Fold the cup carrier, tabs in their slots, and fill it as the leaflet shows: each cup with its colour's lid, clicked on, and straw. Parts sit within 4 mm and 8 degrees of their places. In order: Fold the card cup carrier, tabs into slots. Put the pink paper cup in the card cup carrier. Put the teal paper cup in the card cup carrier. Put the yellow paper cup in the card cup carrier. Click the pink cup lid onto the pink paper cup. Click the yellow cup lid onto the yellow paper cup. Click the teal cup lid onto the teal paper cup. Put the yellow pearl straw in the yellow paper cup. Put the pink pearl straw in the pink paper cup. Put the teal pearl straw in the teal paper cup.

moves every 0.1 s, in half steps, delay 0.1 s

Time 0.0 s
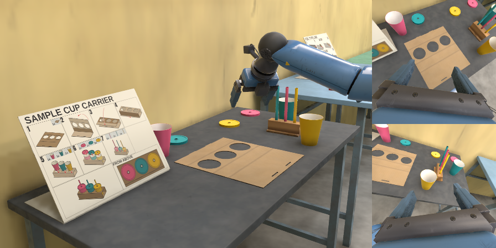C517 R650574583437553557542461582094e729529483 L546570533485577561598502521094e620544455

hold
R498492502
R493482507
R486462516
R479440526
R474424531
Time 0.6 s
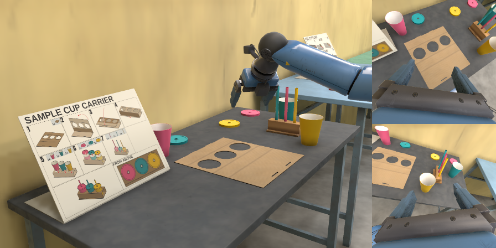C517 R648568586437553557542461582094e728530484 L546571533485577561598502521094e620544454

R470414535
R469414537
R472420533
R479436526
R486456516
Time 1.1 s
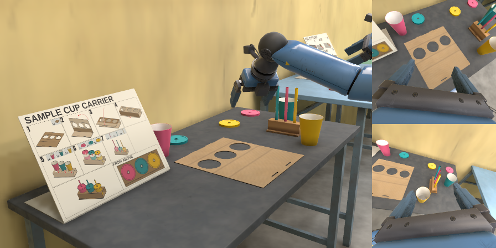C517 R640546595437553557542461582094e722537497 L546571533485577561598502521094e620544455

R493478509
R498492504
R500498500
hold
hold
B501499503
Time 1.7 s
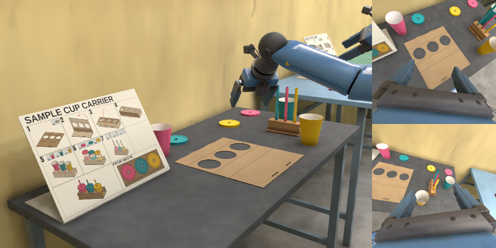C517 R639542596437553557542461582094e719539502 L546571533485577561598502521094e620544455

B503498512
B506496523
B509494534
B512492545
B514491554
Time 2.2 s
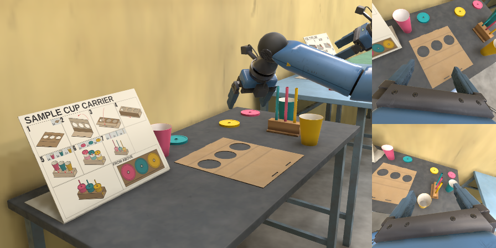C517 R631542596434553553537461585094e717539507 L542570527481577560596502528094e621544454

B516489562
B517488568
B519488573
B520488576
B520487577
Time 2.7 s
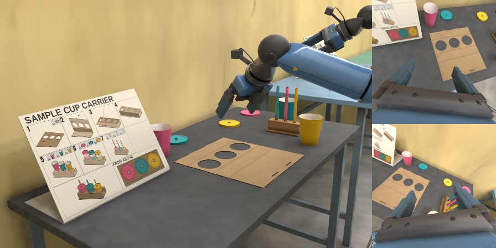C517 R600542593423553535515461591094e705539527 L531570504467577554587502550094e625544452

B519487575
B519488572
B518489568
B516490562
B514491554
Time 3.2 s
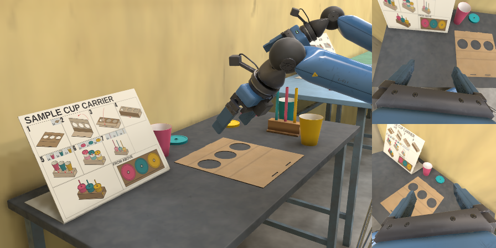C517 R567542579416553512489461592094e686539545 L525571475453578542569502572094e630544451

B511492545
B509494535
B506496524
B503498512
hold
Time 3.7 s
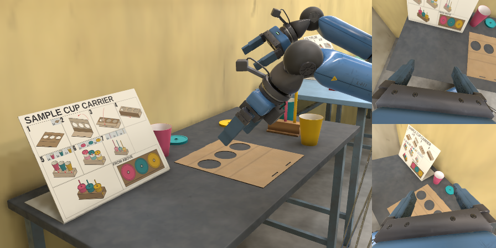C517 R550542567415553499475461589094e674539553 L525571458447578535557502582094e633544451

hold
hold
R500502500 L500498500
R498508500e500508500 Le498508500
R498514500e500516500 Le496516500
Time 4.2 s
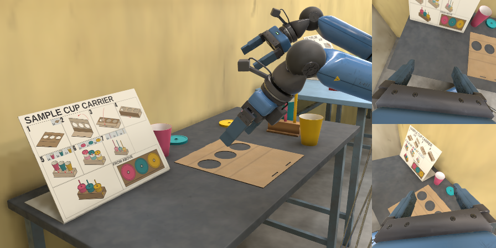C517 R550542567415553499474461589094e673539553 L526570457447577534556502583094e634544451

R500520500e498522500 Le494522499
R502522500e500526500 Le492524499
R502526500e500530500 Le490528499
R500530500e498532500 Le488532499
R500536500e498536500 L500498500e486536498
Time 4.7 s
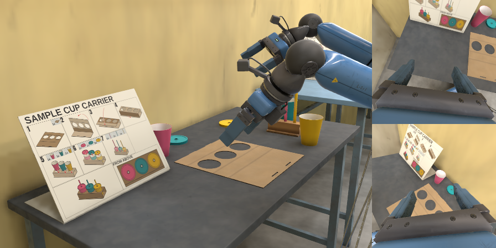C517 R550548567415553499474461589094e673545553 L526570457447578534556502583094e632550451

R500538500e500540500 Le484538498
R500540500e500540500 Le482540498
R500540500e500540500 Le480538498
R500542500e500540500 Le480538498
R500542500e500540500 Le478538495
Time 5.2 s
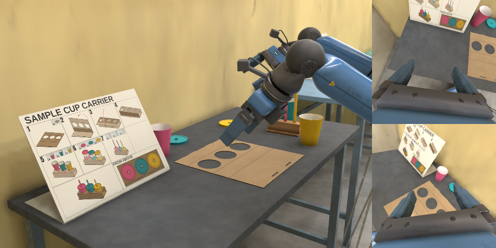C517 R550559567415553499474461589094e673556553 L526570457447578534556502583094e628560450

R500540500e500540500 Le478538495
R500538500e500540500 Le476538495
R500536500e498540500 Le474536495
R500534500e498538500 Le476534495
R500530500e498534500 L500500500e478530495
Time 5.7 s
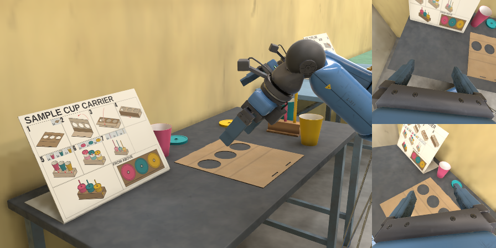C517 R550570567415553499474461589094e673567553 L526570457447577534556502583094e622571449

R500526500e500528500 Le482524498
R500522500e500522500 Le484518498
R500516500e500516500
R502512500e500510500 L500502500
hold
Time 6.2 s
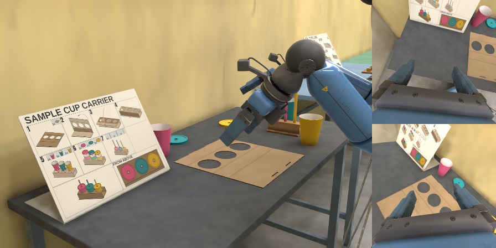C517 R550577567415553499474461589094e673574553 L526570457447578534556502583094e617577448

R500502500 L500500500
hold
hold
R500500500500500500494 L500502502500502500481
R498502500504496498500 L503506508502506500500
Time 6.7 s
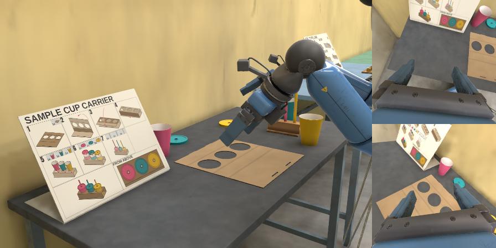C517 R550578567415553499474461589094e673575553 L526570457447577534557502582094e617577448

R496506500510490497500 L504514519502512500500
R492510499519480494500 L506524533504522500500
R488514501527470493500 L509532545504530500500
R484520500533462490500 L510536550504534500500
R482524500540458489500 L512536550506534501500
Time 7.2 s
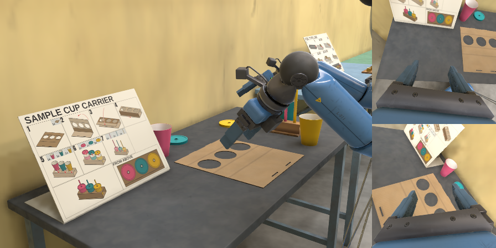C517 R548580567418557493457448574088e669576553 L527577465455576546571500570075e618578448

R480524500542454489500 L512536550506534501500
R482524500542454487500 L512536550506534501500
R482524502542454487500 L512536548506534501500
R482524502542454487500 L512536548506534501500
R482522502544454489500 L512536548506534499500
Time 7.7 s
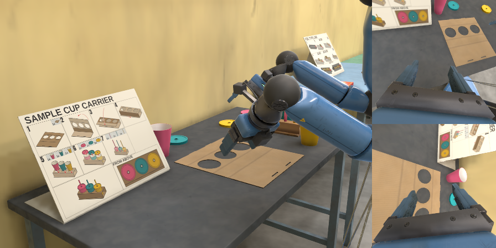C517 R542587567431570485428434524088e655579556 L530587479472573562590498543075e619578450

R481522504544456489500 L513536546506534499500
R483524504542456487500 L515536546506534501500
R483524504542454487500 L513534546504534500500
R479524504540452489500 L512534548504534500500
R477524503538452488500 L515536546506534501500
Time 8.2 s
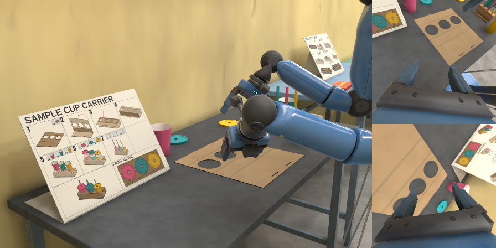C517 R537594568445583489424445465088e642579559 L534597493494570571599496511075e615577451

R473524503535450490500 L513536544506534501500
R472526501531446490500 L513536544506534501500
R468528502526444489500 L513534544506534501500
R466530500522442489500 L513536544504534500500
R464530500519440490500 L513536544504534500500
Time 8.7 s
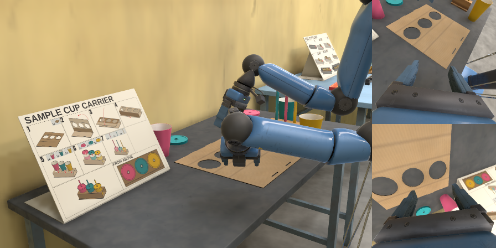C517 R529602568458590490451469419088e629578561 L537607505518566573597497478075e607575454

R462530499517440490500 L513534544506534501500
R462530501516440488500 L513534542506534501500
R462530499516440488500 L512534538504532500500
R464530500516440488500 L509526529502524500500
R464530502515440490500 L506516521502516500500
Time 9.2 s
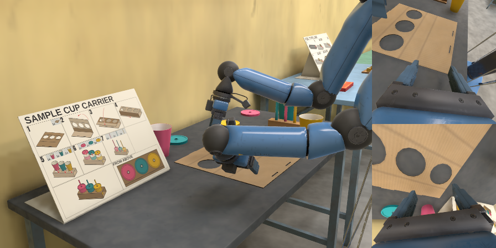C517 R519611568476596486503486401088e612573564 L540617517541562567586499448075e595569460

R463528504517440490500
R464528502517440490500
R464528502517440490500
R463528504515442490500 L502500500
R465524504515448490500
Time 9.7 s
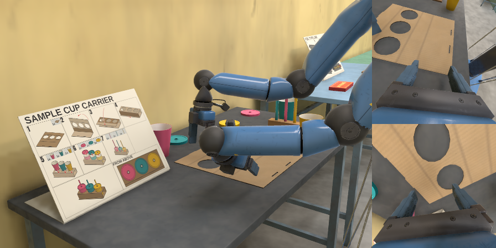C517 R508619568493599492557498418088e594563565 L541618519544562565583500444075e592567462

R471520505513458492500 L500500500
R482514502509470495500
R490508501504482497500
R496502502502492498500
hold
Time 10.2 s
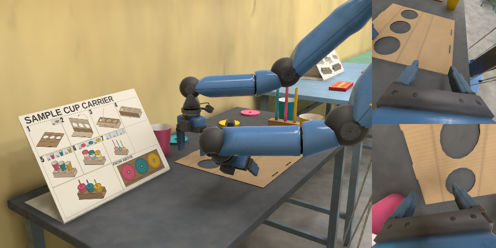C517 R502624569501600500579499439088e581553563 L541618519544562565583500444075e592567462

hold
R502510500 L507506509
R500520500 L514516520
R500528500 L524528533
R500532500500502502500 L529536540500502500500
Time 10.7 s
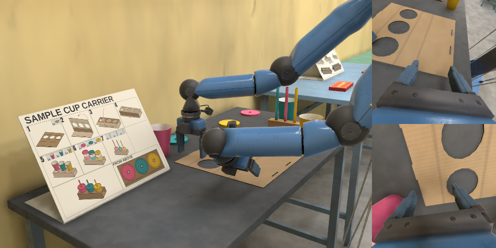C517 R502627569501600500579500439088e580552563 L543621522544562565583500444075e593567463

R502526500 L526538533
R500516500 L515532522
L507524511
R500504500 L502520502
L502520498
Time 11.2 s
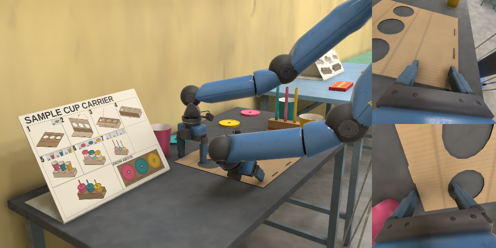C517 R502631569499600500578500438088e579550564 L547628529544561565582500443075e593567466

hold
R498504500500500498477
hold
hold
hold
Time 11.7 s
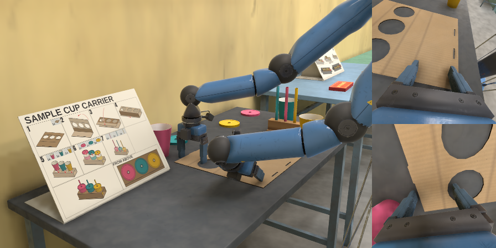C517 R503631569500600500578500438082e578550564 L547628528545561566583500444075e592567466

hold
hold
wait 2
R500492498503500504490
R500478498509500511500
R502460496514500518500
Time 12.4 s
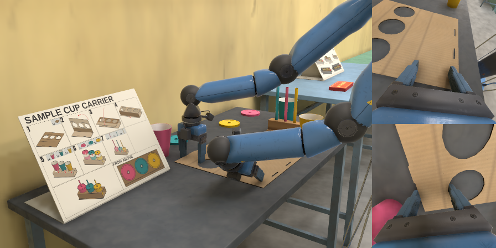C517 R502630569498600501578502438072e580552563 L547628529545561566583500444075e592567466

R505444493519500523500
R509436489521500525500
R514434486521500525500
R518436482519500524500
R523438481519500524500
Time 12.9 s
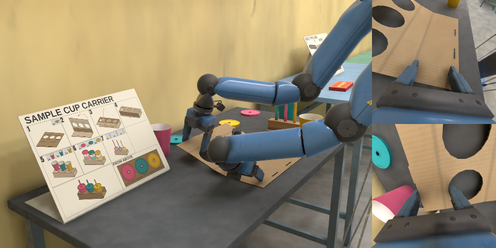C517 R504616568476595519574531441072e598566558 L547628529545561566583500444075e592567466

R525440477519500524500
R529442473521500525500
R532446470521498525500
R534452470519498523500
R523468477510498513500
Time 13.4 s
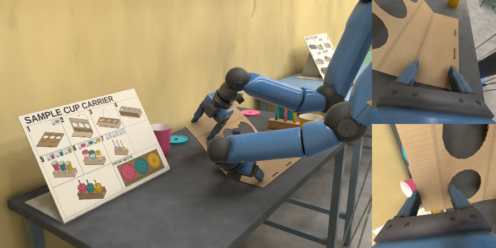C517 R512600562452579539561562451072e616574553 L547628529545561566583500444075e592567466

hold
R487514505491498489500
R472536519481498476500
R465550524476498469500
R469554522477500471500
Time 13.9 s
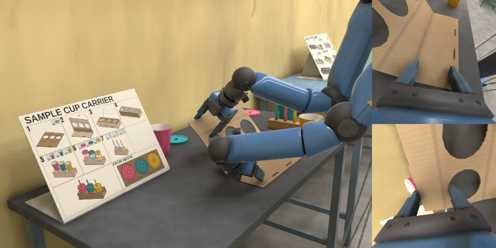C517 R512599562452579538562561451072e616574553 L547628529545561566583500444075e593567466

R476542515483500478500
R485528508488500482522
R492514503493500489500
hold
hold
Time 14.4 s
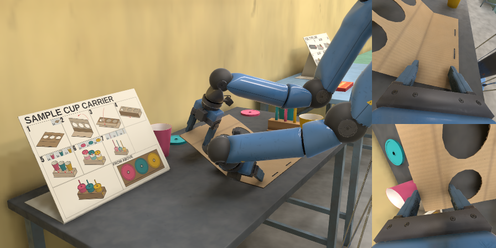C517 R507609566467591526571542443072e604570556 L547628529545561566583500444075e593567466

hold
hold
hold
hold
hold
hold
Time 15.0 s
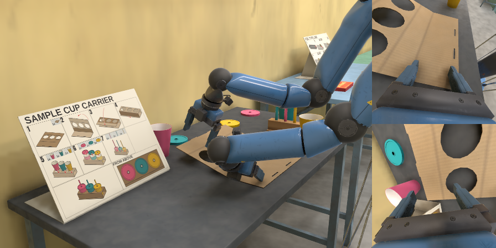C517 R507609566468591526571541443094e604569556 L547628528545561566583500444075e593567466

R494504501
hold
hold
hold
R496510502497500496500
R491518505491500489500
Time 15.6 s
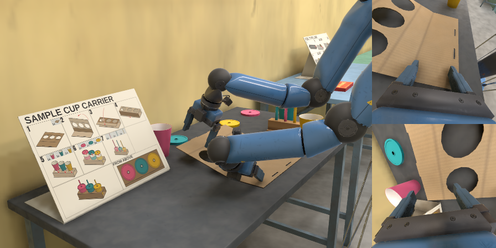C517 R506609566468591526571541443094e603569556 L547628528545561566583500444075e592567466

R487528508484500480500
R485536510479500475500
R489548509477500473500
R491556507477500473500
R498558502481500476500
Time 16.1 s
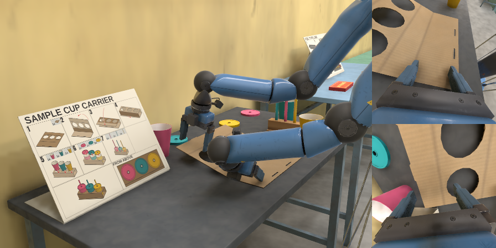C517 R504618568486598512577519439094e592562560 L547628528545561566583500444075e593567466

R502552496484500482500
R509518489489500491500
R514478486494500499500
R514446482496500503500
R517428480493500505500
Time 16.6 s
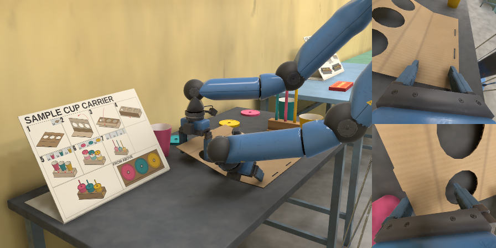C517 R505624566499600499578500438094e585557562 L547628529545561566583500444075e592567466

R519422472493498511500
R524424467492498515500
R531432459494500519500
R538440456497498524500
R544448453499496526500
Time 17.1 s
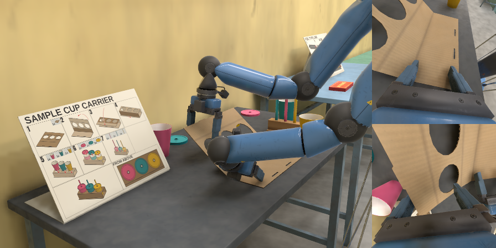C517 R512604558486599493578507438094e597566560 L547628529545561566583500444075e592567466

R550454450499496526460
R555464448501496526460
R561472449501496526460
R565480447499496524500
R565486447499496524473
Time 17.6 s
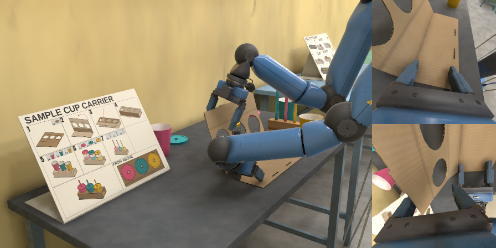C517 R526590546460591492576528441079e619575556 L547628528545561566583500444075e592567466

R565494445498494520500
R565500445498496516500
R567508446499498512500
R567514446499498508500
R565522447496498502500
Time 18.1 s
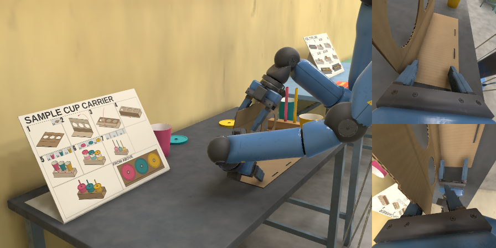C517 R545588531445583490571541443052e643579558 L547628528545561566583500444075e592567466

R565530447493498495500
R560542451491498489500
R558552453488500484500
R554560456486500482500
R549568460484500480500
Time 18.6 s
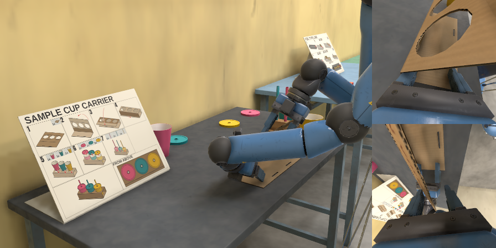C517 R563597517449585484574534441052e655579565 L548628528545560566583500444074e593567466

R538574466483500478500
R527578477482498480460
R505568495495498493460
R484554512507500507460
R471542523512500514500
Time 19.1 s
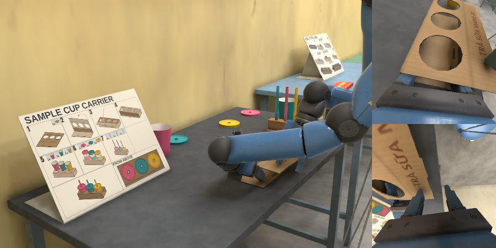C517 R572616510461589474578516439051e660578568 L547628528545561566583500444074e593567466

R460538531512500514460
R460536531511500511462
R462532530511500509500
R466528528509500507500
R471520525507502507500
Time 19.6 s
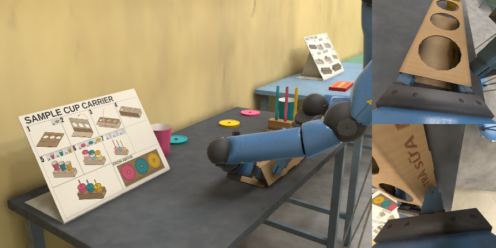C517 R564623516449584483574533442000e661577569 L547628528545560566582500443074e592567466

R480512518
R487510510504500500500
hold
hold
hold
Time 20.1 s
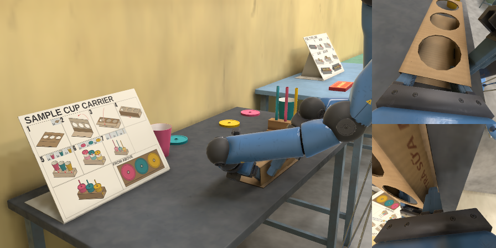C517 R561624518446583486573537443000e661578568 L547628529545560566582500443074e591566466

hold
hold
R491504507
R489504509
R491506507
R493508505
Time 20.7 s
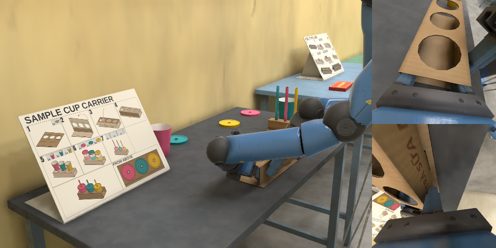C517 R560624519447583486573537443000e660578568 L547628529545560566582500443074e592566466

R493510505 L506520497498498502500
R491510507 L506520497498498500500
R491510507 L506520497500498498500
R491510505 L506520497502500498500
R493510505 L505520495502500498500
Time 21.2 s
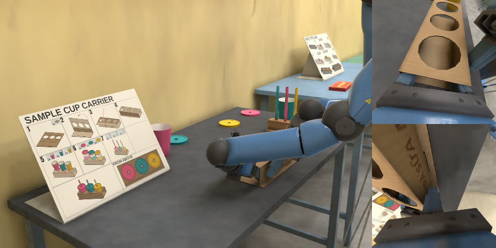C517 R560625519446583486573537443000e660578568 L547628529546557568583500444074e591566466

L505520495502498496500
R491508505 L503520494502498498500
R491508505 L503520494502500498500
hold
R491506505
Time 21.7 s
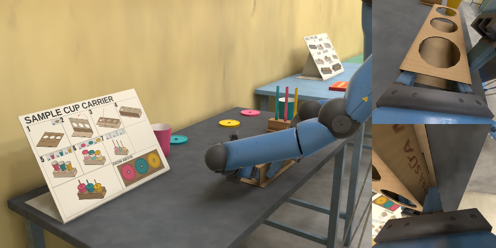C517 R561626519446583486573537443000e660578568 L547628529548552570583500444074e588564466

hold
hold
R498498500 L505514495498500502490
R507486495 L503508492
R512462487 L499496488
R516444484 L492484481498500502495
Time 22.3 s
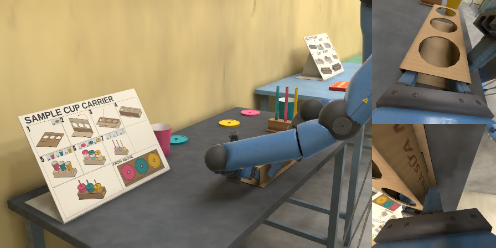C517 R562624518447583486573537443000e661578568 L547627528548553570583500444064e589565466

R514430488 L480470467
R503424494500500500540 L469464454
R470436513504498500540 L464464449
R436452532510492499540 L462464447500498500500
R418472548520486498540 L464460445498488500500
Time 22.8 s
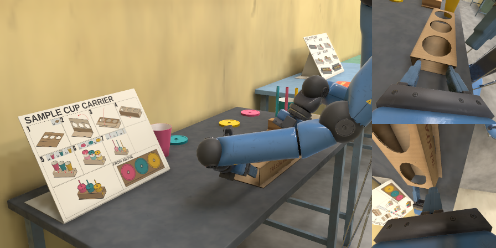C517 R560606518447584487574539445000e658578567 L540619517547553570583500444063e588565461

R413488556527482497540 L467456444498476500500
R414496560531480498540 L471452444500466500500
R414498562532478500540 L472448446500458500500
R414500562534476498540 L474448447500456498500
R414500562534476498533 L474448447500456498500
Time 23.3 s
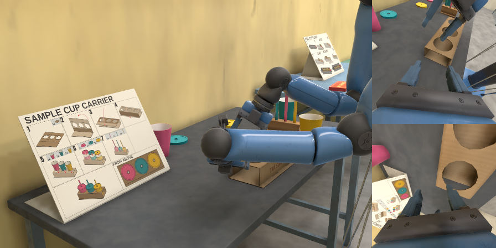C517 R535603534449586499583549471068e639579557 L531606501525555580596500471063e595570453

R416500560534476498500 L471450444500456498500
R422500559536476498500 L471450444500456500500
R429500556536474498500 L473448444498456500500
R435498551536474498500 L473448442498456500500
R444498548536474500500 L471448442500456500500
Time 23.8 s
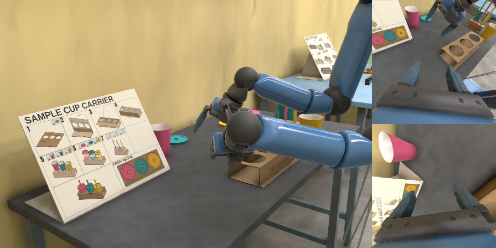C517 R513603549449585516586550509094e620576554 L524591486490556583599499513063e607574448

R450498544536474500500 L471450440500456500500
R457500539536476498500 L471448440500456500500
R461500536536476498500 L473448440500456500500
R466498532534474498500 L473450438500456500500
R470498533534474498500 L471448436498456500500
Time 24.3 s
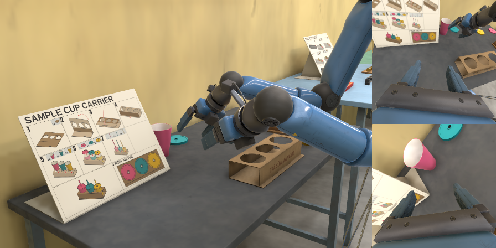C517 R501603561445577531580540545094e611573554 L516577468457556571585499553063e612576445

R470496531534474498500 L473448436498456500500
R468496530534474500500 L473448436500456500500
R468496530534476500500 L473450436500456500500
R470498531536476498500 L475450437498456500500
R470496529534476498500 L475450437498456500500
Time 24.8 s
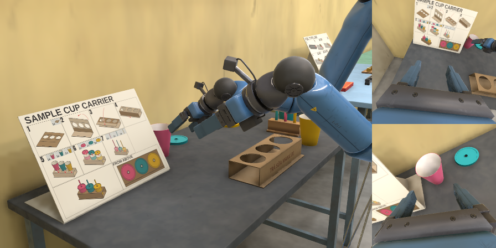C517 R492602569437566540566519573094e608571554 L509563450432557546556499583063e611576443

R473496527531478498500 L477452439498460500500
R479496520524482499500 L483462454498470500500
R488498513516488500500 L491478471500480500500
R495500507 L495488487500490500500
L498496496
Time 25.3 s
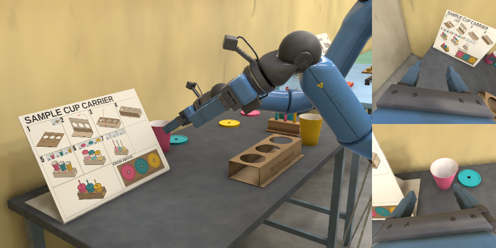C517 R486601575431558544553500585094e606571556 L504553438422557525530499595063e606574442

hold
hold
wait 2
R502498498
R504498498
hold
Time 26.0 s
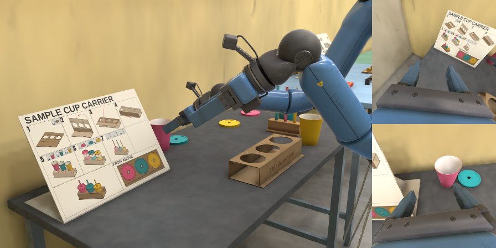C517 R486601575431558544553500585094e606571556 L504553438422557524530500596063e606574441

hold
R500498500
hold
R499498508
R500500520
R499500540500502500500
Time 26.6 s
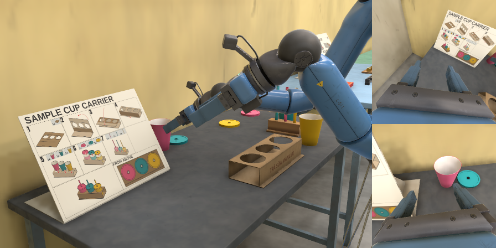C517 R486601576431557544553500585094e607571556 L504553438422557524530500595063e606574441

R498500564500504500500
R498498568500504500500
R500500550500504500500
R501500528
R501498510
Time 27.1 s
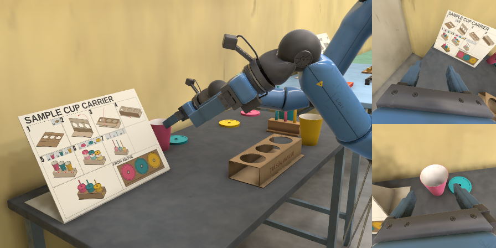C517 R486601590432558546556500583094e605570560 L504553438422557524530500595063e606574441

hold
hold
hold
R493506505
R484514512
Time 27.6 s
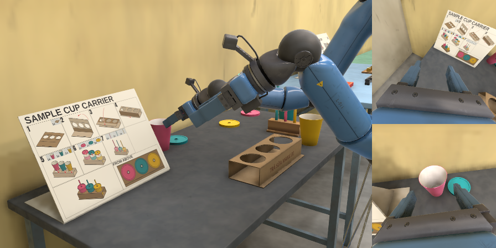C517 R485601591432558546556500583094e605570560 L504553438422557524530500595063e606574441

R471524521
R463532526
R460532527
R463530526
R474524519
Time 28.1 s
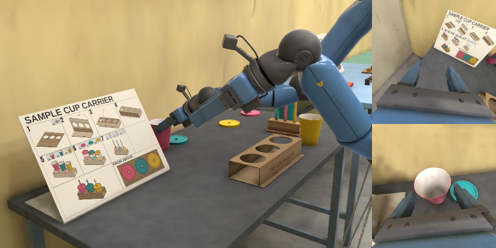C517 R476609597432558546556500583094e596565563 L504553438422557524530500596063e606574441

R484514512
R493506505
hold
hold
R500498500500500500497
R500500500500500500496
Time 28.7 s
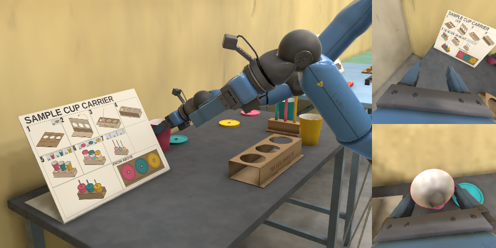C517 R473612599432557546556500583094e591561564 L504553438422557524530500595063e606574441

hold
hold
R500498500
hold
R500498500500500500497
R500500500500500500496
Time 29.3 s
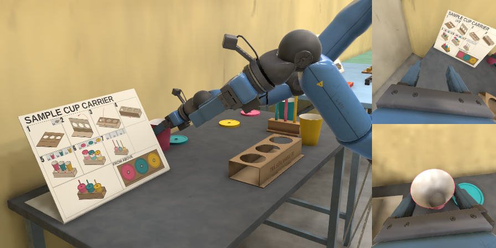C517 R473612599432557546556500583087e590561564 L504553438422557524530500595063e606574441

R500500500500500500497
hold
R502498500500500500497
hold
R500500500
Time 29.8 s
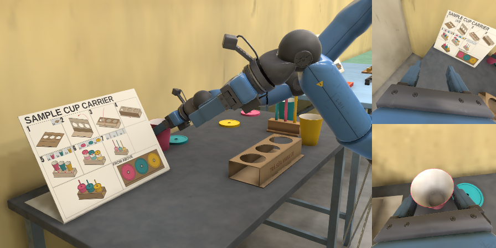C517 R473612599432557546556500583083e590561564 L504553438422557524530500595063e606574441

R500500500500500500497
hold
hold
R500486500
R502472498
R513460479500496500497
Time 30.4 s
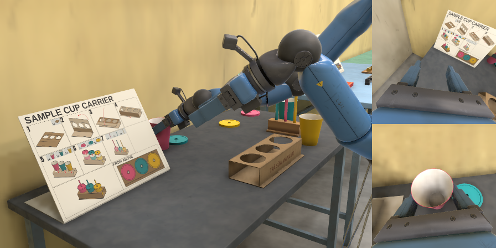C517 R473610599432557546556500583081e591561564 L504553438422557524530500595063e606574441

R525454457500494500496
R536456432500492502508
R543464415500490502508
R542470406502488500500
R536470406502486500500
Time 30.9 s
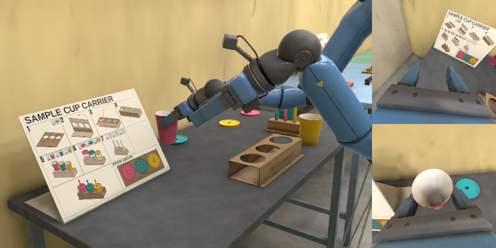C517 R482599583429557541550500587079e602569560 L504553438422557524530500595063e606574441

R526466402500484500500
R516464399500484500500
R504464398500486500500
R492464398500486500500
R480464399500484500500
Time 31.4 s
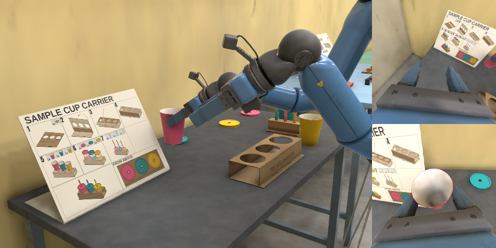C517 R487589556424557531537500593079e609572553 L504553438422557524530500595063e606574441

R472466402500484500500
R466470411500486500500
R467474423500488500500
R477480443500492500500
R486486466498494500500
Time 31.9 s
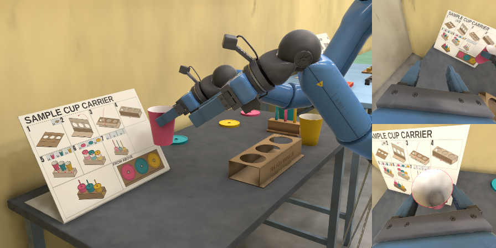C517 R479581532420557521525499597079e601567544 L504553438422557524530500596063e606574441

R494494485
R498496496
R500498500
hold
hold
B497497502
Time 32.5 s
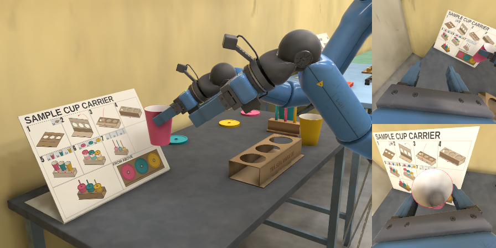C517 R478580529420557519523500597079e598565543 L504553438422557524530500595063e606574441

B491492503
B484486504
B477481506
B472476507
B467472508
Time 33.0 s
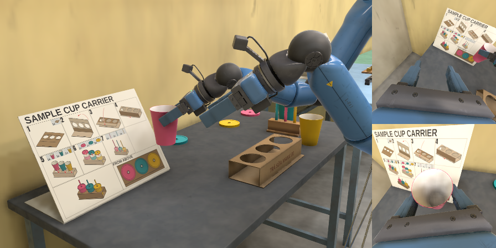C517 R484581531420557518522500598079e605565547 L511554440422558524528499596063e614574446

B463469510
B459466511
B458463511
B456462512
B455461512
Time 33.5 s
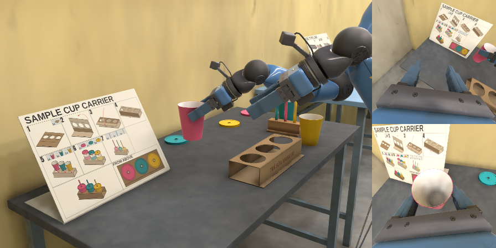C517 R506580540419557515519500598079e625565561 L536553451421558521525500597063e638574460

B455462512
R500500500 B457463511
B460466510
B464469510
B468472509
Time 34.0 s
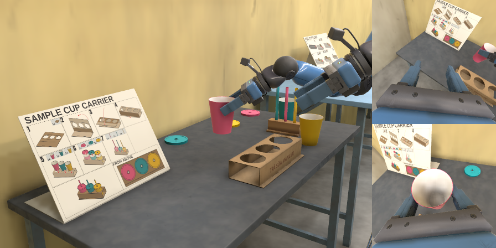C517 R530580553418557512514500599079e648565578 L565553465420557517520500598063e665574478

B472476507
B478482506
B484487504
B491492502
hold
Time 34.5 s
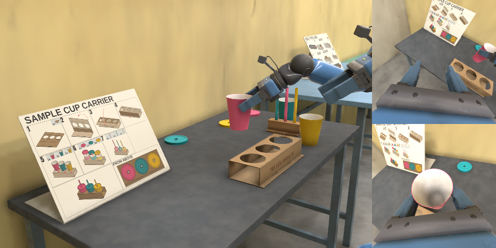C517 R544580561418557509512500599079e661565589 L581552474419557515518500598063e681574489

hold
hold
hold
hold
R505500491500498500500
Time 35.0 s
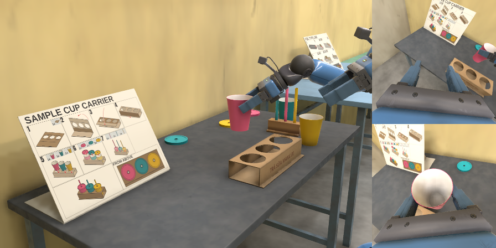C517 R544580560418557510511500599079e662565589 L581553473420558515518500598063e682574490

R507506477500496500500
R510516455500494500500
R514522435500490500500
R518524420500488500500
R521528414500488500500
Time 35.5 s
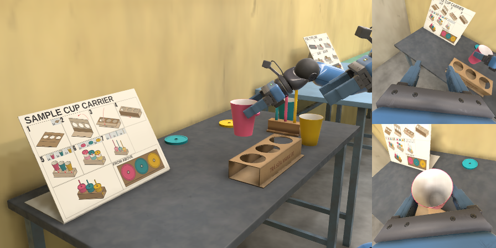C517 R546583551418557506507500600079e663565586 L581553474420558515518500598063e682574490

R520528420500488502500
R516526431500488500500
R509526459
R504522484500498500500
R502512496
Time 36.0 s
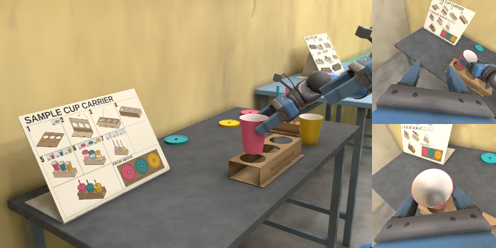C517 R551591532418557498497499600079e664563580 L581553473419557515518500598063e682574490

R502504500
hold
hold
R498508500
R498522500
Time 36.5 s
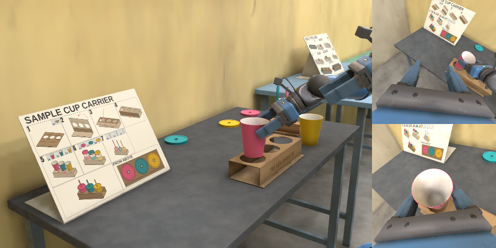C517 R551593532418557498497499600079e664563580 L581553474419557515518500598063e682574490

R498538500
R500552500
R500558500
R500556500
R502542500
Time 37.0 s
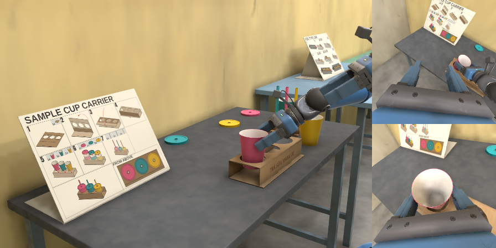C517 R550604532418557498497499600079e663562580 L581553474420557515518500598063e682574490

R502526500
R502512500
hold
hold
hold
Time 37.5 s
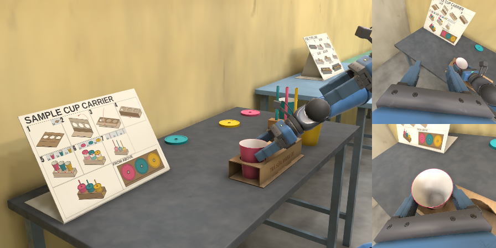C517 R551611532418557498497499600079e662561579 L581553474419557515518500598063e682574490

R500500500500500500511
hold
hold
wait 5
R510492499
R522482501
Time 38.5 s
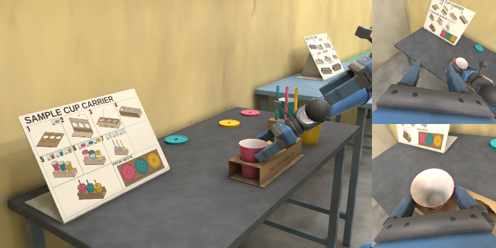C517 R551611532418557498497499600090e662561579 L581553474419557515518500598063e682574490

R540472501
R554464503500500500504
R561460509
R562462520500502500500
R559472547500508500500
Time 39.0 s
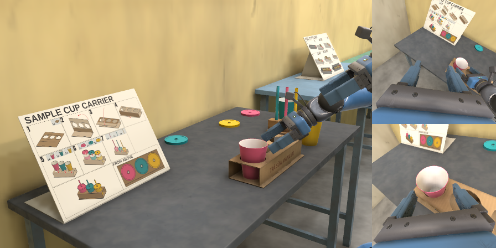C517 R562603533418557498497499600090e673569584 L581553474420557515518500598063e682574490

R553482577500514500500
R551488591498516498500
R551488595498516498500
R551488595500516500500
R553488595500516500500
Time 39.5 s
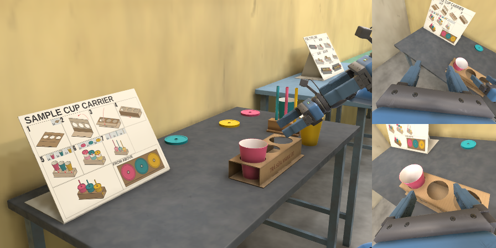C517 R577598552419558506507501600094e688576597 L581553474420557515518500598063e682574490

R553490595500516498500
R553490593500516498500
R555492593500518498500
R557492594500522498500
R559492592500524498500
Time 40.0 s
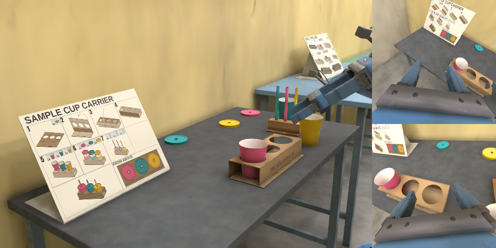C517 R592595578421559517522501598094e704579609 L581553474419557515518500598063e682574490

R562494590500524498500
R566498591498524498500
R566498591498526498500
R568498589500528498500
R570500585500530498500
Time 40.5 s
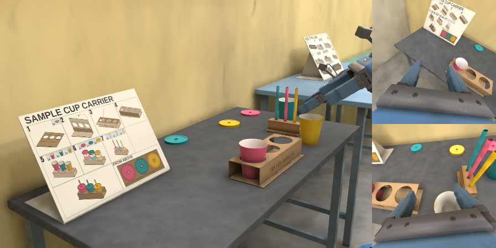C517 R609593602428561532542502591094e720578618 L581553474419557515518500598063e682574490

R572500585498532498500
R572500585498532498500
R568504587500532496500
R561506592500532496500
R545506598498530498500
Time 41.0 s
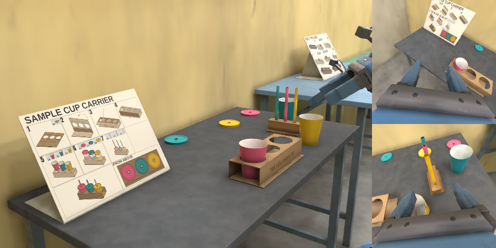C517 R628593626441563550566501575094e737574621 L581553474419557515518500598063e682574490

R526510602498530498500
R498516600500526498500
R472518595500520498500
R452518581500514498500
R444518564500510498500
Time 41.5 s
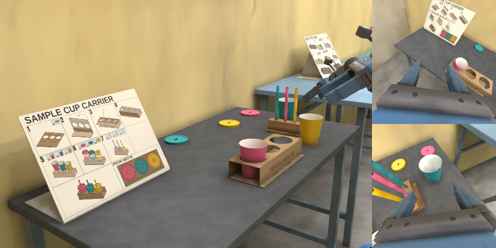C517 R632597653456565562582501557094e735575608 L582553473419557515518500598063e682574490

R455512543
R471506525
R485502510
hold
hold
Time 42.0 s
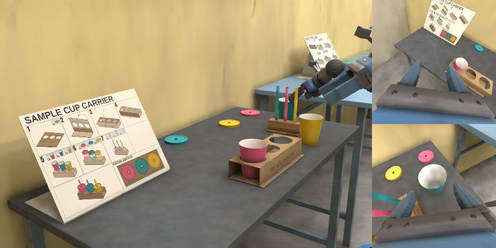C517 R621600663460566564585500553094e721578607 L581553474420557515518500598063e682574490

hold
hold
R500500500500502500500
R498504504
R495510511
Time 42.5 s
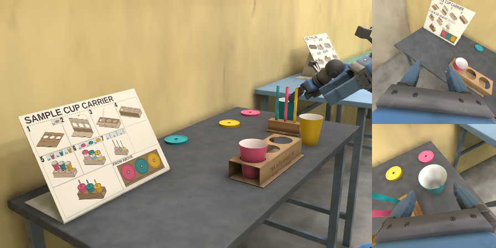C517 R621600663460566564585500553094e721578607 L581553474420557515518500598063e682574490

R487520523
R480532534
R477538538
R477538538
R482532532
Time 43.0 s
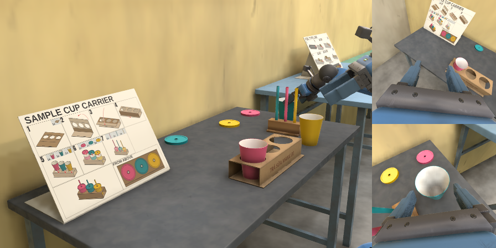C517 R617607670460566564585500553094e716579608 L581553474419557515518500598063e682574490

R487522523
R493512511
hold
R500500500
R500500500500500500497
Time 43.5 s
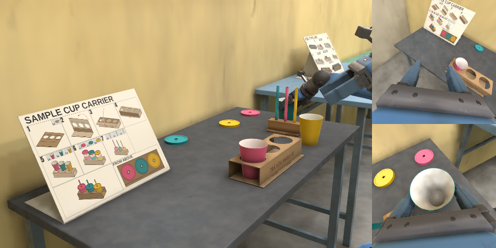C517 R614612675460566564585500553094e712579609 L581553474419557515518500598063e682574490

hold
hold
hold
R502498500500500500497
hold
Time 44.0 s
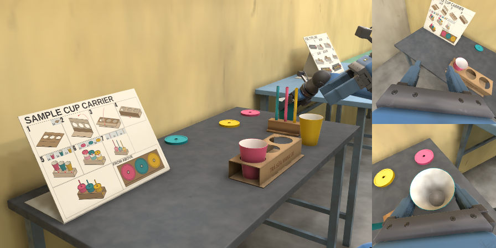C517 R614612675460566564585500553088e711579609 L581553474419557515518500598063e682574490

R500500500500500500497
hold
R500500500500500500497
hold
hold
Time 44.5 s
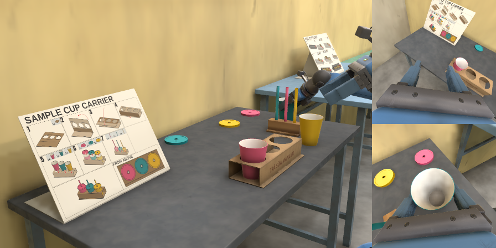C517 R614612675460566564585500553084e712579609 L581553474419557515518500598063e682574490

R500500500500500500497
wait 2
R500488500
R498470500
R492446503500498500497
R485424504500498500496
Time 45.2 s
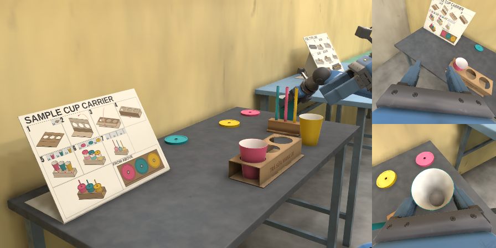C517 R613607675460566564585500553082e711579609 L581553474419557515518500598063e682574490

R475410509500498500508
R467404510
R462402512500498500508
R459402507500496500500
R455406492500494500500
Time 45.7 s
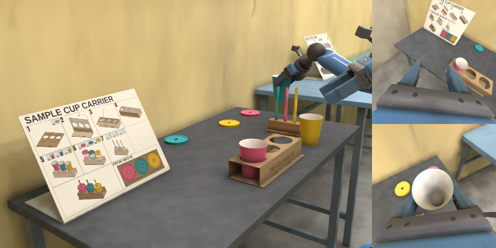C517 R605582677459566563584500555081e699579614 L581553474419557515518500598063e682574490

R451414476500490500500
R445426455500486500500
R439444436500484500500
R439462422500482500500
R442476414500480500500
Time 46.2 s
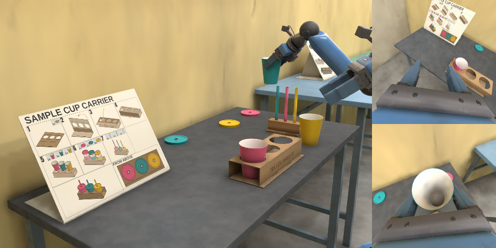C517 R590562666452566558577500564080e680575618 L581553474419557515518500598063e682574490

R445488409500478502500
R447496405500478502500
R447498405500478500500
R447498405500478500500
R447500405500478500500
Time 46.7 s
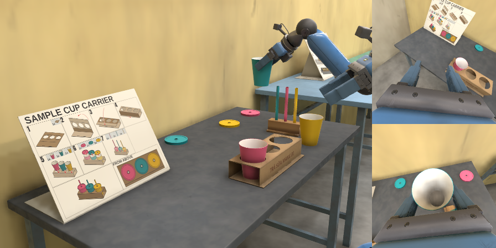C517 R575560640441565547562499578080e672573612 L581553474419557515518500598063e682574490

R447500403500478500500
R449502403498478500500
R454504402498476502500
R460508400500476500500
R466514399500478500500
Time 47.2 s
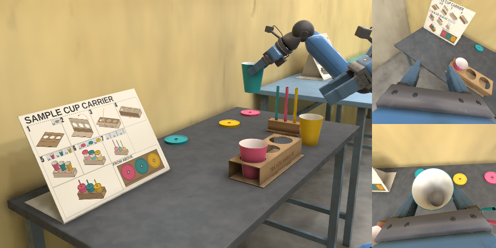C517 R562561612432565534544499590080e666570605 L581553474420557515518500598063e682574490

R474522398500478500500
R482530397500478502500
R494538401500478502500
R506544404500480500500
R515550407500482500500
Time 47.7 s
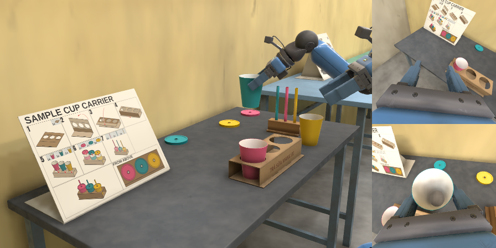C517 R557569584427565520525499597080e666569597 L581553473420558515518500598063e682574490

R523556410498482500500
R527558413498482500500
R526556417500482500500
R526556423500484500500
R522550432500486500500
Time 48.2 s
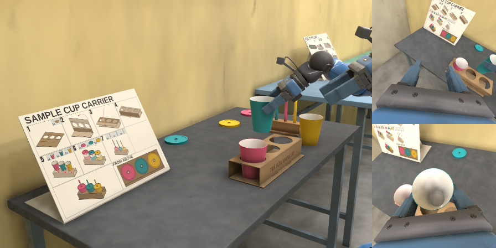C517 R564585560425565508509499600080e673571593 L581553474420557515518500598063e682574490

R515542458
R508530483500496500500
R502514496
R500504500
hold
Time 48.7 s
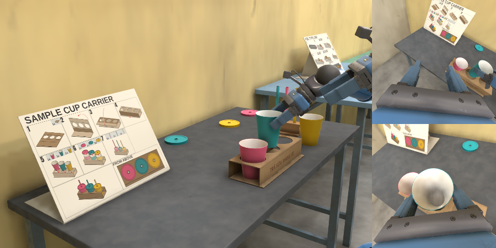C517 R566593552424565503503499600080e677572592 L581553474420557515518500598063e682574490

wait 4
R500498500
hold
hold
hold
R500510500
R500522500
R502538500
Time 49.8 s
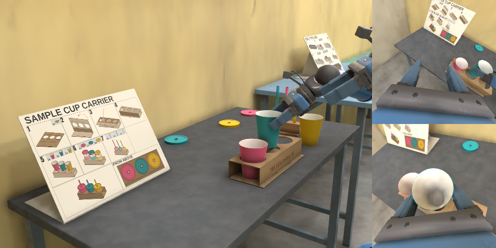C517 R566594552424565503503499600080e677572592 L581553474419557515518500598063e682574490

R502552500
R500558500
R500556500
R502542500
R502526500
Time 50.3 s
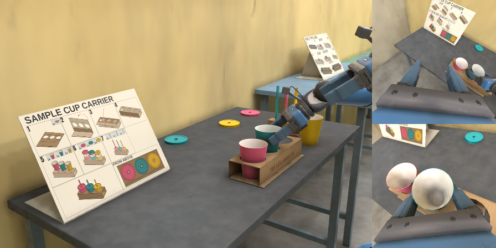C517 R566607552424565504504499600080e678573593 L581553474420557515518500598063e682574490

R502512500
hold
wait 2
R500500500500500500510
hold
hold
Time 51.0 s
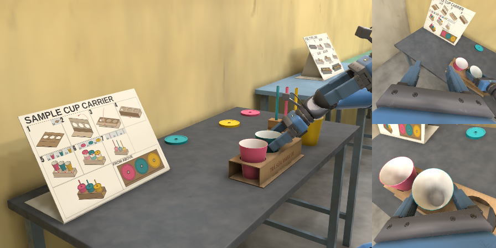C517 R566611552424565503503499600080e678573593 L581553474419557515518500598063e682574490

R500498500
hold
hold
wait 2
R508492499
R520482498
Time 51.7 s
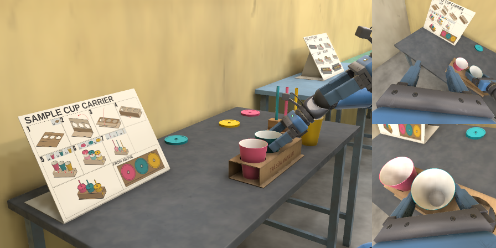C517 R567611552424565504504499600090e678573593 L581553474420557515518500598063e682574490

R536470498
R548460500500500500504
R554456501
R558458505500502498500
R567468526498506498500
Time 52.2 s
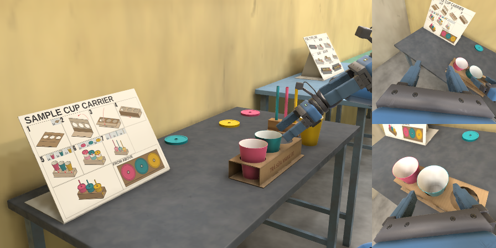C517 R578601552424565503503499600094e686576596 L581553474419557515518500598063e682574490

R577480546498510498500
R582488556500512498500
R583490560500512498500
R583490560500512496500
R581492562500514496500
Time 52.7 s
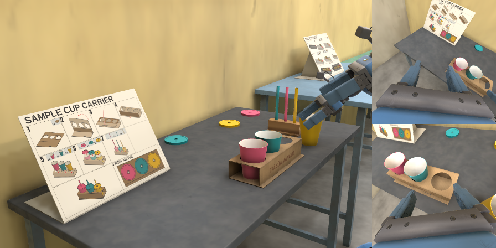C517 R600596566426567509512500599094e701579607 L581553474419557515518500598063e682574490

R581496566498516496500
R578500570498518496500
R574504573500522498500
R569508577500524498500
R559512576498524496500
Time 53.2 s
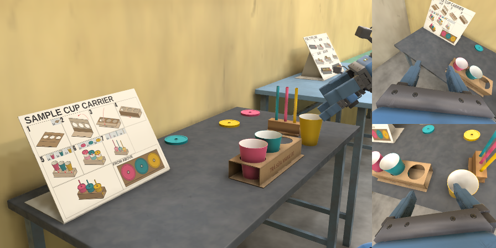C517 R621596584431569521529500596094e718578621 L581553474419557515518500598063e682574490

R548516570498522496500
R532514552500518498500
R518510532500512500500
R508504515500506500500
hold
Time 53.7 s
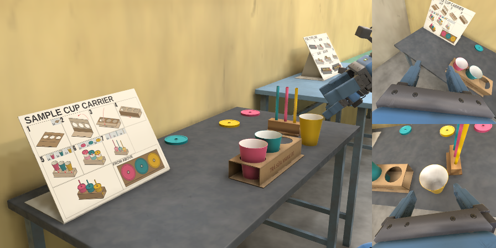C517 R631599599436571530543501590094e729575629 L581553474419557515518500598063e682574490

R500500500
hold
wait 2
R494508503
R485518508
R474530513
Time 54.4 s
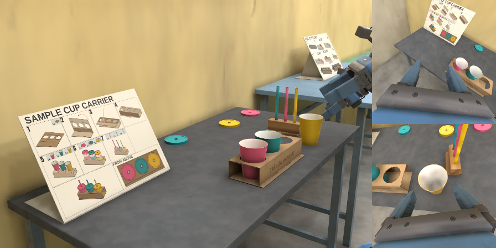C517 R630600599436571530544501590094e730575629 L581553474419557515518500598063e682574490

R466538518
R464540518
R466538516
R474528513
R485518510
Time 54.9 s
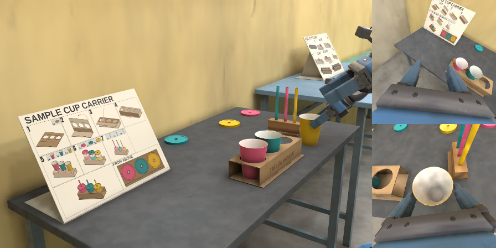C517 R620610604436571531544500590094e729576623 L581553474420557515518500598063e682574490

R493510505
R498502502
hold
R500498500500500500497
R500500500
hold
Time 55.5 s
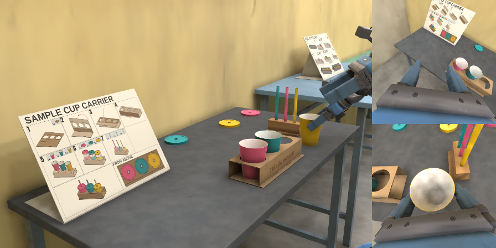C517 R619612605436571530544501590093e728576621 L581553474419557515518500598063e682574490

hold
R500498500500500500497
hold
R500500500500500500497
hold
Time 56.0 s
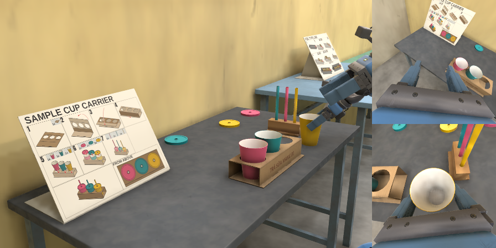C517 R619612605436571530544501590086e728576621 L581553474419557515518500598063e682574490

R500500500500500500497
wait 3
R500500500500500500497
R500502498500500500496
R500502498500500500508
hold
R500502500500500500508
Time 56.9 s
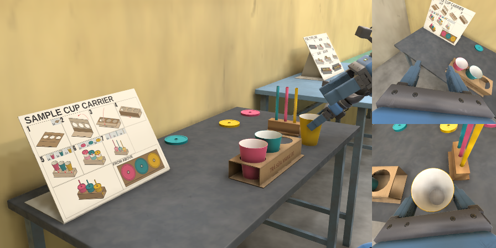C517 R619612605436570531544500590082e728576621 L581553474419557515518500598063e682574490

hold
R500502500
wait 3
R500488500
R498472498
R487450490500494500500
R472432479500486500500
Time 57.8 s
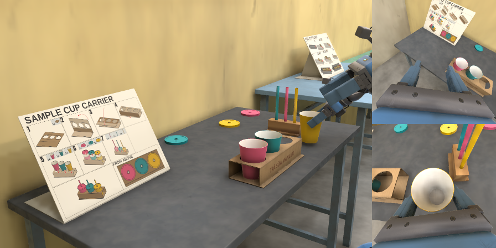C517 R618608604436571530543500590081e728576621 L581553474420557515518500598063e682574490

R454428464500478500500
R437432452500472500500
R426450443500474502500
R423470436500478502500
R422486430500482500500
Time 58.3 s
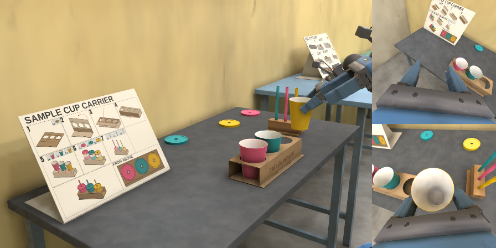C517 R603592592431570516523500597081e714579614 L581553474419557515518500598063e682574490

R422494430500484500500
R428498433498488502500
R437502440498492502500
R460512461500494500500
R484520482
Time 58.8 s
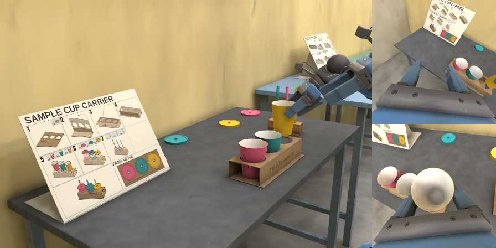C517 R583591574429570508511500599081e693578604 L581553473420558515518500598063e682574490

R497514496
R502504500
hold
hold
R500510500
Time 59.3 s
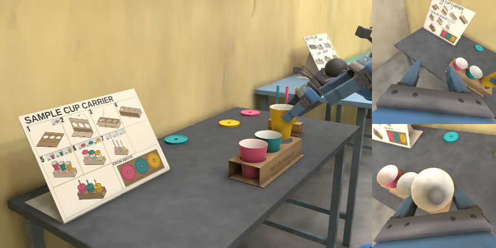C517 R583593573429570507510500599081e691578603 L581553474419557515518500598063e682574490

R500522500
R500538500
R500552498
R502556500
R502554500
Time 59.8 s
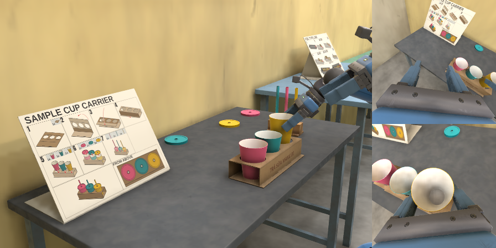C517 R582603572429570507511500599081e693578604 L581553474419557515518500598063e682574490

R502542500
R500526500
R500512500
R500504500
hold
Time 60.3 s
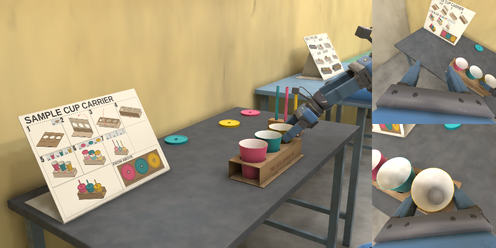C517 R582611572429570507511500599081e695578605 L581553474419557515518500598063e682574490

hold
R500500500500500500510
R500500500500500500509
hold
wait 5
R510490499
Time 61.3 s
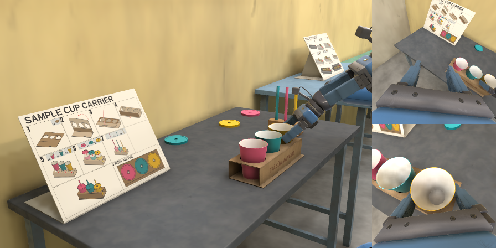C517 R582611572429570507510500599090e695578605 L581553474419557515518500598063e682574490

R520480498
R533468496
R545456497500500500503
R546446502500502500500
R535444514500504500500
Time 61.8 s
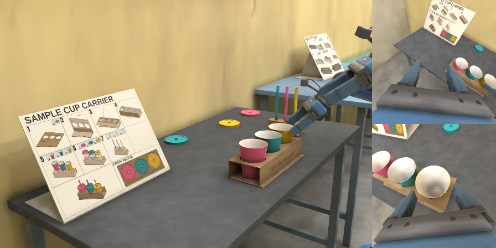C517 R591603572429570507511500599090e699579607 L581553474419557515518500598063e682574490

R501446540500510500500
R469452569500516500500
R452454581500520500500
R452456583500520500500
R455458585500520500500
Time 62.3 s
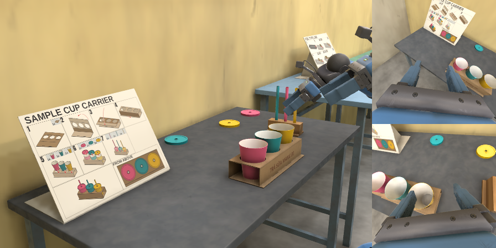C517 R586589587430570516523501597093e697579606 L581553474419557515518500598063e682574490

R459460590502520500500
R464466594502520500500
R468474597500520500500
R472480599500520500500
R476486600502520500500
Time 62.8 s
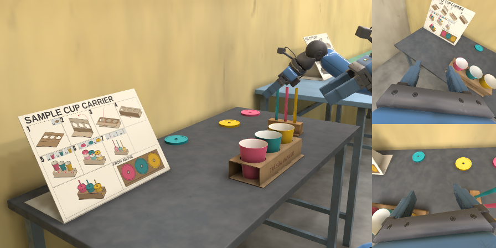C517 R575580613435570528541501591093e685577607 L581553474419557515518500598063e682574490

R480490602502520500500
R483492603500520500500
R487498605500520500500
R489504603502520500500
R492510602502518502500
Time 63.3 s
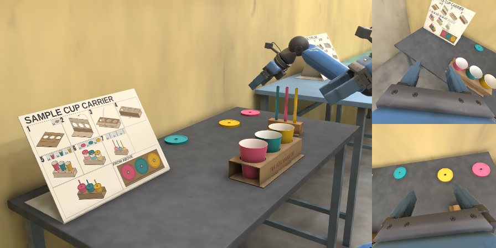C517 R570579641441570540557500582093e676574612 L581553474419557515518500598063e682574490

R496516602500518502500
R500524601500518500500
R504530599502518500500
R509538596502518500500
R511544592500516500500
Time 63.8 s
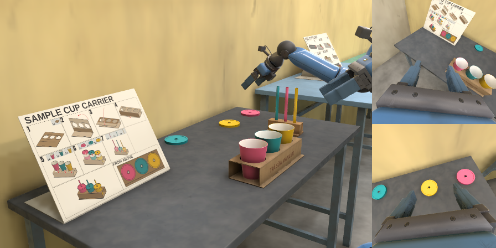C517 R569585669449570550570500571093e672572620 L581553474419557515518500598063e682574490

R514552586500514500500
R518558583502514500500
R520562581502514500500
R521564577500514500500
R521564575500514500500
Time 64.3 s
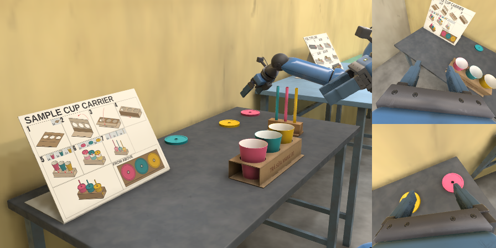C517 R573601694457570557580500560093e671571626 L581553474419557515518500598063e682574490

R521564575502512500500
R520560571502512502500
R519554561500510502500
R513538544500506500500
R507522525500504500500
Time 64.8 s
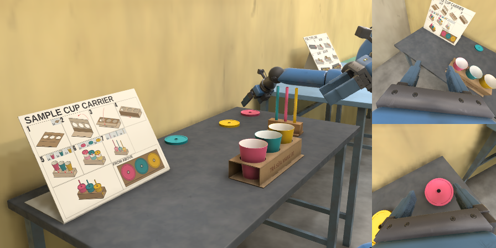C517 R578617713463570562586500551093e668568634 L581553474420557515518500598063e682574490

R503508510
hold
hold
hold
hold
R497508508
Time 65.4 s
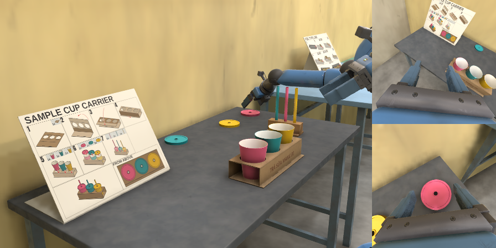C517 R579619715464569562586500550093e667566636 L581553474419557515518500598063e682574490

R492518517
R487530527
R482536534
R484534528
R490524515
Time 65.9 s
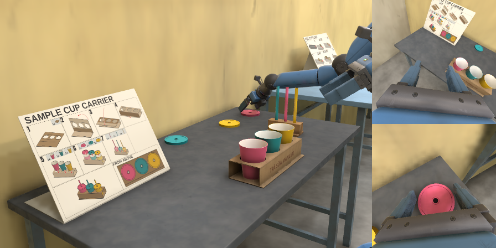C517 R575626721464569562586500550093e661561641 L581553474419557515518500598063e682574490

R498512504
hold
hold
hold
R500500500500500500493
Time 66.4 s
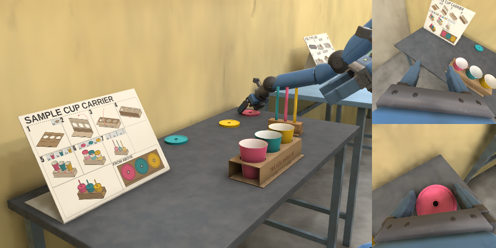C517 R575628722464569562586500550093e657557644 L581553473419557515518500598063e682574490

hold
hold
hold
hold
R500502498500500500493
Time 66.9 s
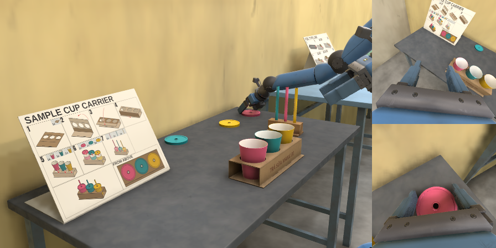C517 R575628723464569562586500550087e657557644 L581553474419557515518500598063e682574490

R500502500
R500502500500500500493
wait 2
R500488500
R498474496
R493456477500496500500
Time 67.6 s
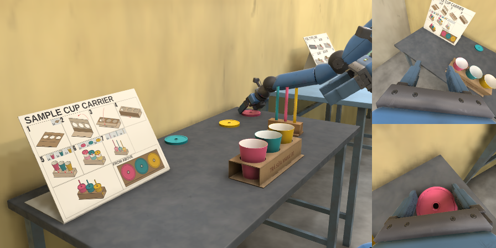C517 R575627722464569562586500550086e658558644 L581553474419557515518500598063e682574490

R486444452500492500500
R480442429500490500500
R474446416500488500500
R472448412500486500500
R472448412500486500500
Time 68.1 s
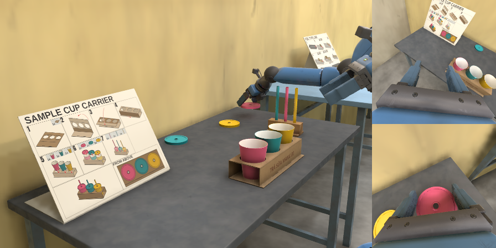C517 R570613708459569559582501557086e664566634 L581553473419557515518500598063e682574490

R473448410500486500500
R471448410500484500500
R473452408500484500500
R473454404500486500500
R476462402500484500500
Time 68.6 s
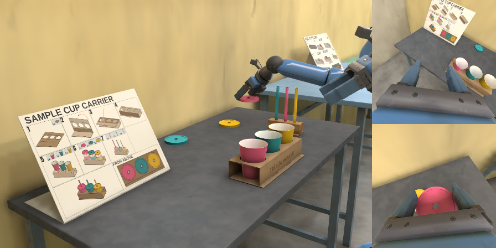C517 R563599683451569553573500568086e667569625 L581553474419557515518500598063e682574490

R476466402500484500500
R476472398500484500500
R478476397500484500500
R480482397498482500500
R481488395498482500500
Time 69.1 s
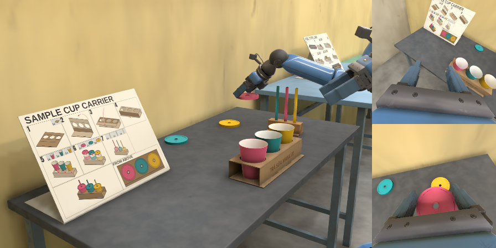C517 R557591654444569545562500578086e667570617 L581553474420557515518500598063e682574490

R483494393500482500500
R485496393500482500500
R487498394500482500500
R487500394500482500500
R487502394500482500500
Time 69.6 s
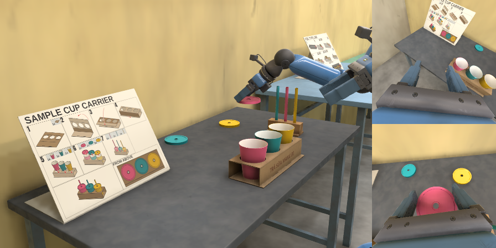C517 R553589625437569535548500588086e667570609 L581553474420557515518500598063e682574490

R487502392498482500500
R489502392498482500500
R493502392500482500500
R495504393500482500500
R495506393500482500500
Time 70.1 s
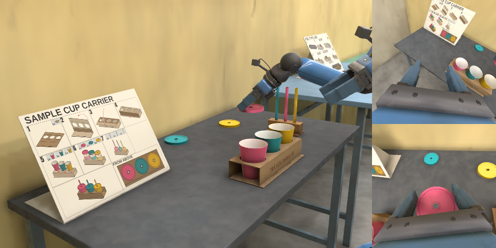C517 R550589595432569524533500594086e665569600 L581553474420557515518500598063e682574490

R497506393498482500500
R499508393498484500500
R501508391500484500500
R503508392500484500500
R503510394500484500500
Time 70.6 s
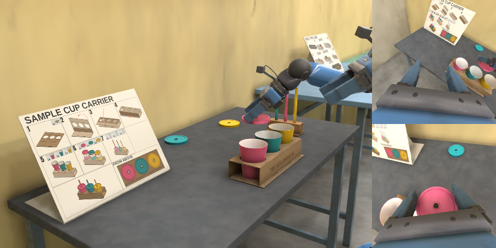C517 R550592565429569513518500598086e663566591 L581553474420557515518500598063e682574490

R503510394498482500500
R504508400498484500500
R505508412500486500500
R504506436500490500500
R503504462500494500500
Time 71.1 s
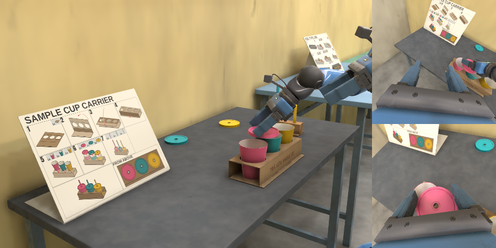C517 R551594537428569502503500600086e660560580 L581553474419557515518500598063e682574490

R500502482
hold
hold
hold
hold
hold
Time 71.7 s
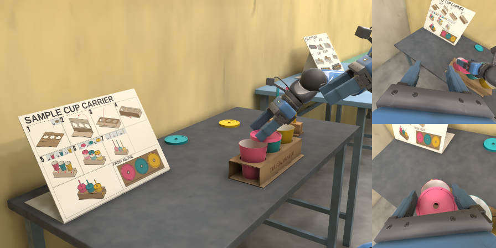C517 R551595532428569500500500600086e659558577 L581553474420557515518500598063e682574490

R502498502
hold
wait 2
R490500501
R478504499
R464506500
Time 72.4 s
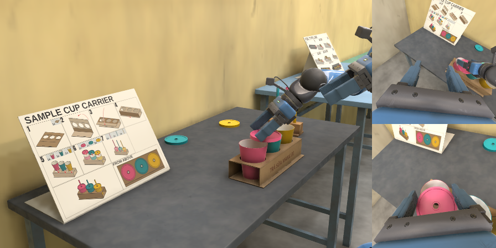C517 R551595532428569501500500600086e658558577 L581553474419557515518500598063e682574490

R456508501
R468514500498498500500
R484520500
R496520500
R500518500
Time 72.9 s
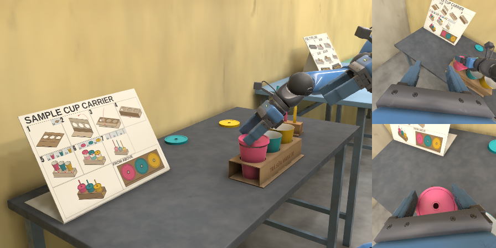C517 R542599532428570500500500600086e651551575 L581553473420558515518500598063e682574490

R502518500
R500518500
R502518500
R502522500
hold
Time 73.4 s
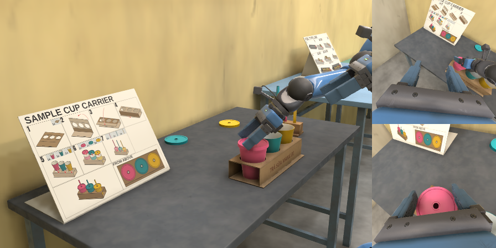C517 R542602532427569499500500600086e651550575 L582553474419557515518500598063e682574490

hold
hold
R502510502500500496490
R502502502500500496510
R502500500
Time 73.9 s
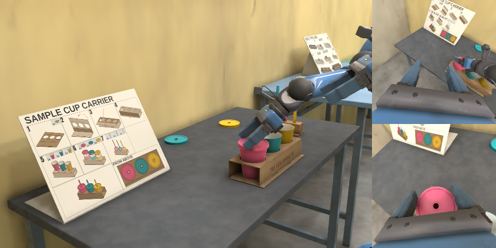C517 R542602532428569499500500600086e651551575 L582553474419557515518500598063e682574490

R502500500
hold
hold
hold
hold
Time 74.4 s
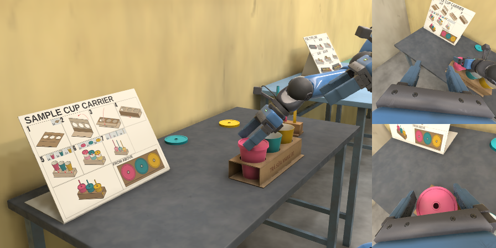C517 R542602532428570500500500600094e651551575 L581553474419557515518500598063e682574490

hold
hold
R500484500
R502470504500502500500
R507464529500506500500
R509464556500508500500
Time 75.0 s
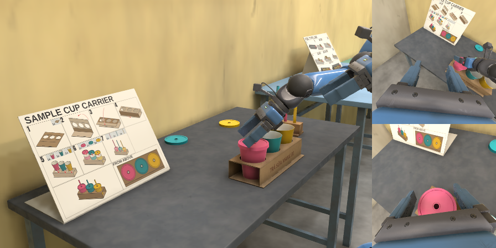C517 R542598532428570500500500600094e651551575 L581553474420557515518500598063e682574490

R514478584500514500500
R520494603500518500500
R523504610498518498500
R523508610498518498500
R525514608500518500500
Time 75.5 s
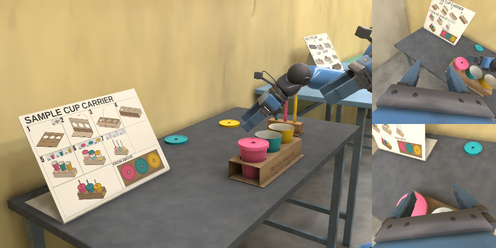C517 R546594555429570509513501599094e658562586 L581553474420557515518500598063e682574490

R527518608502518500500
R527520606500520498500
R530522604500520498500
R528522598500518500500
R526520586500516500500
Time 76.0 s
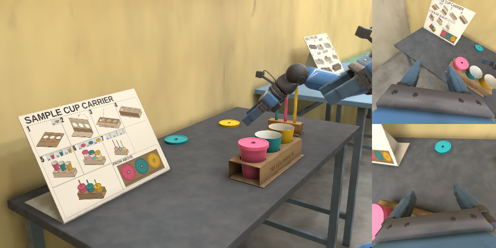C517 R553599584433571520530501595094e668570598 L581553474419557515518500598063e682574490

R519516561500512500500
R512510538
R506504519
R502500504502502500500
hold
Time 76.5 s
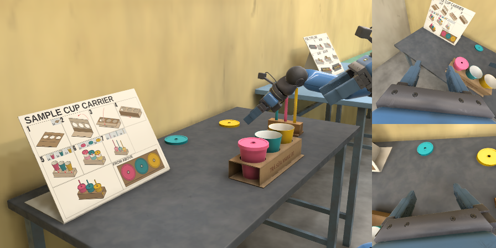C517 R558602599434571526538502593094e673573603 L581553474419557515518500598063e682574490

hold
hold
B502502499
B505506498
B509510496
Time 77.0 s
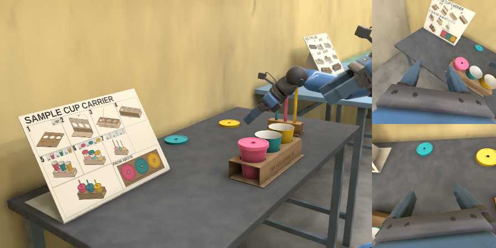C517 R557602599435571527539501592094e672573602 L581553474419557515518500598063e681574489

B513514494
B517518493
B519521492
B522524490
B525527488
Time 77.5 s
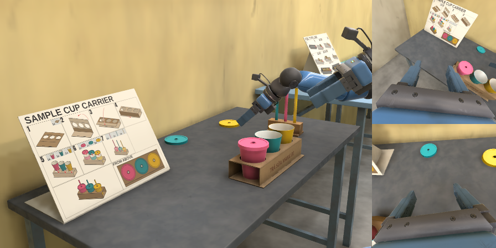C517 R550602594435571529541501591094e666572595 L570553467420557517521500598063e672574482

B528530487
B531533486
B533535486
B534537485
R500500500 B535538484
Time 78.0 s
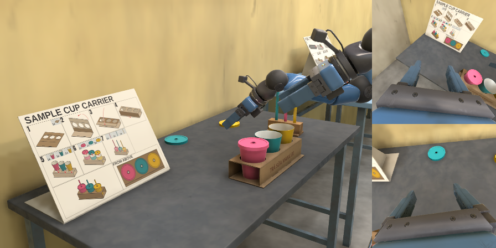C517 R536602585437571532546501589094e653572581 L550553458421557521526500597063e653574467

B537539483
B537540483
B537540483
B537540483
B537539484
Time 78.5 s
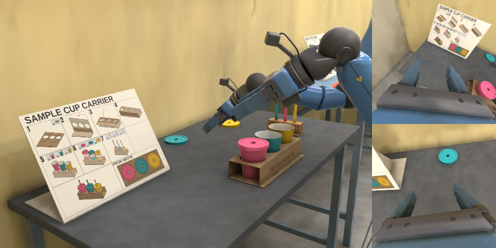C517 R518602575439571536552501586094e635573563 L523553447422557526532500595063e628574450

B536538484
B535537484
B533536485
B531534486
B529531487
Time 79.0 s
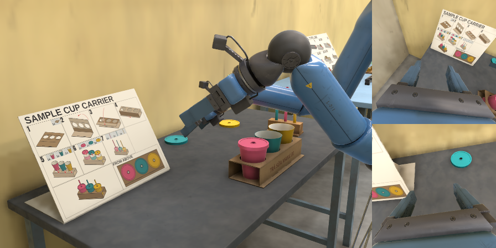C517 R501602566441571540557501582094e616573548 L498553439424558531538500593063e602574435

B526528488
R502498502498500500500 B523525490
B520522491
B517518492
B513514494
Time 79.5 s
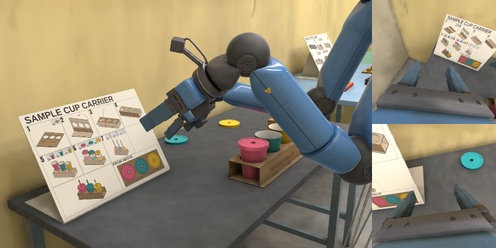C517 R488602561443571541560501580094e602572537 L480553434426558534541500591063e583574425

B510511496
B506507497
B503503499
hold
hold
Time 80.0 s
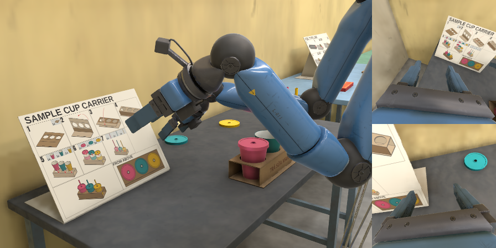C517 R485602560444571542561501579094e597572534 L475553432426558535542500591063e577574422

hold
hold
hold
R505502511500502500500
R515502526500504500500
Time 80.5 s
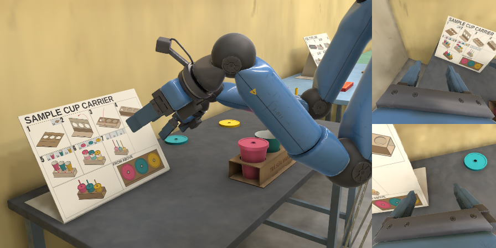C517 R485602560444571542561501579094e597572534 L476553432426557535542500591063e577574422

R529506546500508500500
R538510565500512500500
R545510580498516500500
R550512589498518498500
R551512591500518498500
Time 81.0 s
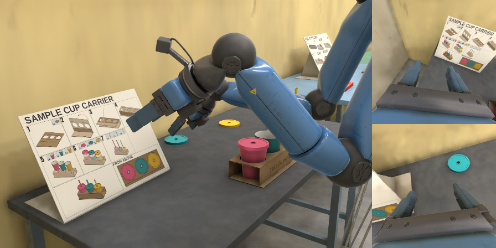C517 R494605577449572547569502572094e602574537 L476553432426557535542500591063e577574422

R551512591500518500500
R552512589500518500500
R552512589500518498500
R552512589500518498500
R552514589500518500500
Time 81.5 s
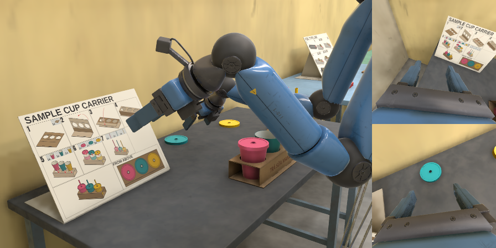C517 R508608602458573555580501559094e606575542 L476553432426557535542500591063e577574422

R551512591500516500500
R554512589500516498500
R554512589500518498500
R552510589500518500500
R552510589500518500500
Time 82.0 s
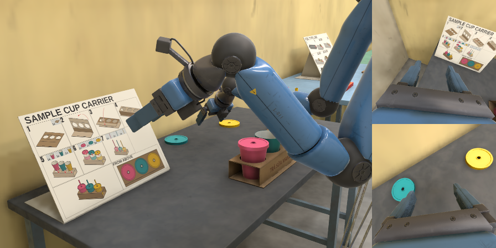C517 R522612627468573560589501546094e608575548 L476553432426557535542500591063e577574422

R552512589500518498500
R552512589500518498500
R552512587500518498500
R552510587500518500500
R552510587498516500500
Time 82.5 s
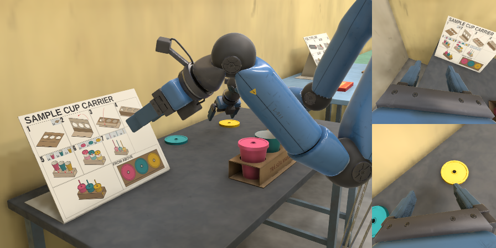C517 R536615652480574564595500530094e606572557 L476553432426557535542500591063e577574422

R549510580498516498500
R542510572500514498500
R530506550500510500500
R518502530500506500500
R508500513
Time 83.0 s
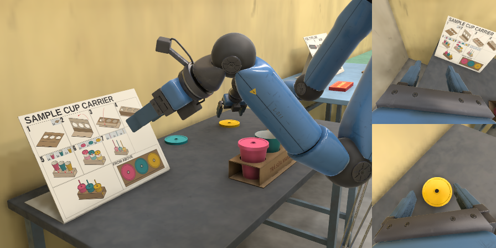C517 R547618671488575566598500518094e603567569 L476553432426557535542500591063e577574422

hold
hold
hold
hold
R499508508
R496518518
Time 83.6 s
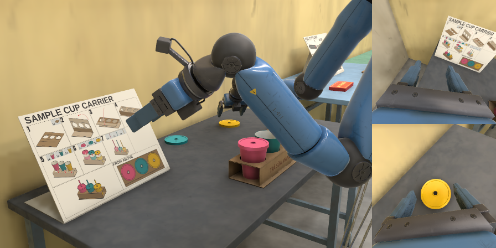C517 R547618672488574566598500518094e603566571 L476553432426557535542500591063e577574422

R494530530
R493540537
R496538530
R498526516
R500514504
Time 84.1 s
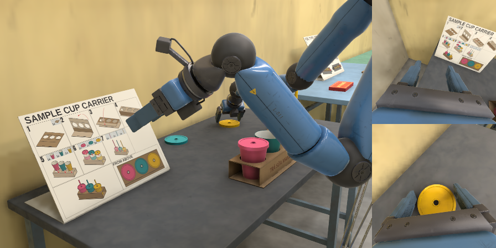C517 R546628680489575566598500518094e598559579 L476553432426557535542500591063e577574422

hold
hold
R500498500500500500493
hold
hold
hold
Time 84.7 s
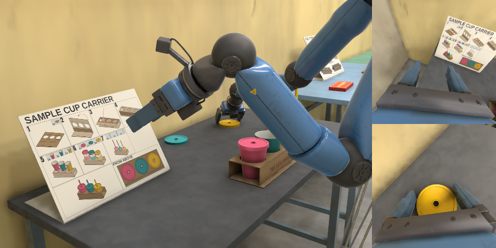C517 R546628680488574566598500518094e597558581 L476553432426557535542500591063e577574422

hold
R502500500500500500493
hold
R500500500500500500493
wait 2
R500486500
R500472496
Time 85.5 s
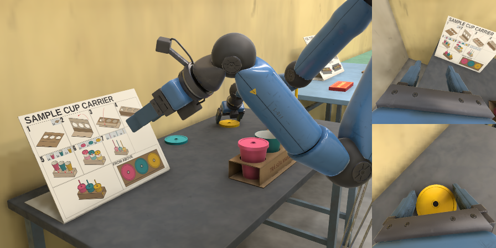C517 R546628680488574566598500518090e597558581 L476553432426557535542500591063e577574422

R505456476
R512446453
R517444429
R518446416
R519448412
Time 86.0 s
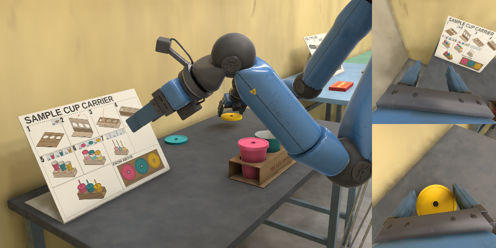C517 R548617671488574566598500518090e604567569 L476553432426558535542500591063e577574422

R519448414
R519448414
R519450412
R521454410500498498500
R523456408
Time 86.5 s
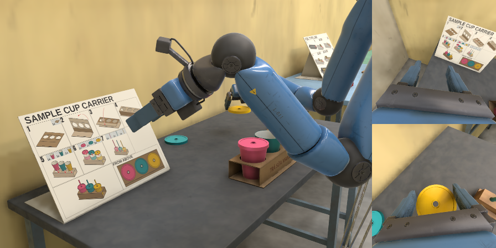C517 R553602646488574566598500518090e614576551 L476553432426557535542500591063e577574422

R525462406
R528468405
R530476405
R532484405498500500500
R536490404498498500500
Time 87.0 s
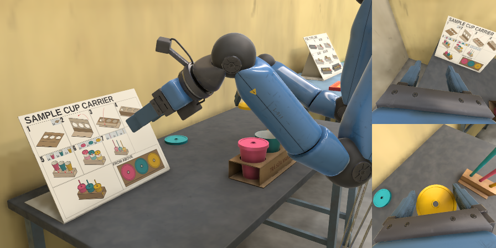C517 R561592620488574566598499519090e627579537 L476553432426557535542500591063e577574422

R538496402
R538504404
R540510404
R542514404
R542516406
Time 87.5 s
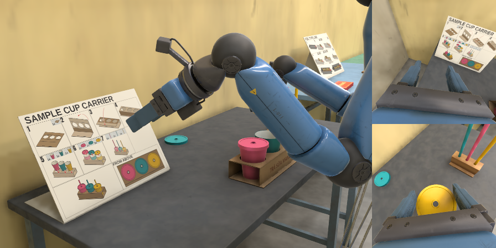C517 R572592594487574565598499520090e647578526 L476553432426557535542500591063e577574422

R539514414500498500500
R533512423
R525510445
R516508466
R506504485
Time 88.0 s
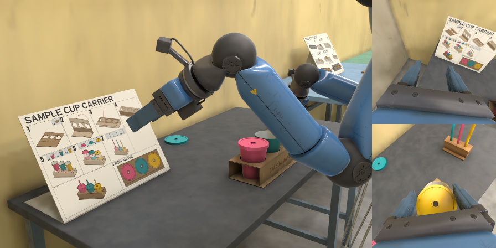C517 R582595572486574566598500521090e667572533 L476553432426557535542500591063e577574422

R500502496
hold
hold
R499500510
R495504522
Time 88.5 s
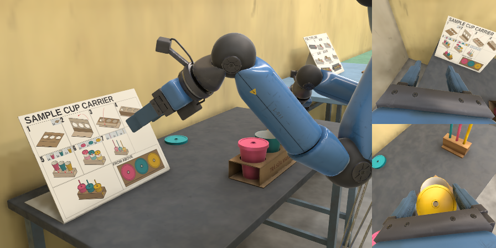C517 R582595570487575565598499521090e667572534 L476553432426557535542500591063e577574422

R492506535
R491510543
R494514532500500500500
R498518516
R499520506
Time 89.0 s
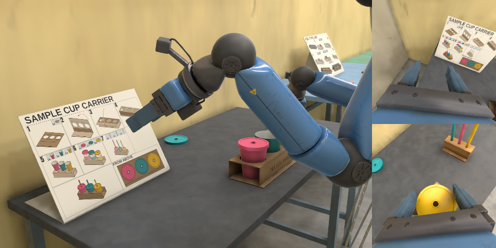C517 R580598579487575565598499521090e665573528 L476553432426557535542500591063e577574422

R500520500
R500520500
R500518500
R502520500
R500522500
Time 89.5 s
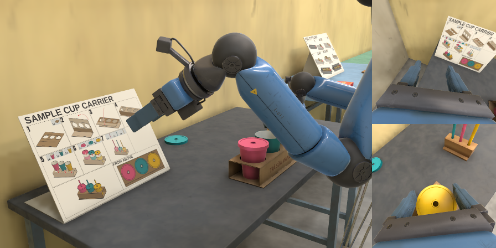C517 R580602579486574566598500521090e666572527 L476553432426557535542500591063e577574422

hold
hold
R502512500496500498490
R504502500
R504500500
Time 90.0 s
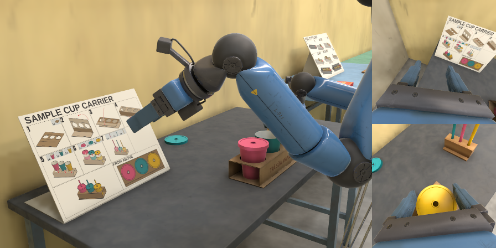C517 R580602579486574566598500521090e666573527 L476553432426557535542500591063e577574422

R502500500498500498510
hold
hold
hold
hold
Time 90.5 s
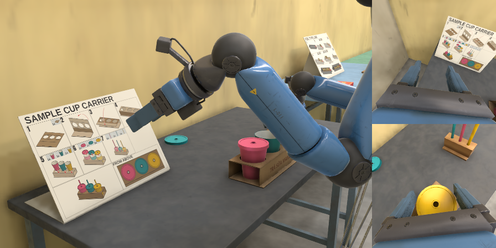C517 R581602579487575565598499521094e666573527 L476553432426557535542500591063e577574422

hold
hold
hold
R500486500
R496472502500498500500
R473464507500492500500
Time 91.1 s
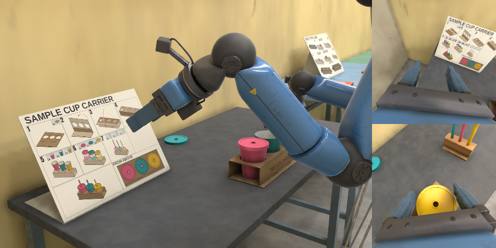C517 R581601579487575565598499521094e665573527 L476553432426557535542500591063e577574422

R444466511500486500500
R415480516498478498500
R397496522498472498500
R392506525500472498500
R396510530500474498500
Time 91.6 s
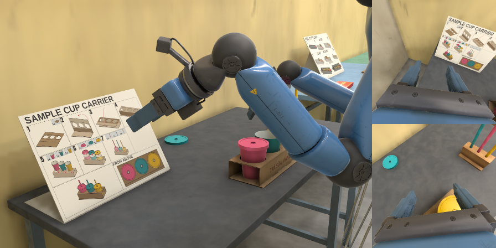C517 R563594583477575562593498537094e649578529 L476553432426557535542500591063e577574422

R397516534500478500500
R401520538500480502500
R404526543502480502500
R406530547502484502500
R410532547502486504500
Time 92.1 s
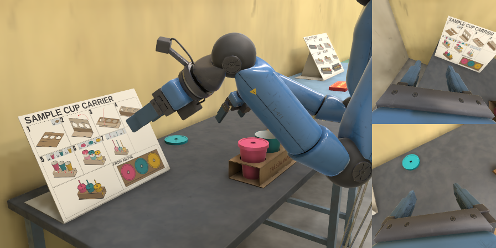C517 R535599592466575556583497555094e627579535 L476553432426557535542500591063e577574422

R411534550502486504500
R413538552500488504500
R413538552500488504500
R415538552502488504500
R415536552502488504500
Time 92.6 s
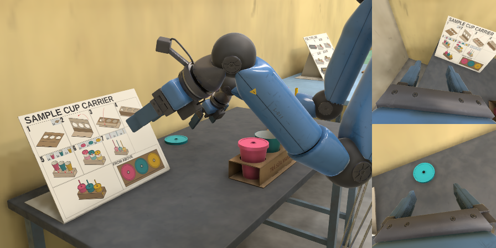C517 R510609606457574552576499565094e607575544 L476553432426557535542500591063e577574422

R420534549502490502500
R428532542502490502500
R450524530
R470514518500496502500
R487508506
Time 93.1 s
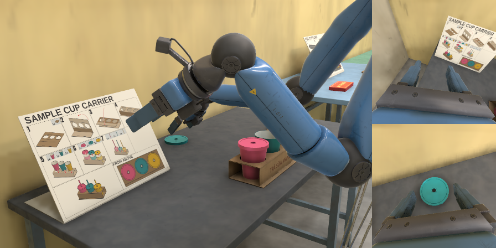C517 R489617619451572549570499571094e589566554 L475553432426558535542500591063e577574422

R498502502
hold
hold
R495508505
R486520512
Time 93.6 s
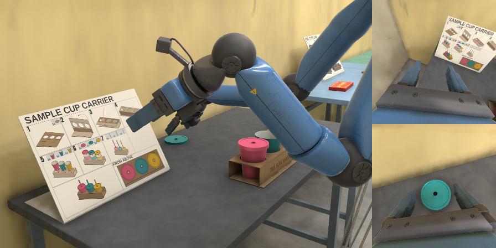C517 R488618620450572548569500572094e587565556 L476553432426557535542500591063e577574422

R477532521
R475538525
R479534520
R489526511
R498512504
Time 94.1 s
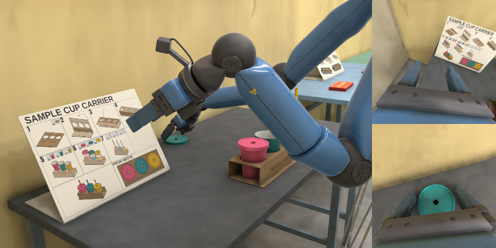C517 R482627625450572548569500572094e577556562 L476553432426557535542500591063e577574422

hold
hold
R500500500500500500493
R500500500
hold
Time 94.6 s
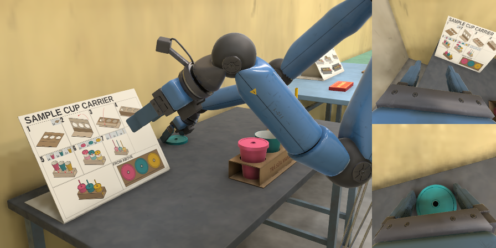C517 R482628625450572548569500572094e575553563 L476553432426557535542500591063e577574422

hold
hold
R500500500500500500493
R500500500
R500500500500500500493
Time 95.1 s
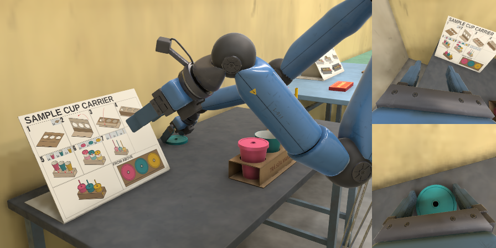C517 R482628625450572548569500572090e575553563 L476553432426557535542500591063e577574422

hold
hold
R502486498
R504472498500502502500
R519454496500510500500
R537440490500518500500
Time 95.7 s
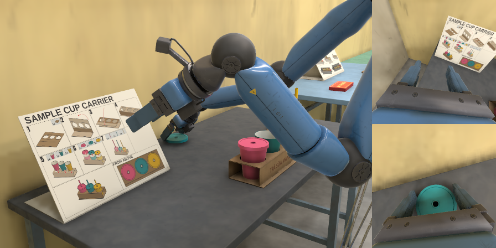C517 R482626625450572549570500572090e578556562 L476553432426558535542500591063e577574422

R556434483500528500500
R569434480500534500500
R573436481502536498500
R571438480500536498500
R567440480500536498500
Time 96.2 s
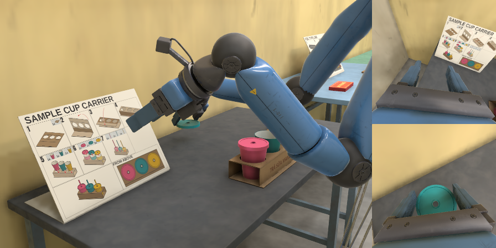C517 R497608621464572559586500552090e591567552 L476553432426557535542500591063e577574422

R562446483500532498500
R546460487500524498500
R529474493500516500500
R514488498500508500500
hold
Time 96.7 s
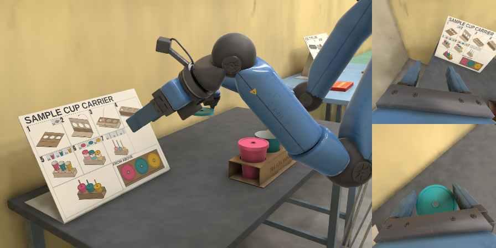C517 R512596617480572566596500529090e595570548 L476553432426557535542500591063e577574422

hold
R500500500
B499505498
B498513493
B496522489
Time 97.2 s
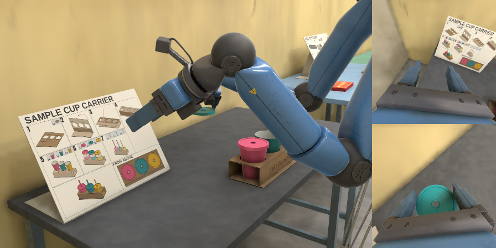C517 R513596617481573566596500527090e595570547 L475553432426558535543500590063e577574422

B495530485
B494538482
B494544478
B493548476
B492551474
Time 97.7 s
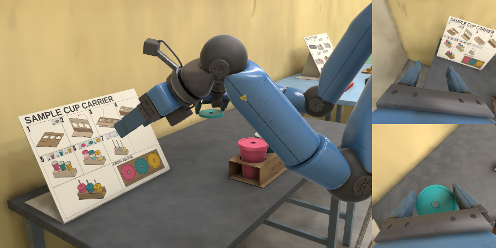C517 R521595605486572568598500521090e598570532 L471553423429557540549500587063e572574408

B492553474
B492553474
B493551474
B493549475
B494544478
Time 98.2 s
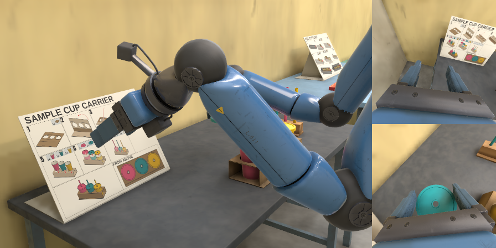C517 R532595587493572569599500511090e601570507 L464553411433557547557500582063e563574386

B494537482
B495529485
B496521489
B498513494
hold
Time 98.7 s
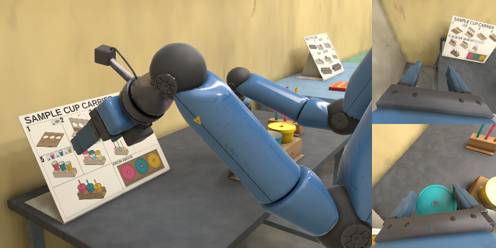C517 R537595575497572569600499505090e602570490 L459553404436557551562500578063e555574372

hold
hold
hold
hold
hold
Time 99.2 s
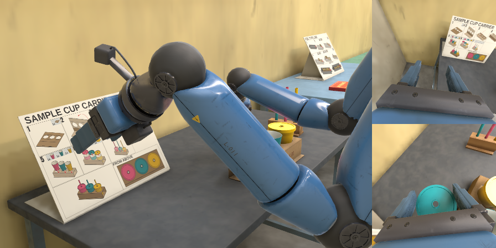C517 R537596576497572569600500505090e602570489 L459553405436558551562500578063e555574371

hold
hold
hold
R511494491500502500500
R523488479500506500500
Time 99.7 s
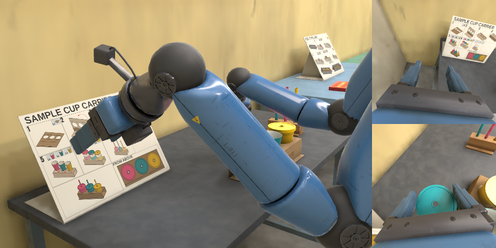C517 R537595575497572569600499505090e602570489 L459553404436557551562500578063e555574371

R541482463500510500500
R559480447500514500500
R572488434500516498500
R579498429500518498500
R575510433500518498500
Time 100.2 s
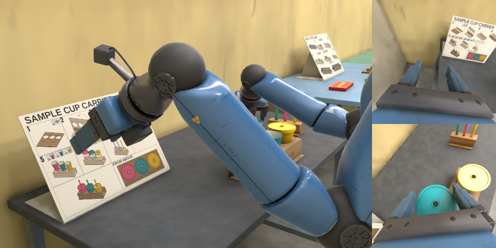C517 R552592562505572569600499493090e611575482 L459553404436557551562500578063e555574371

R566518441500516500500
R550518456500512500500
R531514474498508498500
R514508488
hold
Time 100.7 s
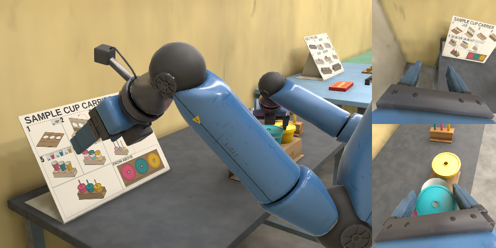C517 R566595550513572568598499482090e623579472 L459553404436557551562500578063e555574371

hold
hold
R503502510
R505504523
R508506537
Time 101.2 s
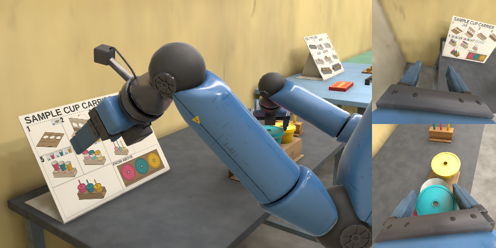C517 R566596551513573568598498482090e623579472 L459553404436557551562500578063e555574371

R509508545
R506514535
R502520516
R502520504
R502520498
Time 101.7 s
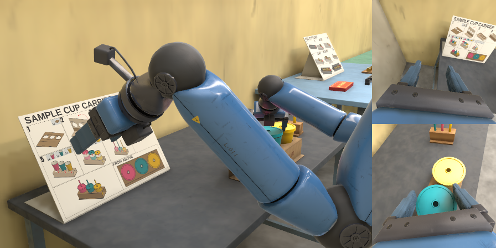C517 R567600559513573568598498482090e622578475 L459553404436558551562500578063e555574371

R500518498
R500516500
R500520500
R500524500
hold
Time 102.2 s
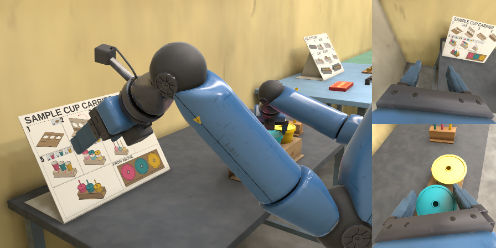C517 R567602559513571569598499482090e623578474 L459553404436557551562500578063e555574371

hold
R500512500496500500490
R500502498496500500510
hold
R500502498
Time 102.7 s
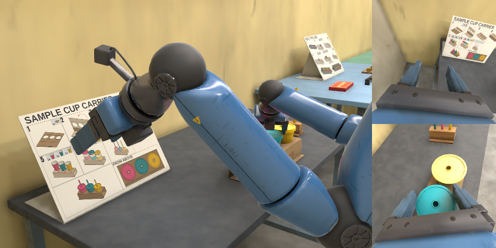C517 R567602559513572568598499482090e623578474 L459553404436557551562500578063e555574371

hold
hold
R500498500
hold
hold
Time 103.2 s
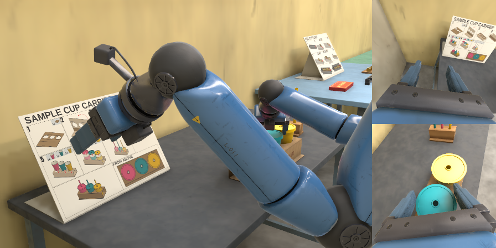C517 R567602559513572568598499482094e623578474 L459553404436557551562500578063e555574371

hold
hold
R500486500
R503472504500500500460
R513460522500502500460
R527458542502504500460
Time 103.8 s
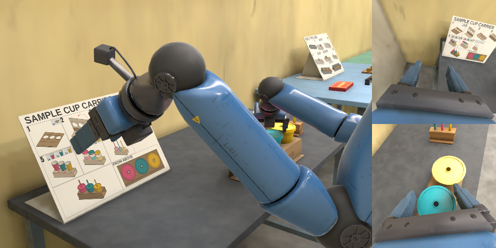C517 R567599559513572568598499482094e622578475 L459553404436557551562500578063e555574371

R542468566504508498500
R550482583504510498460
R556488589504510498461
R556488589506508499500
R556488589506508499500
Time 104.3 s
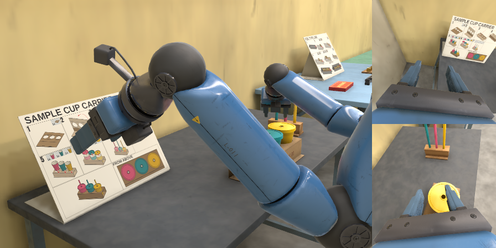C517 R579592578518570569597499475054e619577482 L459553404436557551562500578063e555574371

R556488589504510498500
R558488590504510500500
R558488590506510501500
R556488589506510499500
R554488587504508498500
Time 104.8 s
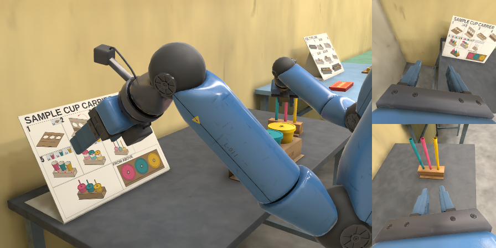C517 R594589603525567570594500467028e617573496 L459553404436557551562500578063e555574371

R550488583504508498500
R545490574504508498500
R534492552504506500500
R520494531
R508498513
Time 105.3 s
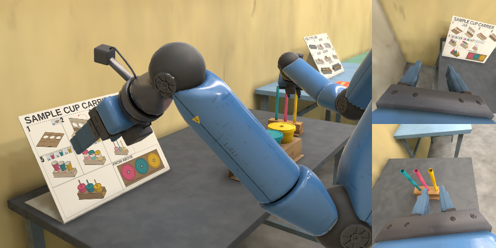C517 R607586624531565570591500460028e617566510 L459553404436557551562500578063e555574371

hold
R498498500
hold
hold
hold
R503506506
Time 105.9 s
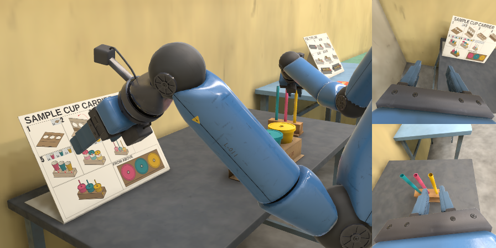C517 R608586626531565570591500459028e617565512 L459553404436557551562500578063e555574371

R506514515
R509522525
R514530534
R518534536
R516532532
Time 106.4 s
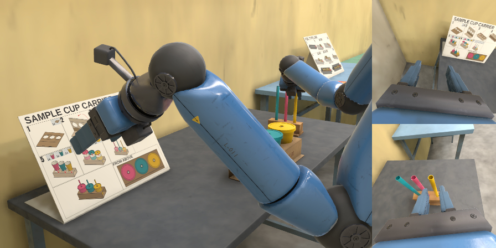C517 R610590631531565570591500459028e617563515 L459553404436557551562500578063e555574371

R511522526
R508514515
R503506506
hold
hold
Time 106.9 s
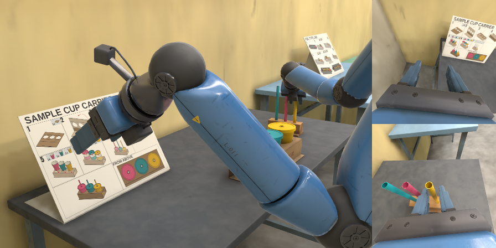C517 R612596637531565570591500459028e618560520 L459553404436557551562500578063e555574371

R500500500500500500496
hold
hold
hold
R500498498500500500496
hold
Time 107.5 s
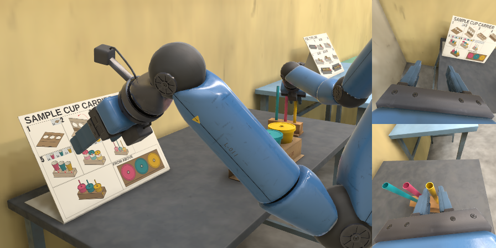C517 R612596637531565570591500459024e617560520 L459553404436557551562500578063e555574371

R500500500500500500496
hold
R500500500500500500496
hold
R500500500500500500497
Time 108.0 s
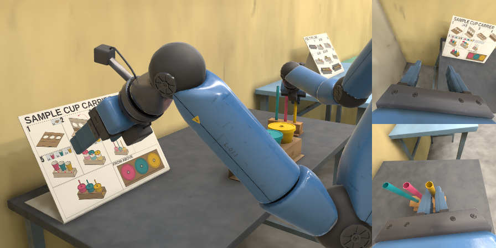C517 R612596637531564570591500459012e617560520 L459553404436557551562500578063e555574371

hold
hold
R500498500500500500497
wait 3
R502488500
R502474500
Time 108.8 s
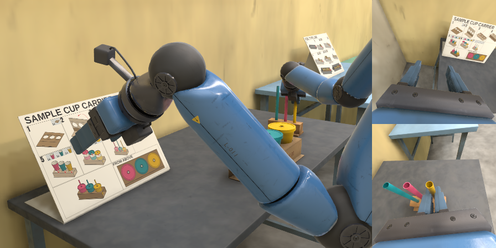C517 R612596637531565570591500459011e617560520 L459553404436557551562500578063e555574371

R500454500
R498440496
R492440479500498500500
R485448458500494500500
R478456435500490500500
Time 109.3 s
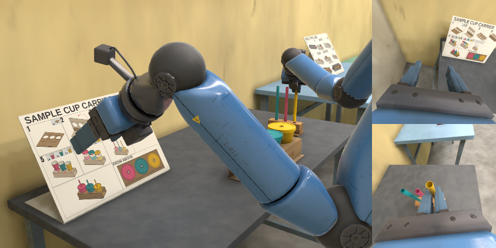C517 R611582634530565570592500461011e617561519 L459553404436557551562500578063e555574371

R472460418500488498500
R468464412500488498500
R467466409500488500500
R467468409500486500500
R464468411500486500500
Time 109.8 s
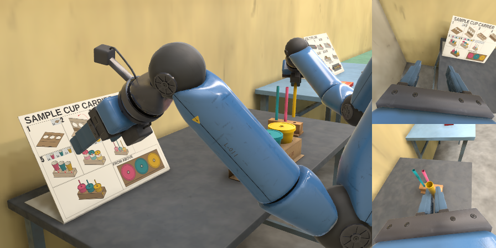C517 R603572611521564574596500472011e618570504 L459553404436557551562500578063e555574371

R460470411500484500500
R456474412498480500500
R452480414498476500500
R446488415500474500500
R445496423500474500500
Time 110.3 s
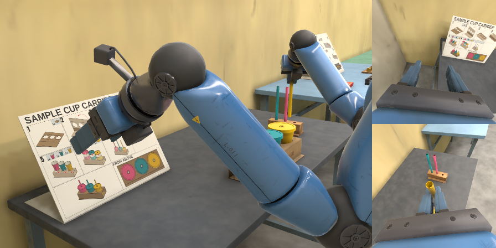C517 R591564586507564576600500491011e620575489 L459553404436557551562500578063e555574371

R447502435500474500500
R465512459500482500500
R484520482500492500500
R495514495
hold
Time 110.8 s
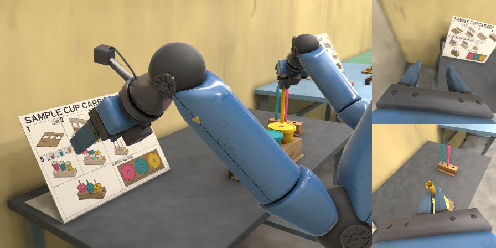C517 R582567574495564577600500507011e624578479 L459553404436557551562500578063e555574371

R500500500
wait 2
R500502498
hold
R500504498
R500506500
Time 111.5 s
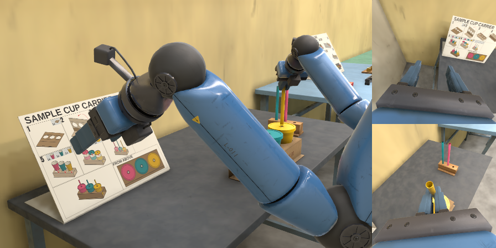C517 R582567574495564577600500507011e624578479 L459553404436557551562500578063e555574371

R502508500
R502508500
R500510500
R500510500
R500506498
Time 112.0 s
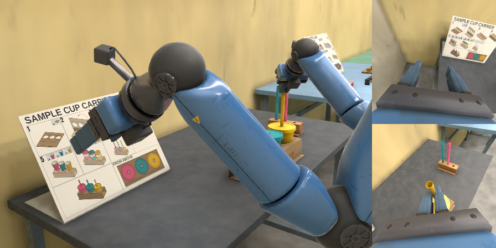C517 R582570574495564577600500507011e625578477 L459553404436557551562500578063e555574371

hold
hold
hold
R500510500
R500524500
R500540500
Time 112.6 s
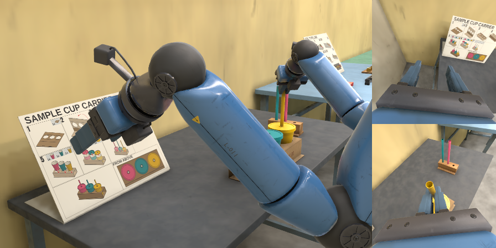C517 R582571574495564577600500507011e626578476 L459553404436557551562500578063e555574371

R500556500
R502564500
R502566500
R500562500
R500556498
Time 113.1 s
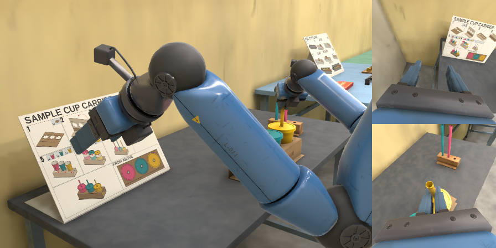C517 R582586574495564577600500507011e630579471 L459553404436557551562500578063e555574371

R500542498
R500526498
R500510500
hold
hold
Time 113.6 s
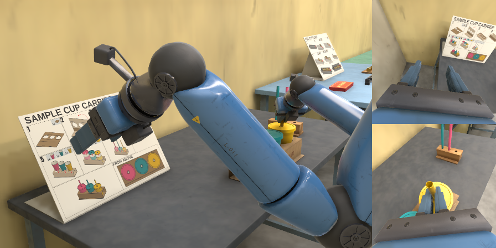C517 R582596574495564577600500507011e633579468 L459553404436557551562500578063e555574371

R500500500500500500517
hold
hold
hold
hold
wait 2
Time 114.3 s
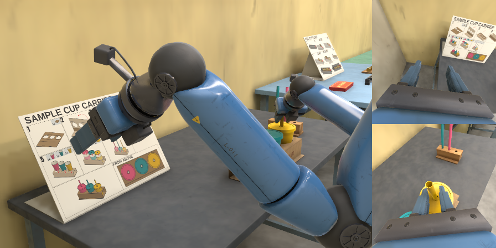C517 R582596574495564577600500507028e633579468 L459553404436557551562500578063e555574371

hold
hold
hold
R501490492
R502478480
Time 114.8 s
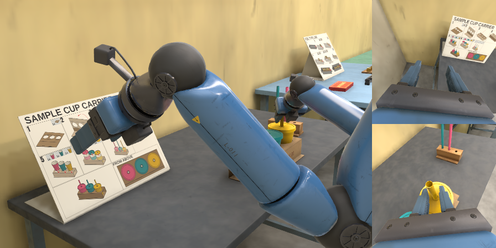C517 R582596574495564577600500507028e633579468 L459553404436557551562500578063e555574371

R502462464
R503450456
R508440469498504500500
R515434490498510500500
R522434531500518500500
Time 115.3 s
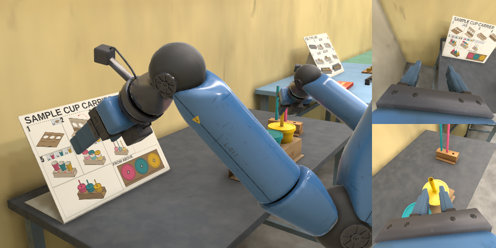C517 R583585565496564577600500506028e634579466 L459553404436557551562500578063e555574371

R530440570500526500500
R531458592498528500500
R530476600500526500500
R528494602500522500500
R524510602500520500500
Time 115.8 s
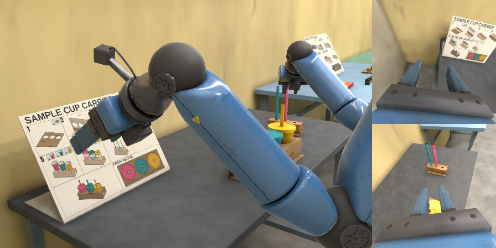C517 R590572584512564575599500484028e622577484 L459553404436557551562500578063e555574371

R522522601500518500500
R520530599502514500500
R518534599502514500500
R516536597500514500500
R515534592500512500500
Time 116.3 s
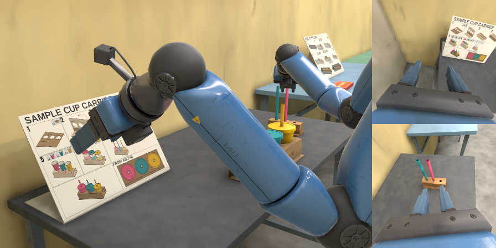C517 R596578612525565572595500468028e615570503 L459553404436557551562500578063e555574371

R514532582502510500500
R511524558502508500500
R506514535
R500506516500500500500
R500502504
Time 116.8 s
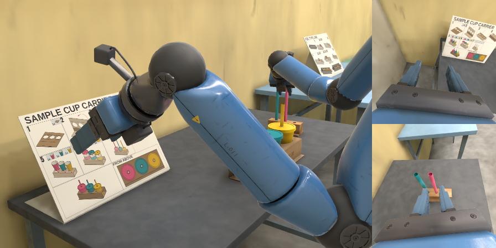C517 R599585631531564570591500459028e612561517 L459553404436557551562500578063e555574371

hold
hold
hold
hold
R503506504
R506512513
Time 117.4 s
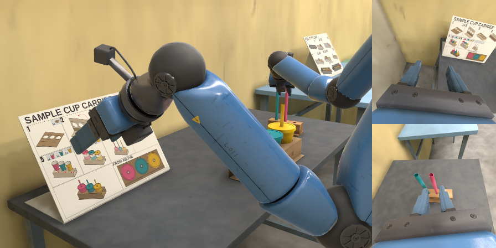C517 R599586632531564570591500460028e612560518 L459553404436557551562500578063e555574371

R511522526
R514530534
R516532536
R516532532
R513522524
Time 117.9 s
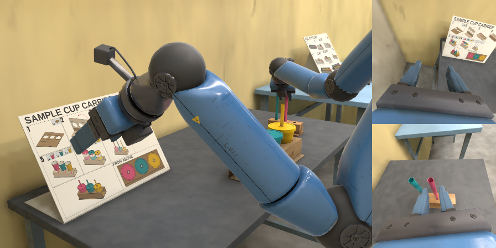C517 R603593640531564570591500459028e612556523 L459553404436557551562500578063e555574371

R508514515
R503506506
R502500502
hold
R500500500500500500496
hold
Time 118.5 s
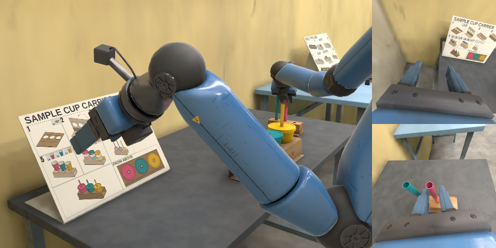C517 R604596643531564570591500460028e613553526 L459553404436557551562500578063e555574371

hold
hold
R500498500500500500496
hold
R500498498500500500496
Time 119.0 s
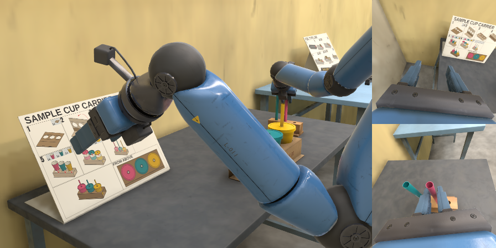C517 R604596643531564570591500460020e612553527 L459553404436557551562500578063e555574371

hold
R500500500500500500496
hold
R502500500500500500497
hold
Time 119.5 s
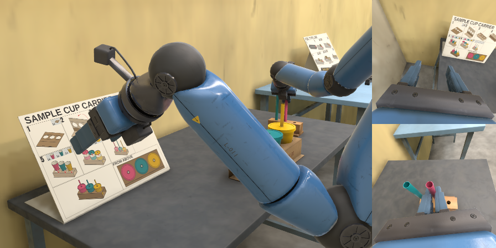C517 R604596643531564570591500460012e612553526 L459553404436557551562500578063e555574371

hold
hold
R500500500500500500497
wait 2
R500488500
R500474500
R500454500
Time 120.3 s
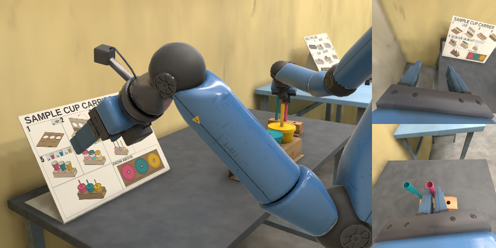C517 R604595643531564570591500460011e613553526 L459553404436557551562500578063e555574371

R498440498
R484440486500498500500
R463448473500494500500
R443456459500488500500
R428462447500484498500
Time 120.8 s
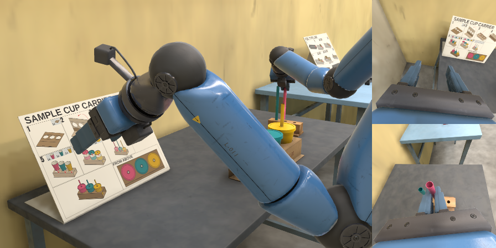C517 R600581640529564571592500462011e611555524 L459553404436557551562500578063e555574371

R425466438500484498500
R427468435500484500500
R432472431500484500500
R434476428500482500500
R437478424500482500500
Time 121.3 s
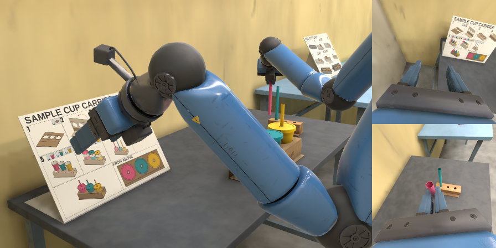C517 R581572622518564575597500477011e607561513 L459553404436558551562500578063e555574371

R439480418500482500500
R444482415500480500500
R448484413500480500500
R450486411500480500500
R453488410500480500500
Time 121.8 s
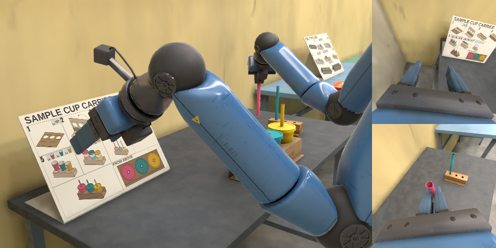C517 R565566599504564577600500495011e606568500 L459553404436558551562500578063e555574371

R455490408500480500500
R459490406500480500500
R463492405500480500500
R467494403498480500500
R474496402498478500500
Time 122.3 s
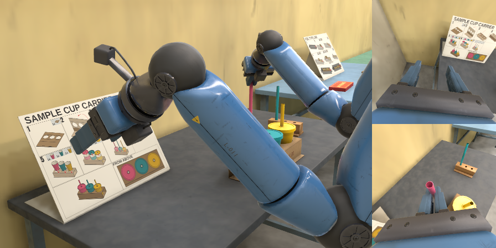C517 R553563573489563577599500514011e609573487 L459553404436558551562500578063e555574371

R480500399500476500500
R488504398500476500500
R494506399498478500500
R499508405498480500500
R500510419498482500500
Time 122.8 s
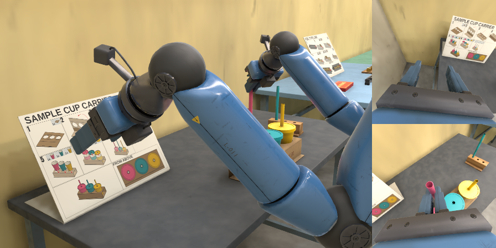C517 R549563545473564572594500535011e618578475 L459553404436557551562500578063e555574371

R500516450498488500500
R499522478500494500500
R499516494
hold
hold
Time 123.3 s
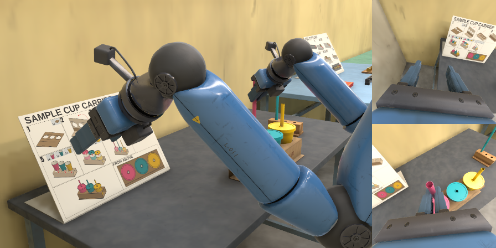C517 R549567533467564569590500544011e627579469 L459553404436557551562500578063e555574371

R500500500
hold
R500502500
R500504500
R500506500
R500506500
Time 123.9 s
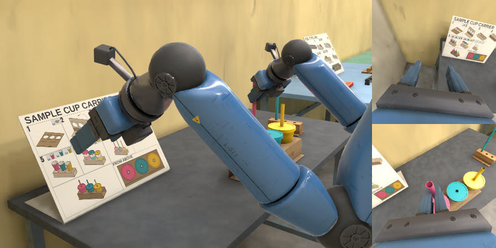C517 R549567533467564569590500544011e627579469 L459553404436557551562500578063e555574371

R500506500
R500508500
R502510500
R502510498
hold
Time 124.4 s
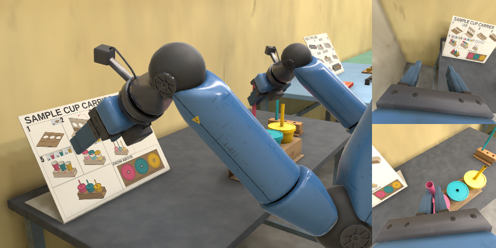C517 R549570533467564569590500544011e628579468 L459553404436557551562500578063e555574371

hold
hold
R500510500
R500524500
R500540500
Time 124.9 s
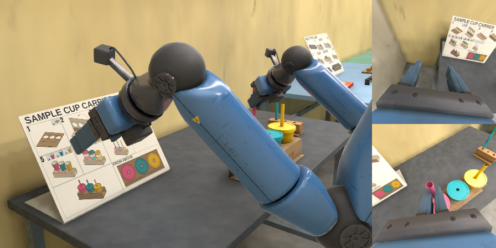C517 R549572533467564569590500544011e630579468 L459553404436557551562500578063e555574371

R500556500
R500564500
R502564500
R502562500
R500556500
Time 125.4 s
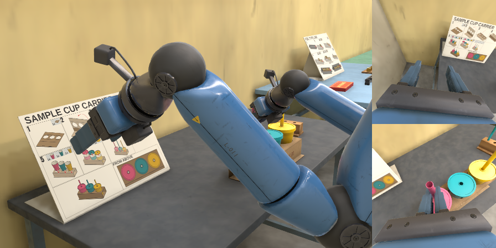C517 R549588533467564569590500544011e637579465 L459553404436557551562500578063e555574371

R500542498
R500526498
R500510500
R500502500
hold
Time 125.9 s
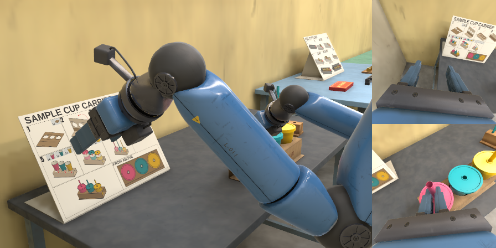C517 R549596533467564569590500544011e640579464 L459553404436557551562500578063e555574371

hold
R500500500498500500517
hold
hold
hold
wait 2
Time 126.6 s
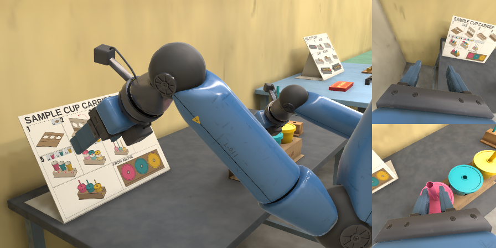C517 R549596533467565569590500544028e640579464 L459553404436557551562500578063e555574371

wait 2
R505490493
R510478481
R514464469
R521452462
R525442473502504500500
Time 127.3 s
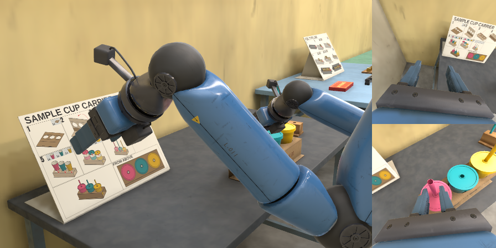C517 R551592529467565569590500544028e642579463 L459553404436557551562500578063e555574371

R529438495502508500500
R532442536500512500500
R533450575500518500500
R533460593500520500500
R532468599500520500500
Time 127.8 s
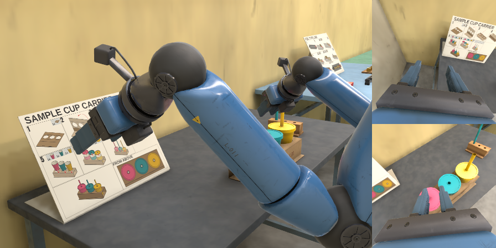C517 R559576534473564572593500536028e638579464 L459553404436557551562500578063e555574371

R532476603502520500500
R532484605502520500500
R532490605500518500500
R532496605500516500500
R532502605502516498500
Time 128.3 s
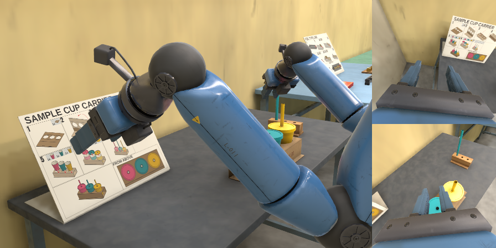C517 R567571562486564575598500518028e625579474 L459553404436557551562500578063e555574371

R532506605502516498500
R532510603502514500500
R534514601502514500500
R536518599502514500500
R536522599500512500500
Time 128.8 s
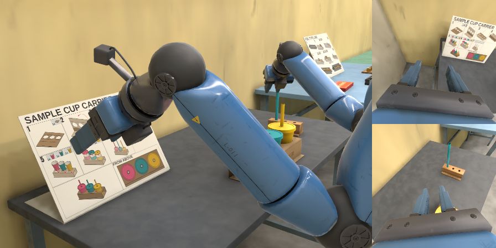C517 R576573590497563577600500504028e618575489 L459553404436557551562500578063e555574371

R539524597500512500500
R539526597502512500500
R539530595502510500500
R539530593500510500500
R538528587500510500500
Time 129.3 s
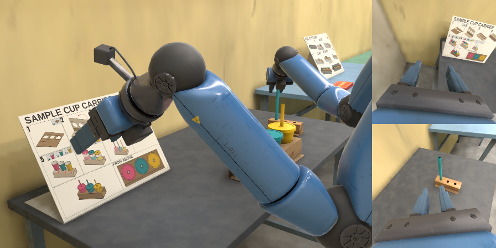C517 R586580617505563577600500493028e616569504 L459553404436557551562500578063e555574371

R533526579502508500500
R523520557502506500500
R514512534
R506506515
hold
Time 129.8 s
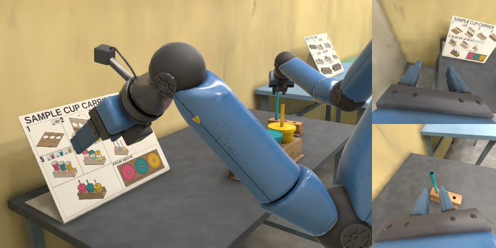C517 R594586636511563577599500486028e615562517 L459553404436557551562500578063e555574371

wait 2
R500500500
hold
R502502504
R503508510
R504516521
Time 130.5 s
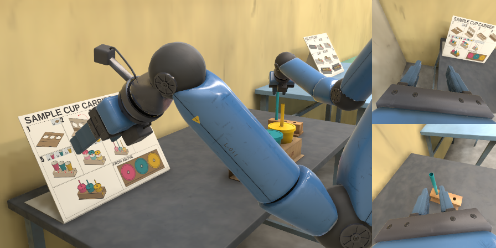C517 R594586637511563577599500487028e615561517 L459553404436557551562500578063e555574371

R504524533
R507530539
R507532539
R506528533
R503518523
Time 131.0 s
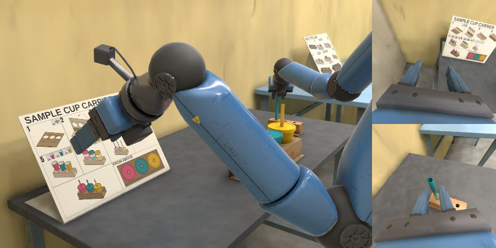C517 R595593645511563577599500486028e614556524 L459553404436557551562500578063e555574371

R503508512
R502502504
hold
hold
R500500500500500500496
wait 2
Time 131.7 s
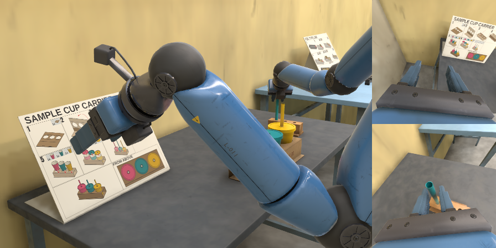C517 R595596649511563577599500487028e614552528 L459553404436557551562500578063e555574371

hold
hold
hold
R500498498500500500496
hold
R500500500500500500496
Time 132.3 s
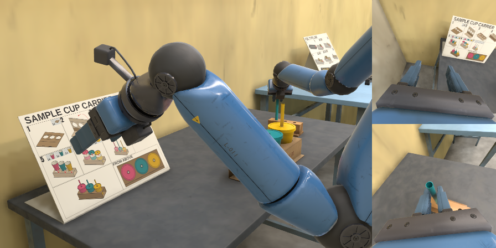C517 R595596649511563577599500487020e614553528 L459553404436557551562500578063e555574371

hold
R500498500500500500496
hold
R500500500500500500497
hold
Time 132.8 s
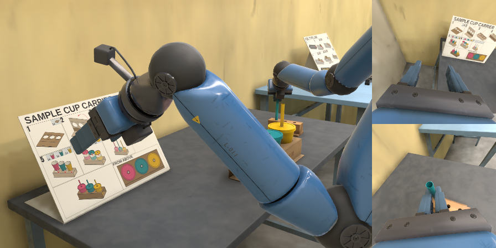C517 R595596649511563577599500487012e614552528 L459553404436557551562500578063e555574371

hold
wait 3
R500488500
R500474500
R500456498
R500442496
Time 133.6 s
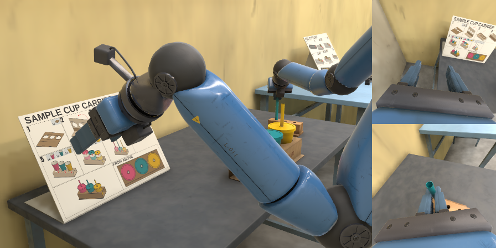C517 R595593649511563577599500487011e614553528 L459553404436557551562500578063e555574371

R494438483
R486442462500498500500
R477450439500494500500
R471456422500492500500
R468458416500492498500
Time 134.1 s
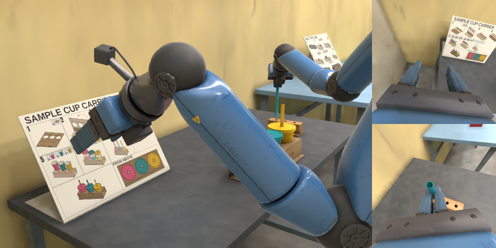C517 R593578641509563577599500489011e614558522 L459553404436558551562500578063e555574371

R466458415500492498500
R468458416500492498500
R468458414500492498500
R468460414500492500500
R468464414500492500500
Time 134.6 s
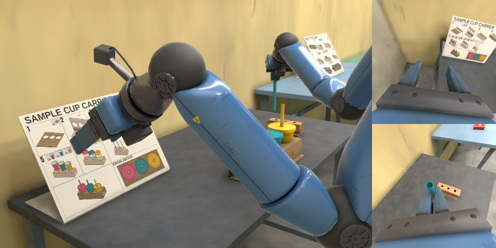C517 R584566617503562578600499497011e613567508 L459553404436557551562500578063e555574371

R469466410500492498500
R467472407500492498500
R467480407498490500500
R469486406498488500500
R469498404500488500500
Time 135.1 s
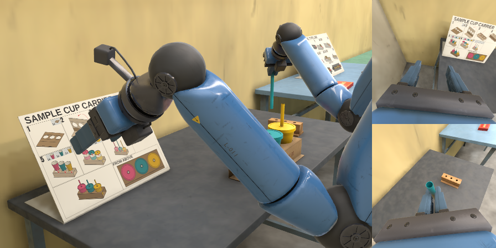C517 R575558592497562578600498506011e613572496 L459553404436557551562500578063e555574371

R471508404500486502500
R473518404498486502500
R475526406498486502500
R476530414498486502500
R479530427498488502500
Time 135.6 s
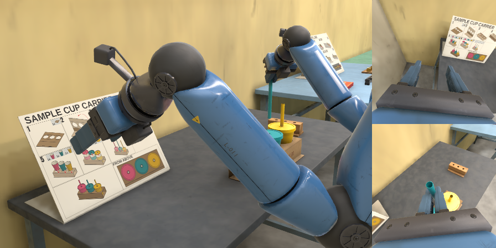C517 R568560565486562577598499518011e620577480 L459553404436557551562500578063e555574371

R487528454
R494526481500496500500
R498516496
hold
hold
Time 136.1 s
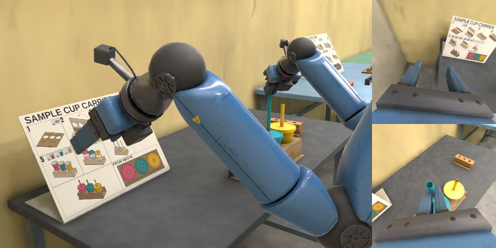C517 R566567554481563576597500525011e627579472 L459553404436557551562500578063e555574371

hold
R500500498
R500502498
R500506498
R500506500
R500506500
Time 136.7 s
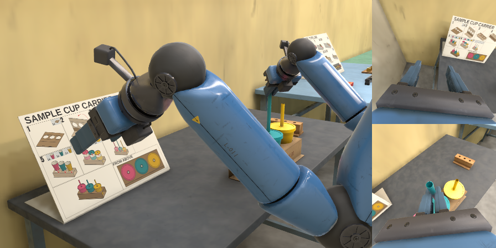C517 R565568554481563575597500525011e627579471 L459553404436557551562500578063e555574371

R500508500
R500510500
R500510500
R502506500
hold
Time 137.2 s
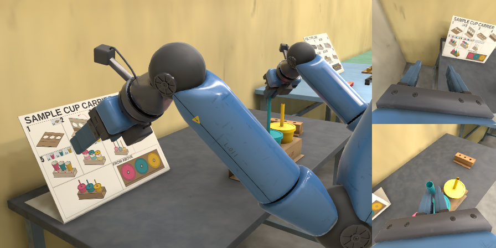C517 R565570554481563575597500525011e629579470 L459553404436557551562500578063e555574371

hold
hold
R500510498
R500524498
R500540500
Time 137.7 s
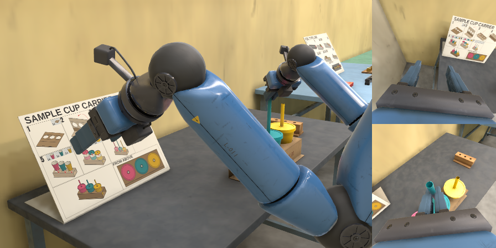C517 R566572554481563575597500525011e629579470 L459553404436557551562500578063e555574371

R500554500
R500564500
R500566500
R500562500
R502556498
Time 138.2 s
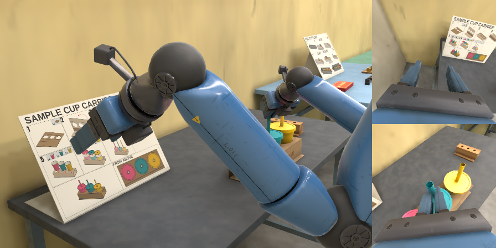C517 R565588554481563575597500524011e636579465 L459553404436557551562500578063e555574371

R500542498
R500526500
R500512500
hold
hold
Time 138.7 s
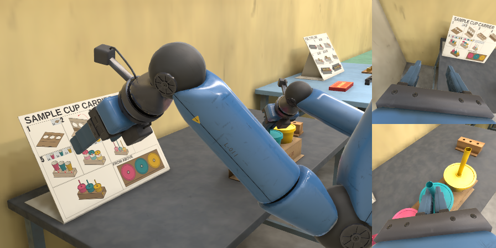C517 R565596554481563576597500525011e638579463 L459553404436557551562500578063e555574371

R500500500500500500517
hold
hold
hold
hold
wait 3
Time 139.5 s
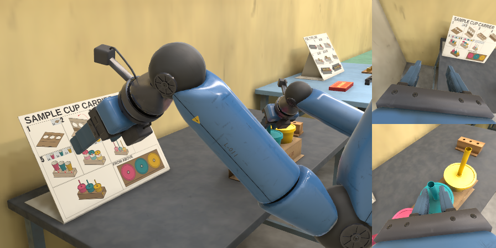C517 R565596554481563576597500525028e638579463 L459553404436557551562500578063e555574371

hold
hold
hold
R503492492
R506480483
R508466471
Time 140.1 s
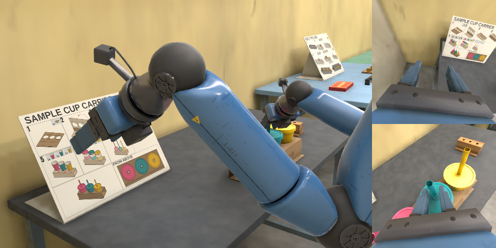C517 R566595553481563575597500525028e639579463 L459553404436557551562500578063e555574371

R509456461500500500540
R509452457498500500540
R511452461498502500540
R507458475500500500540
R503466488500500500540
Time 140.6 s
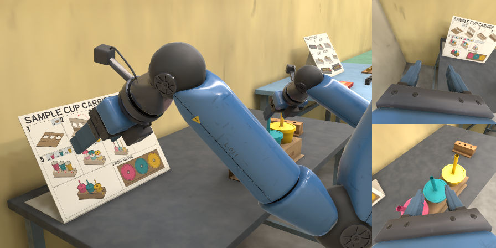C517 R568583543481563575597500524059e642579461 L459553404436557551562500578063e555574371

R500472496500500500527
R498472500
R500462500
R500452500
R500458500
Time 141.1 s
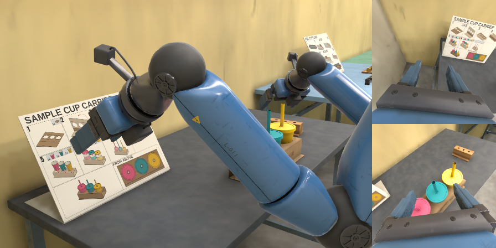C517 R569573542481563575597500525093e639579463 L459553404436557551562500578063e555574371

R500470500
R500484500
hold
hold
hold
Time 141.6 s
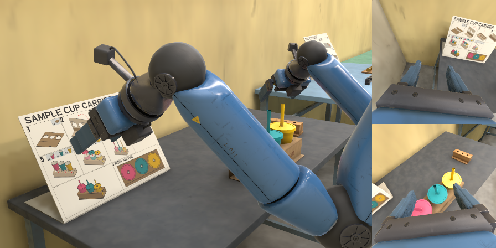C517 R569568542481563575597500525093e635579466 L459553404436557551562500578063e555574371

hold
hold
hold
hold
hold
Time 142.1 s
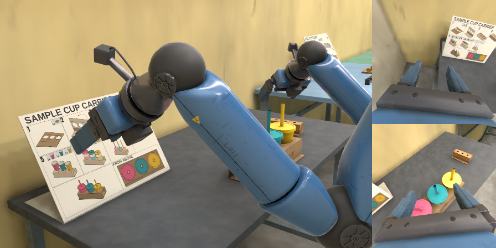C517 R569568542481563575597500525093e635579466 L459553404436557551562500578063e555574371

done
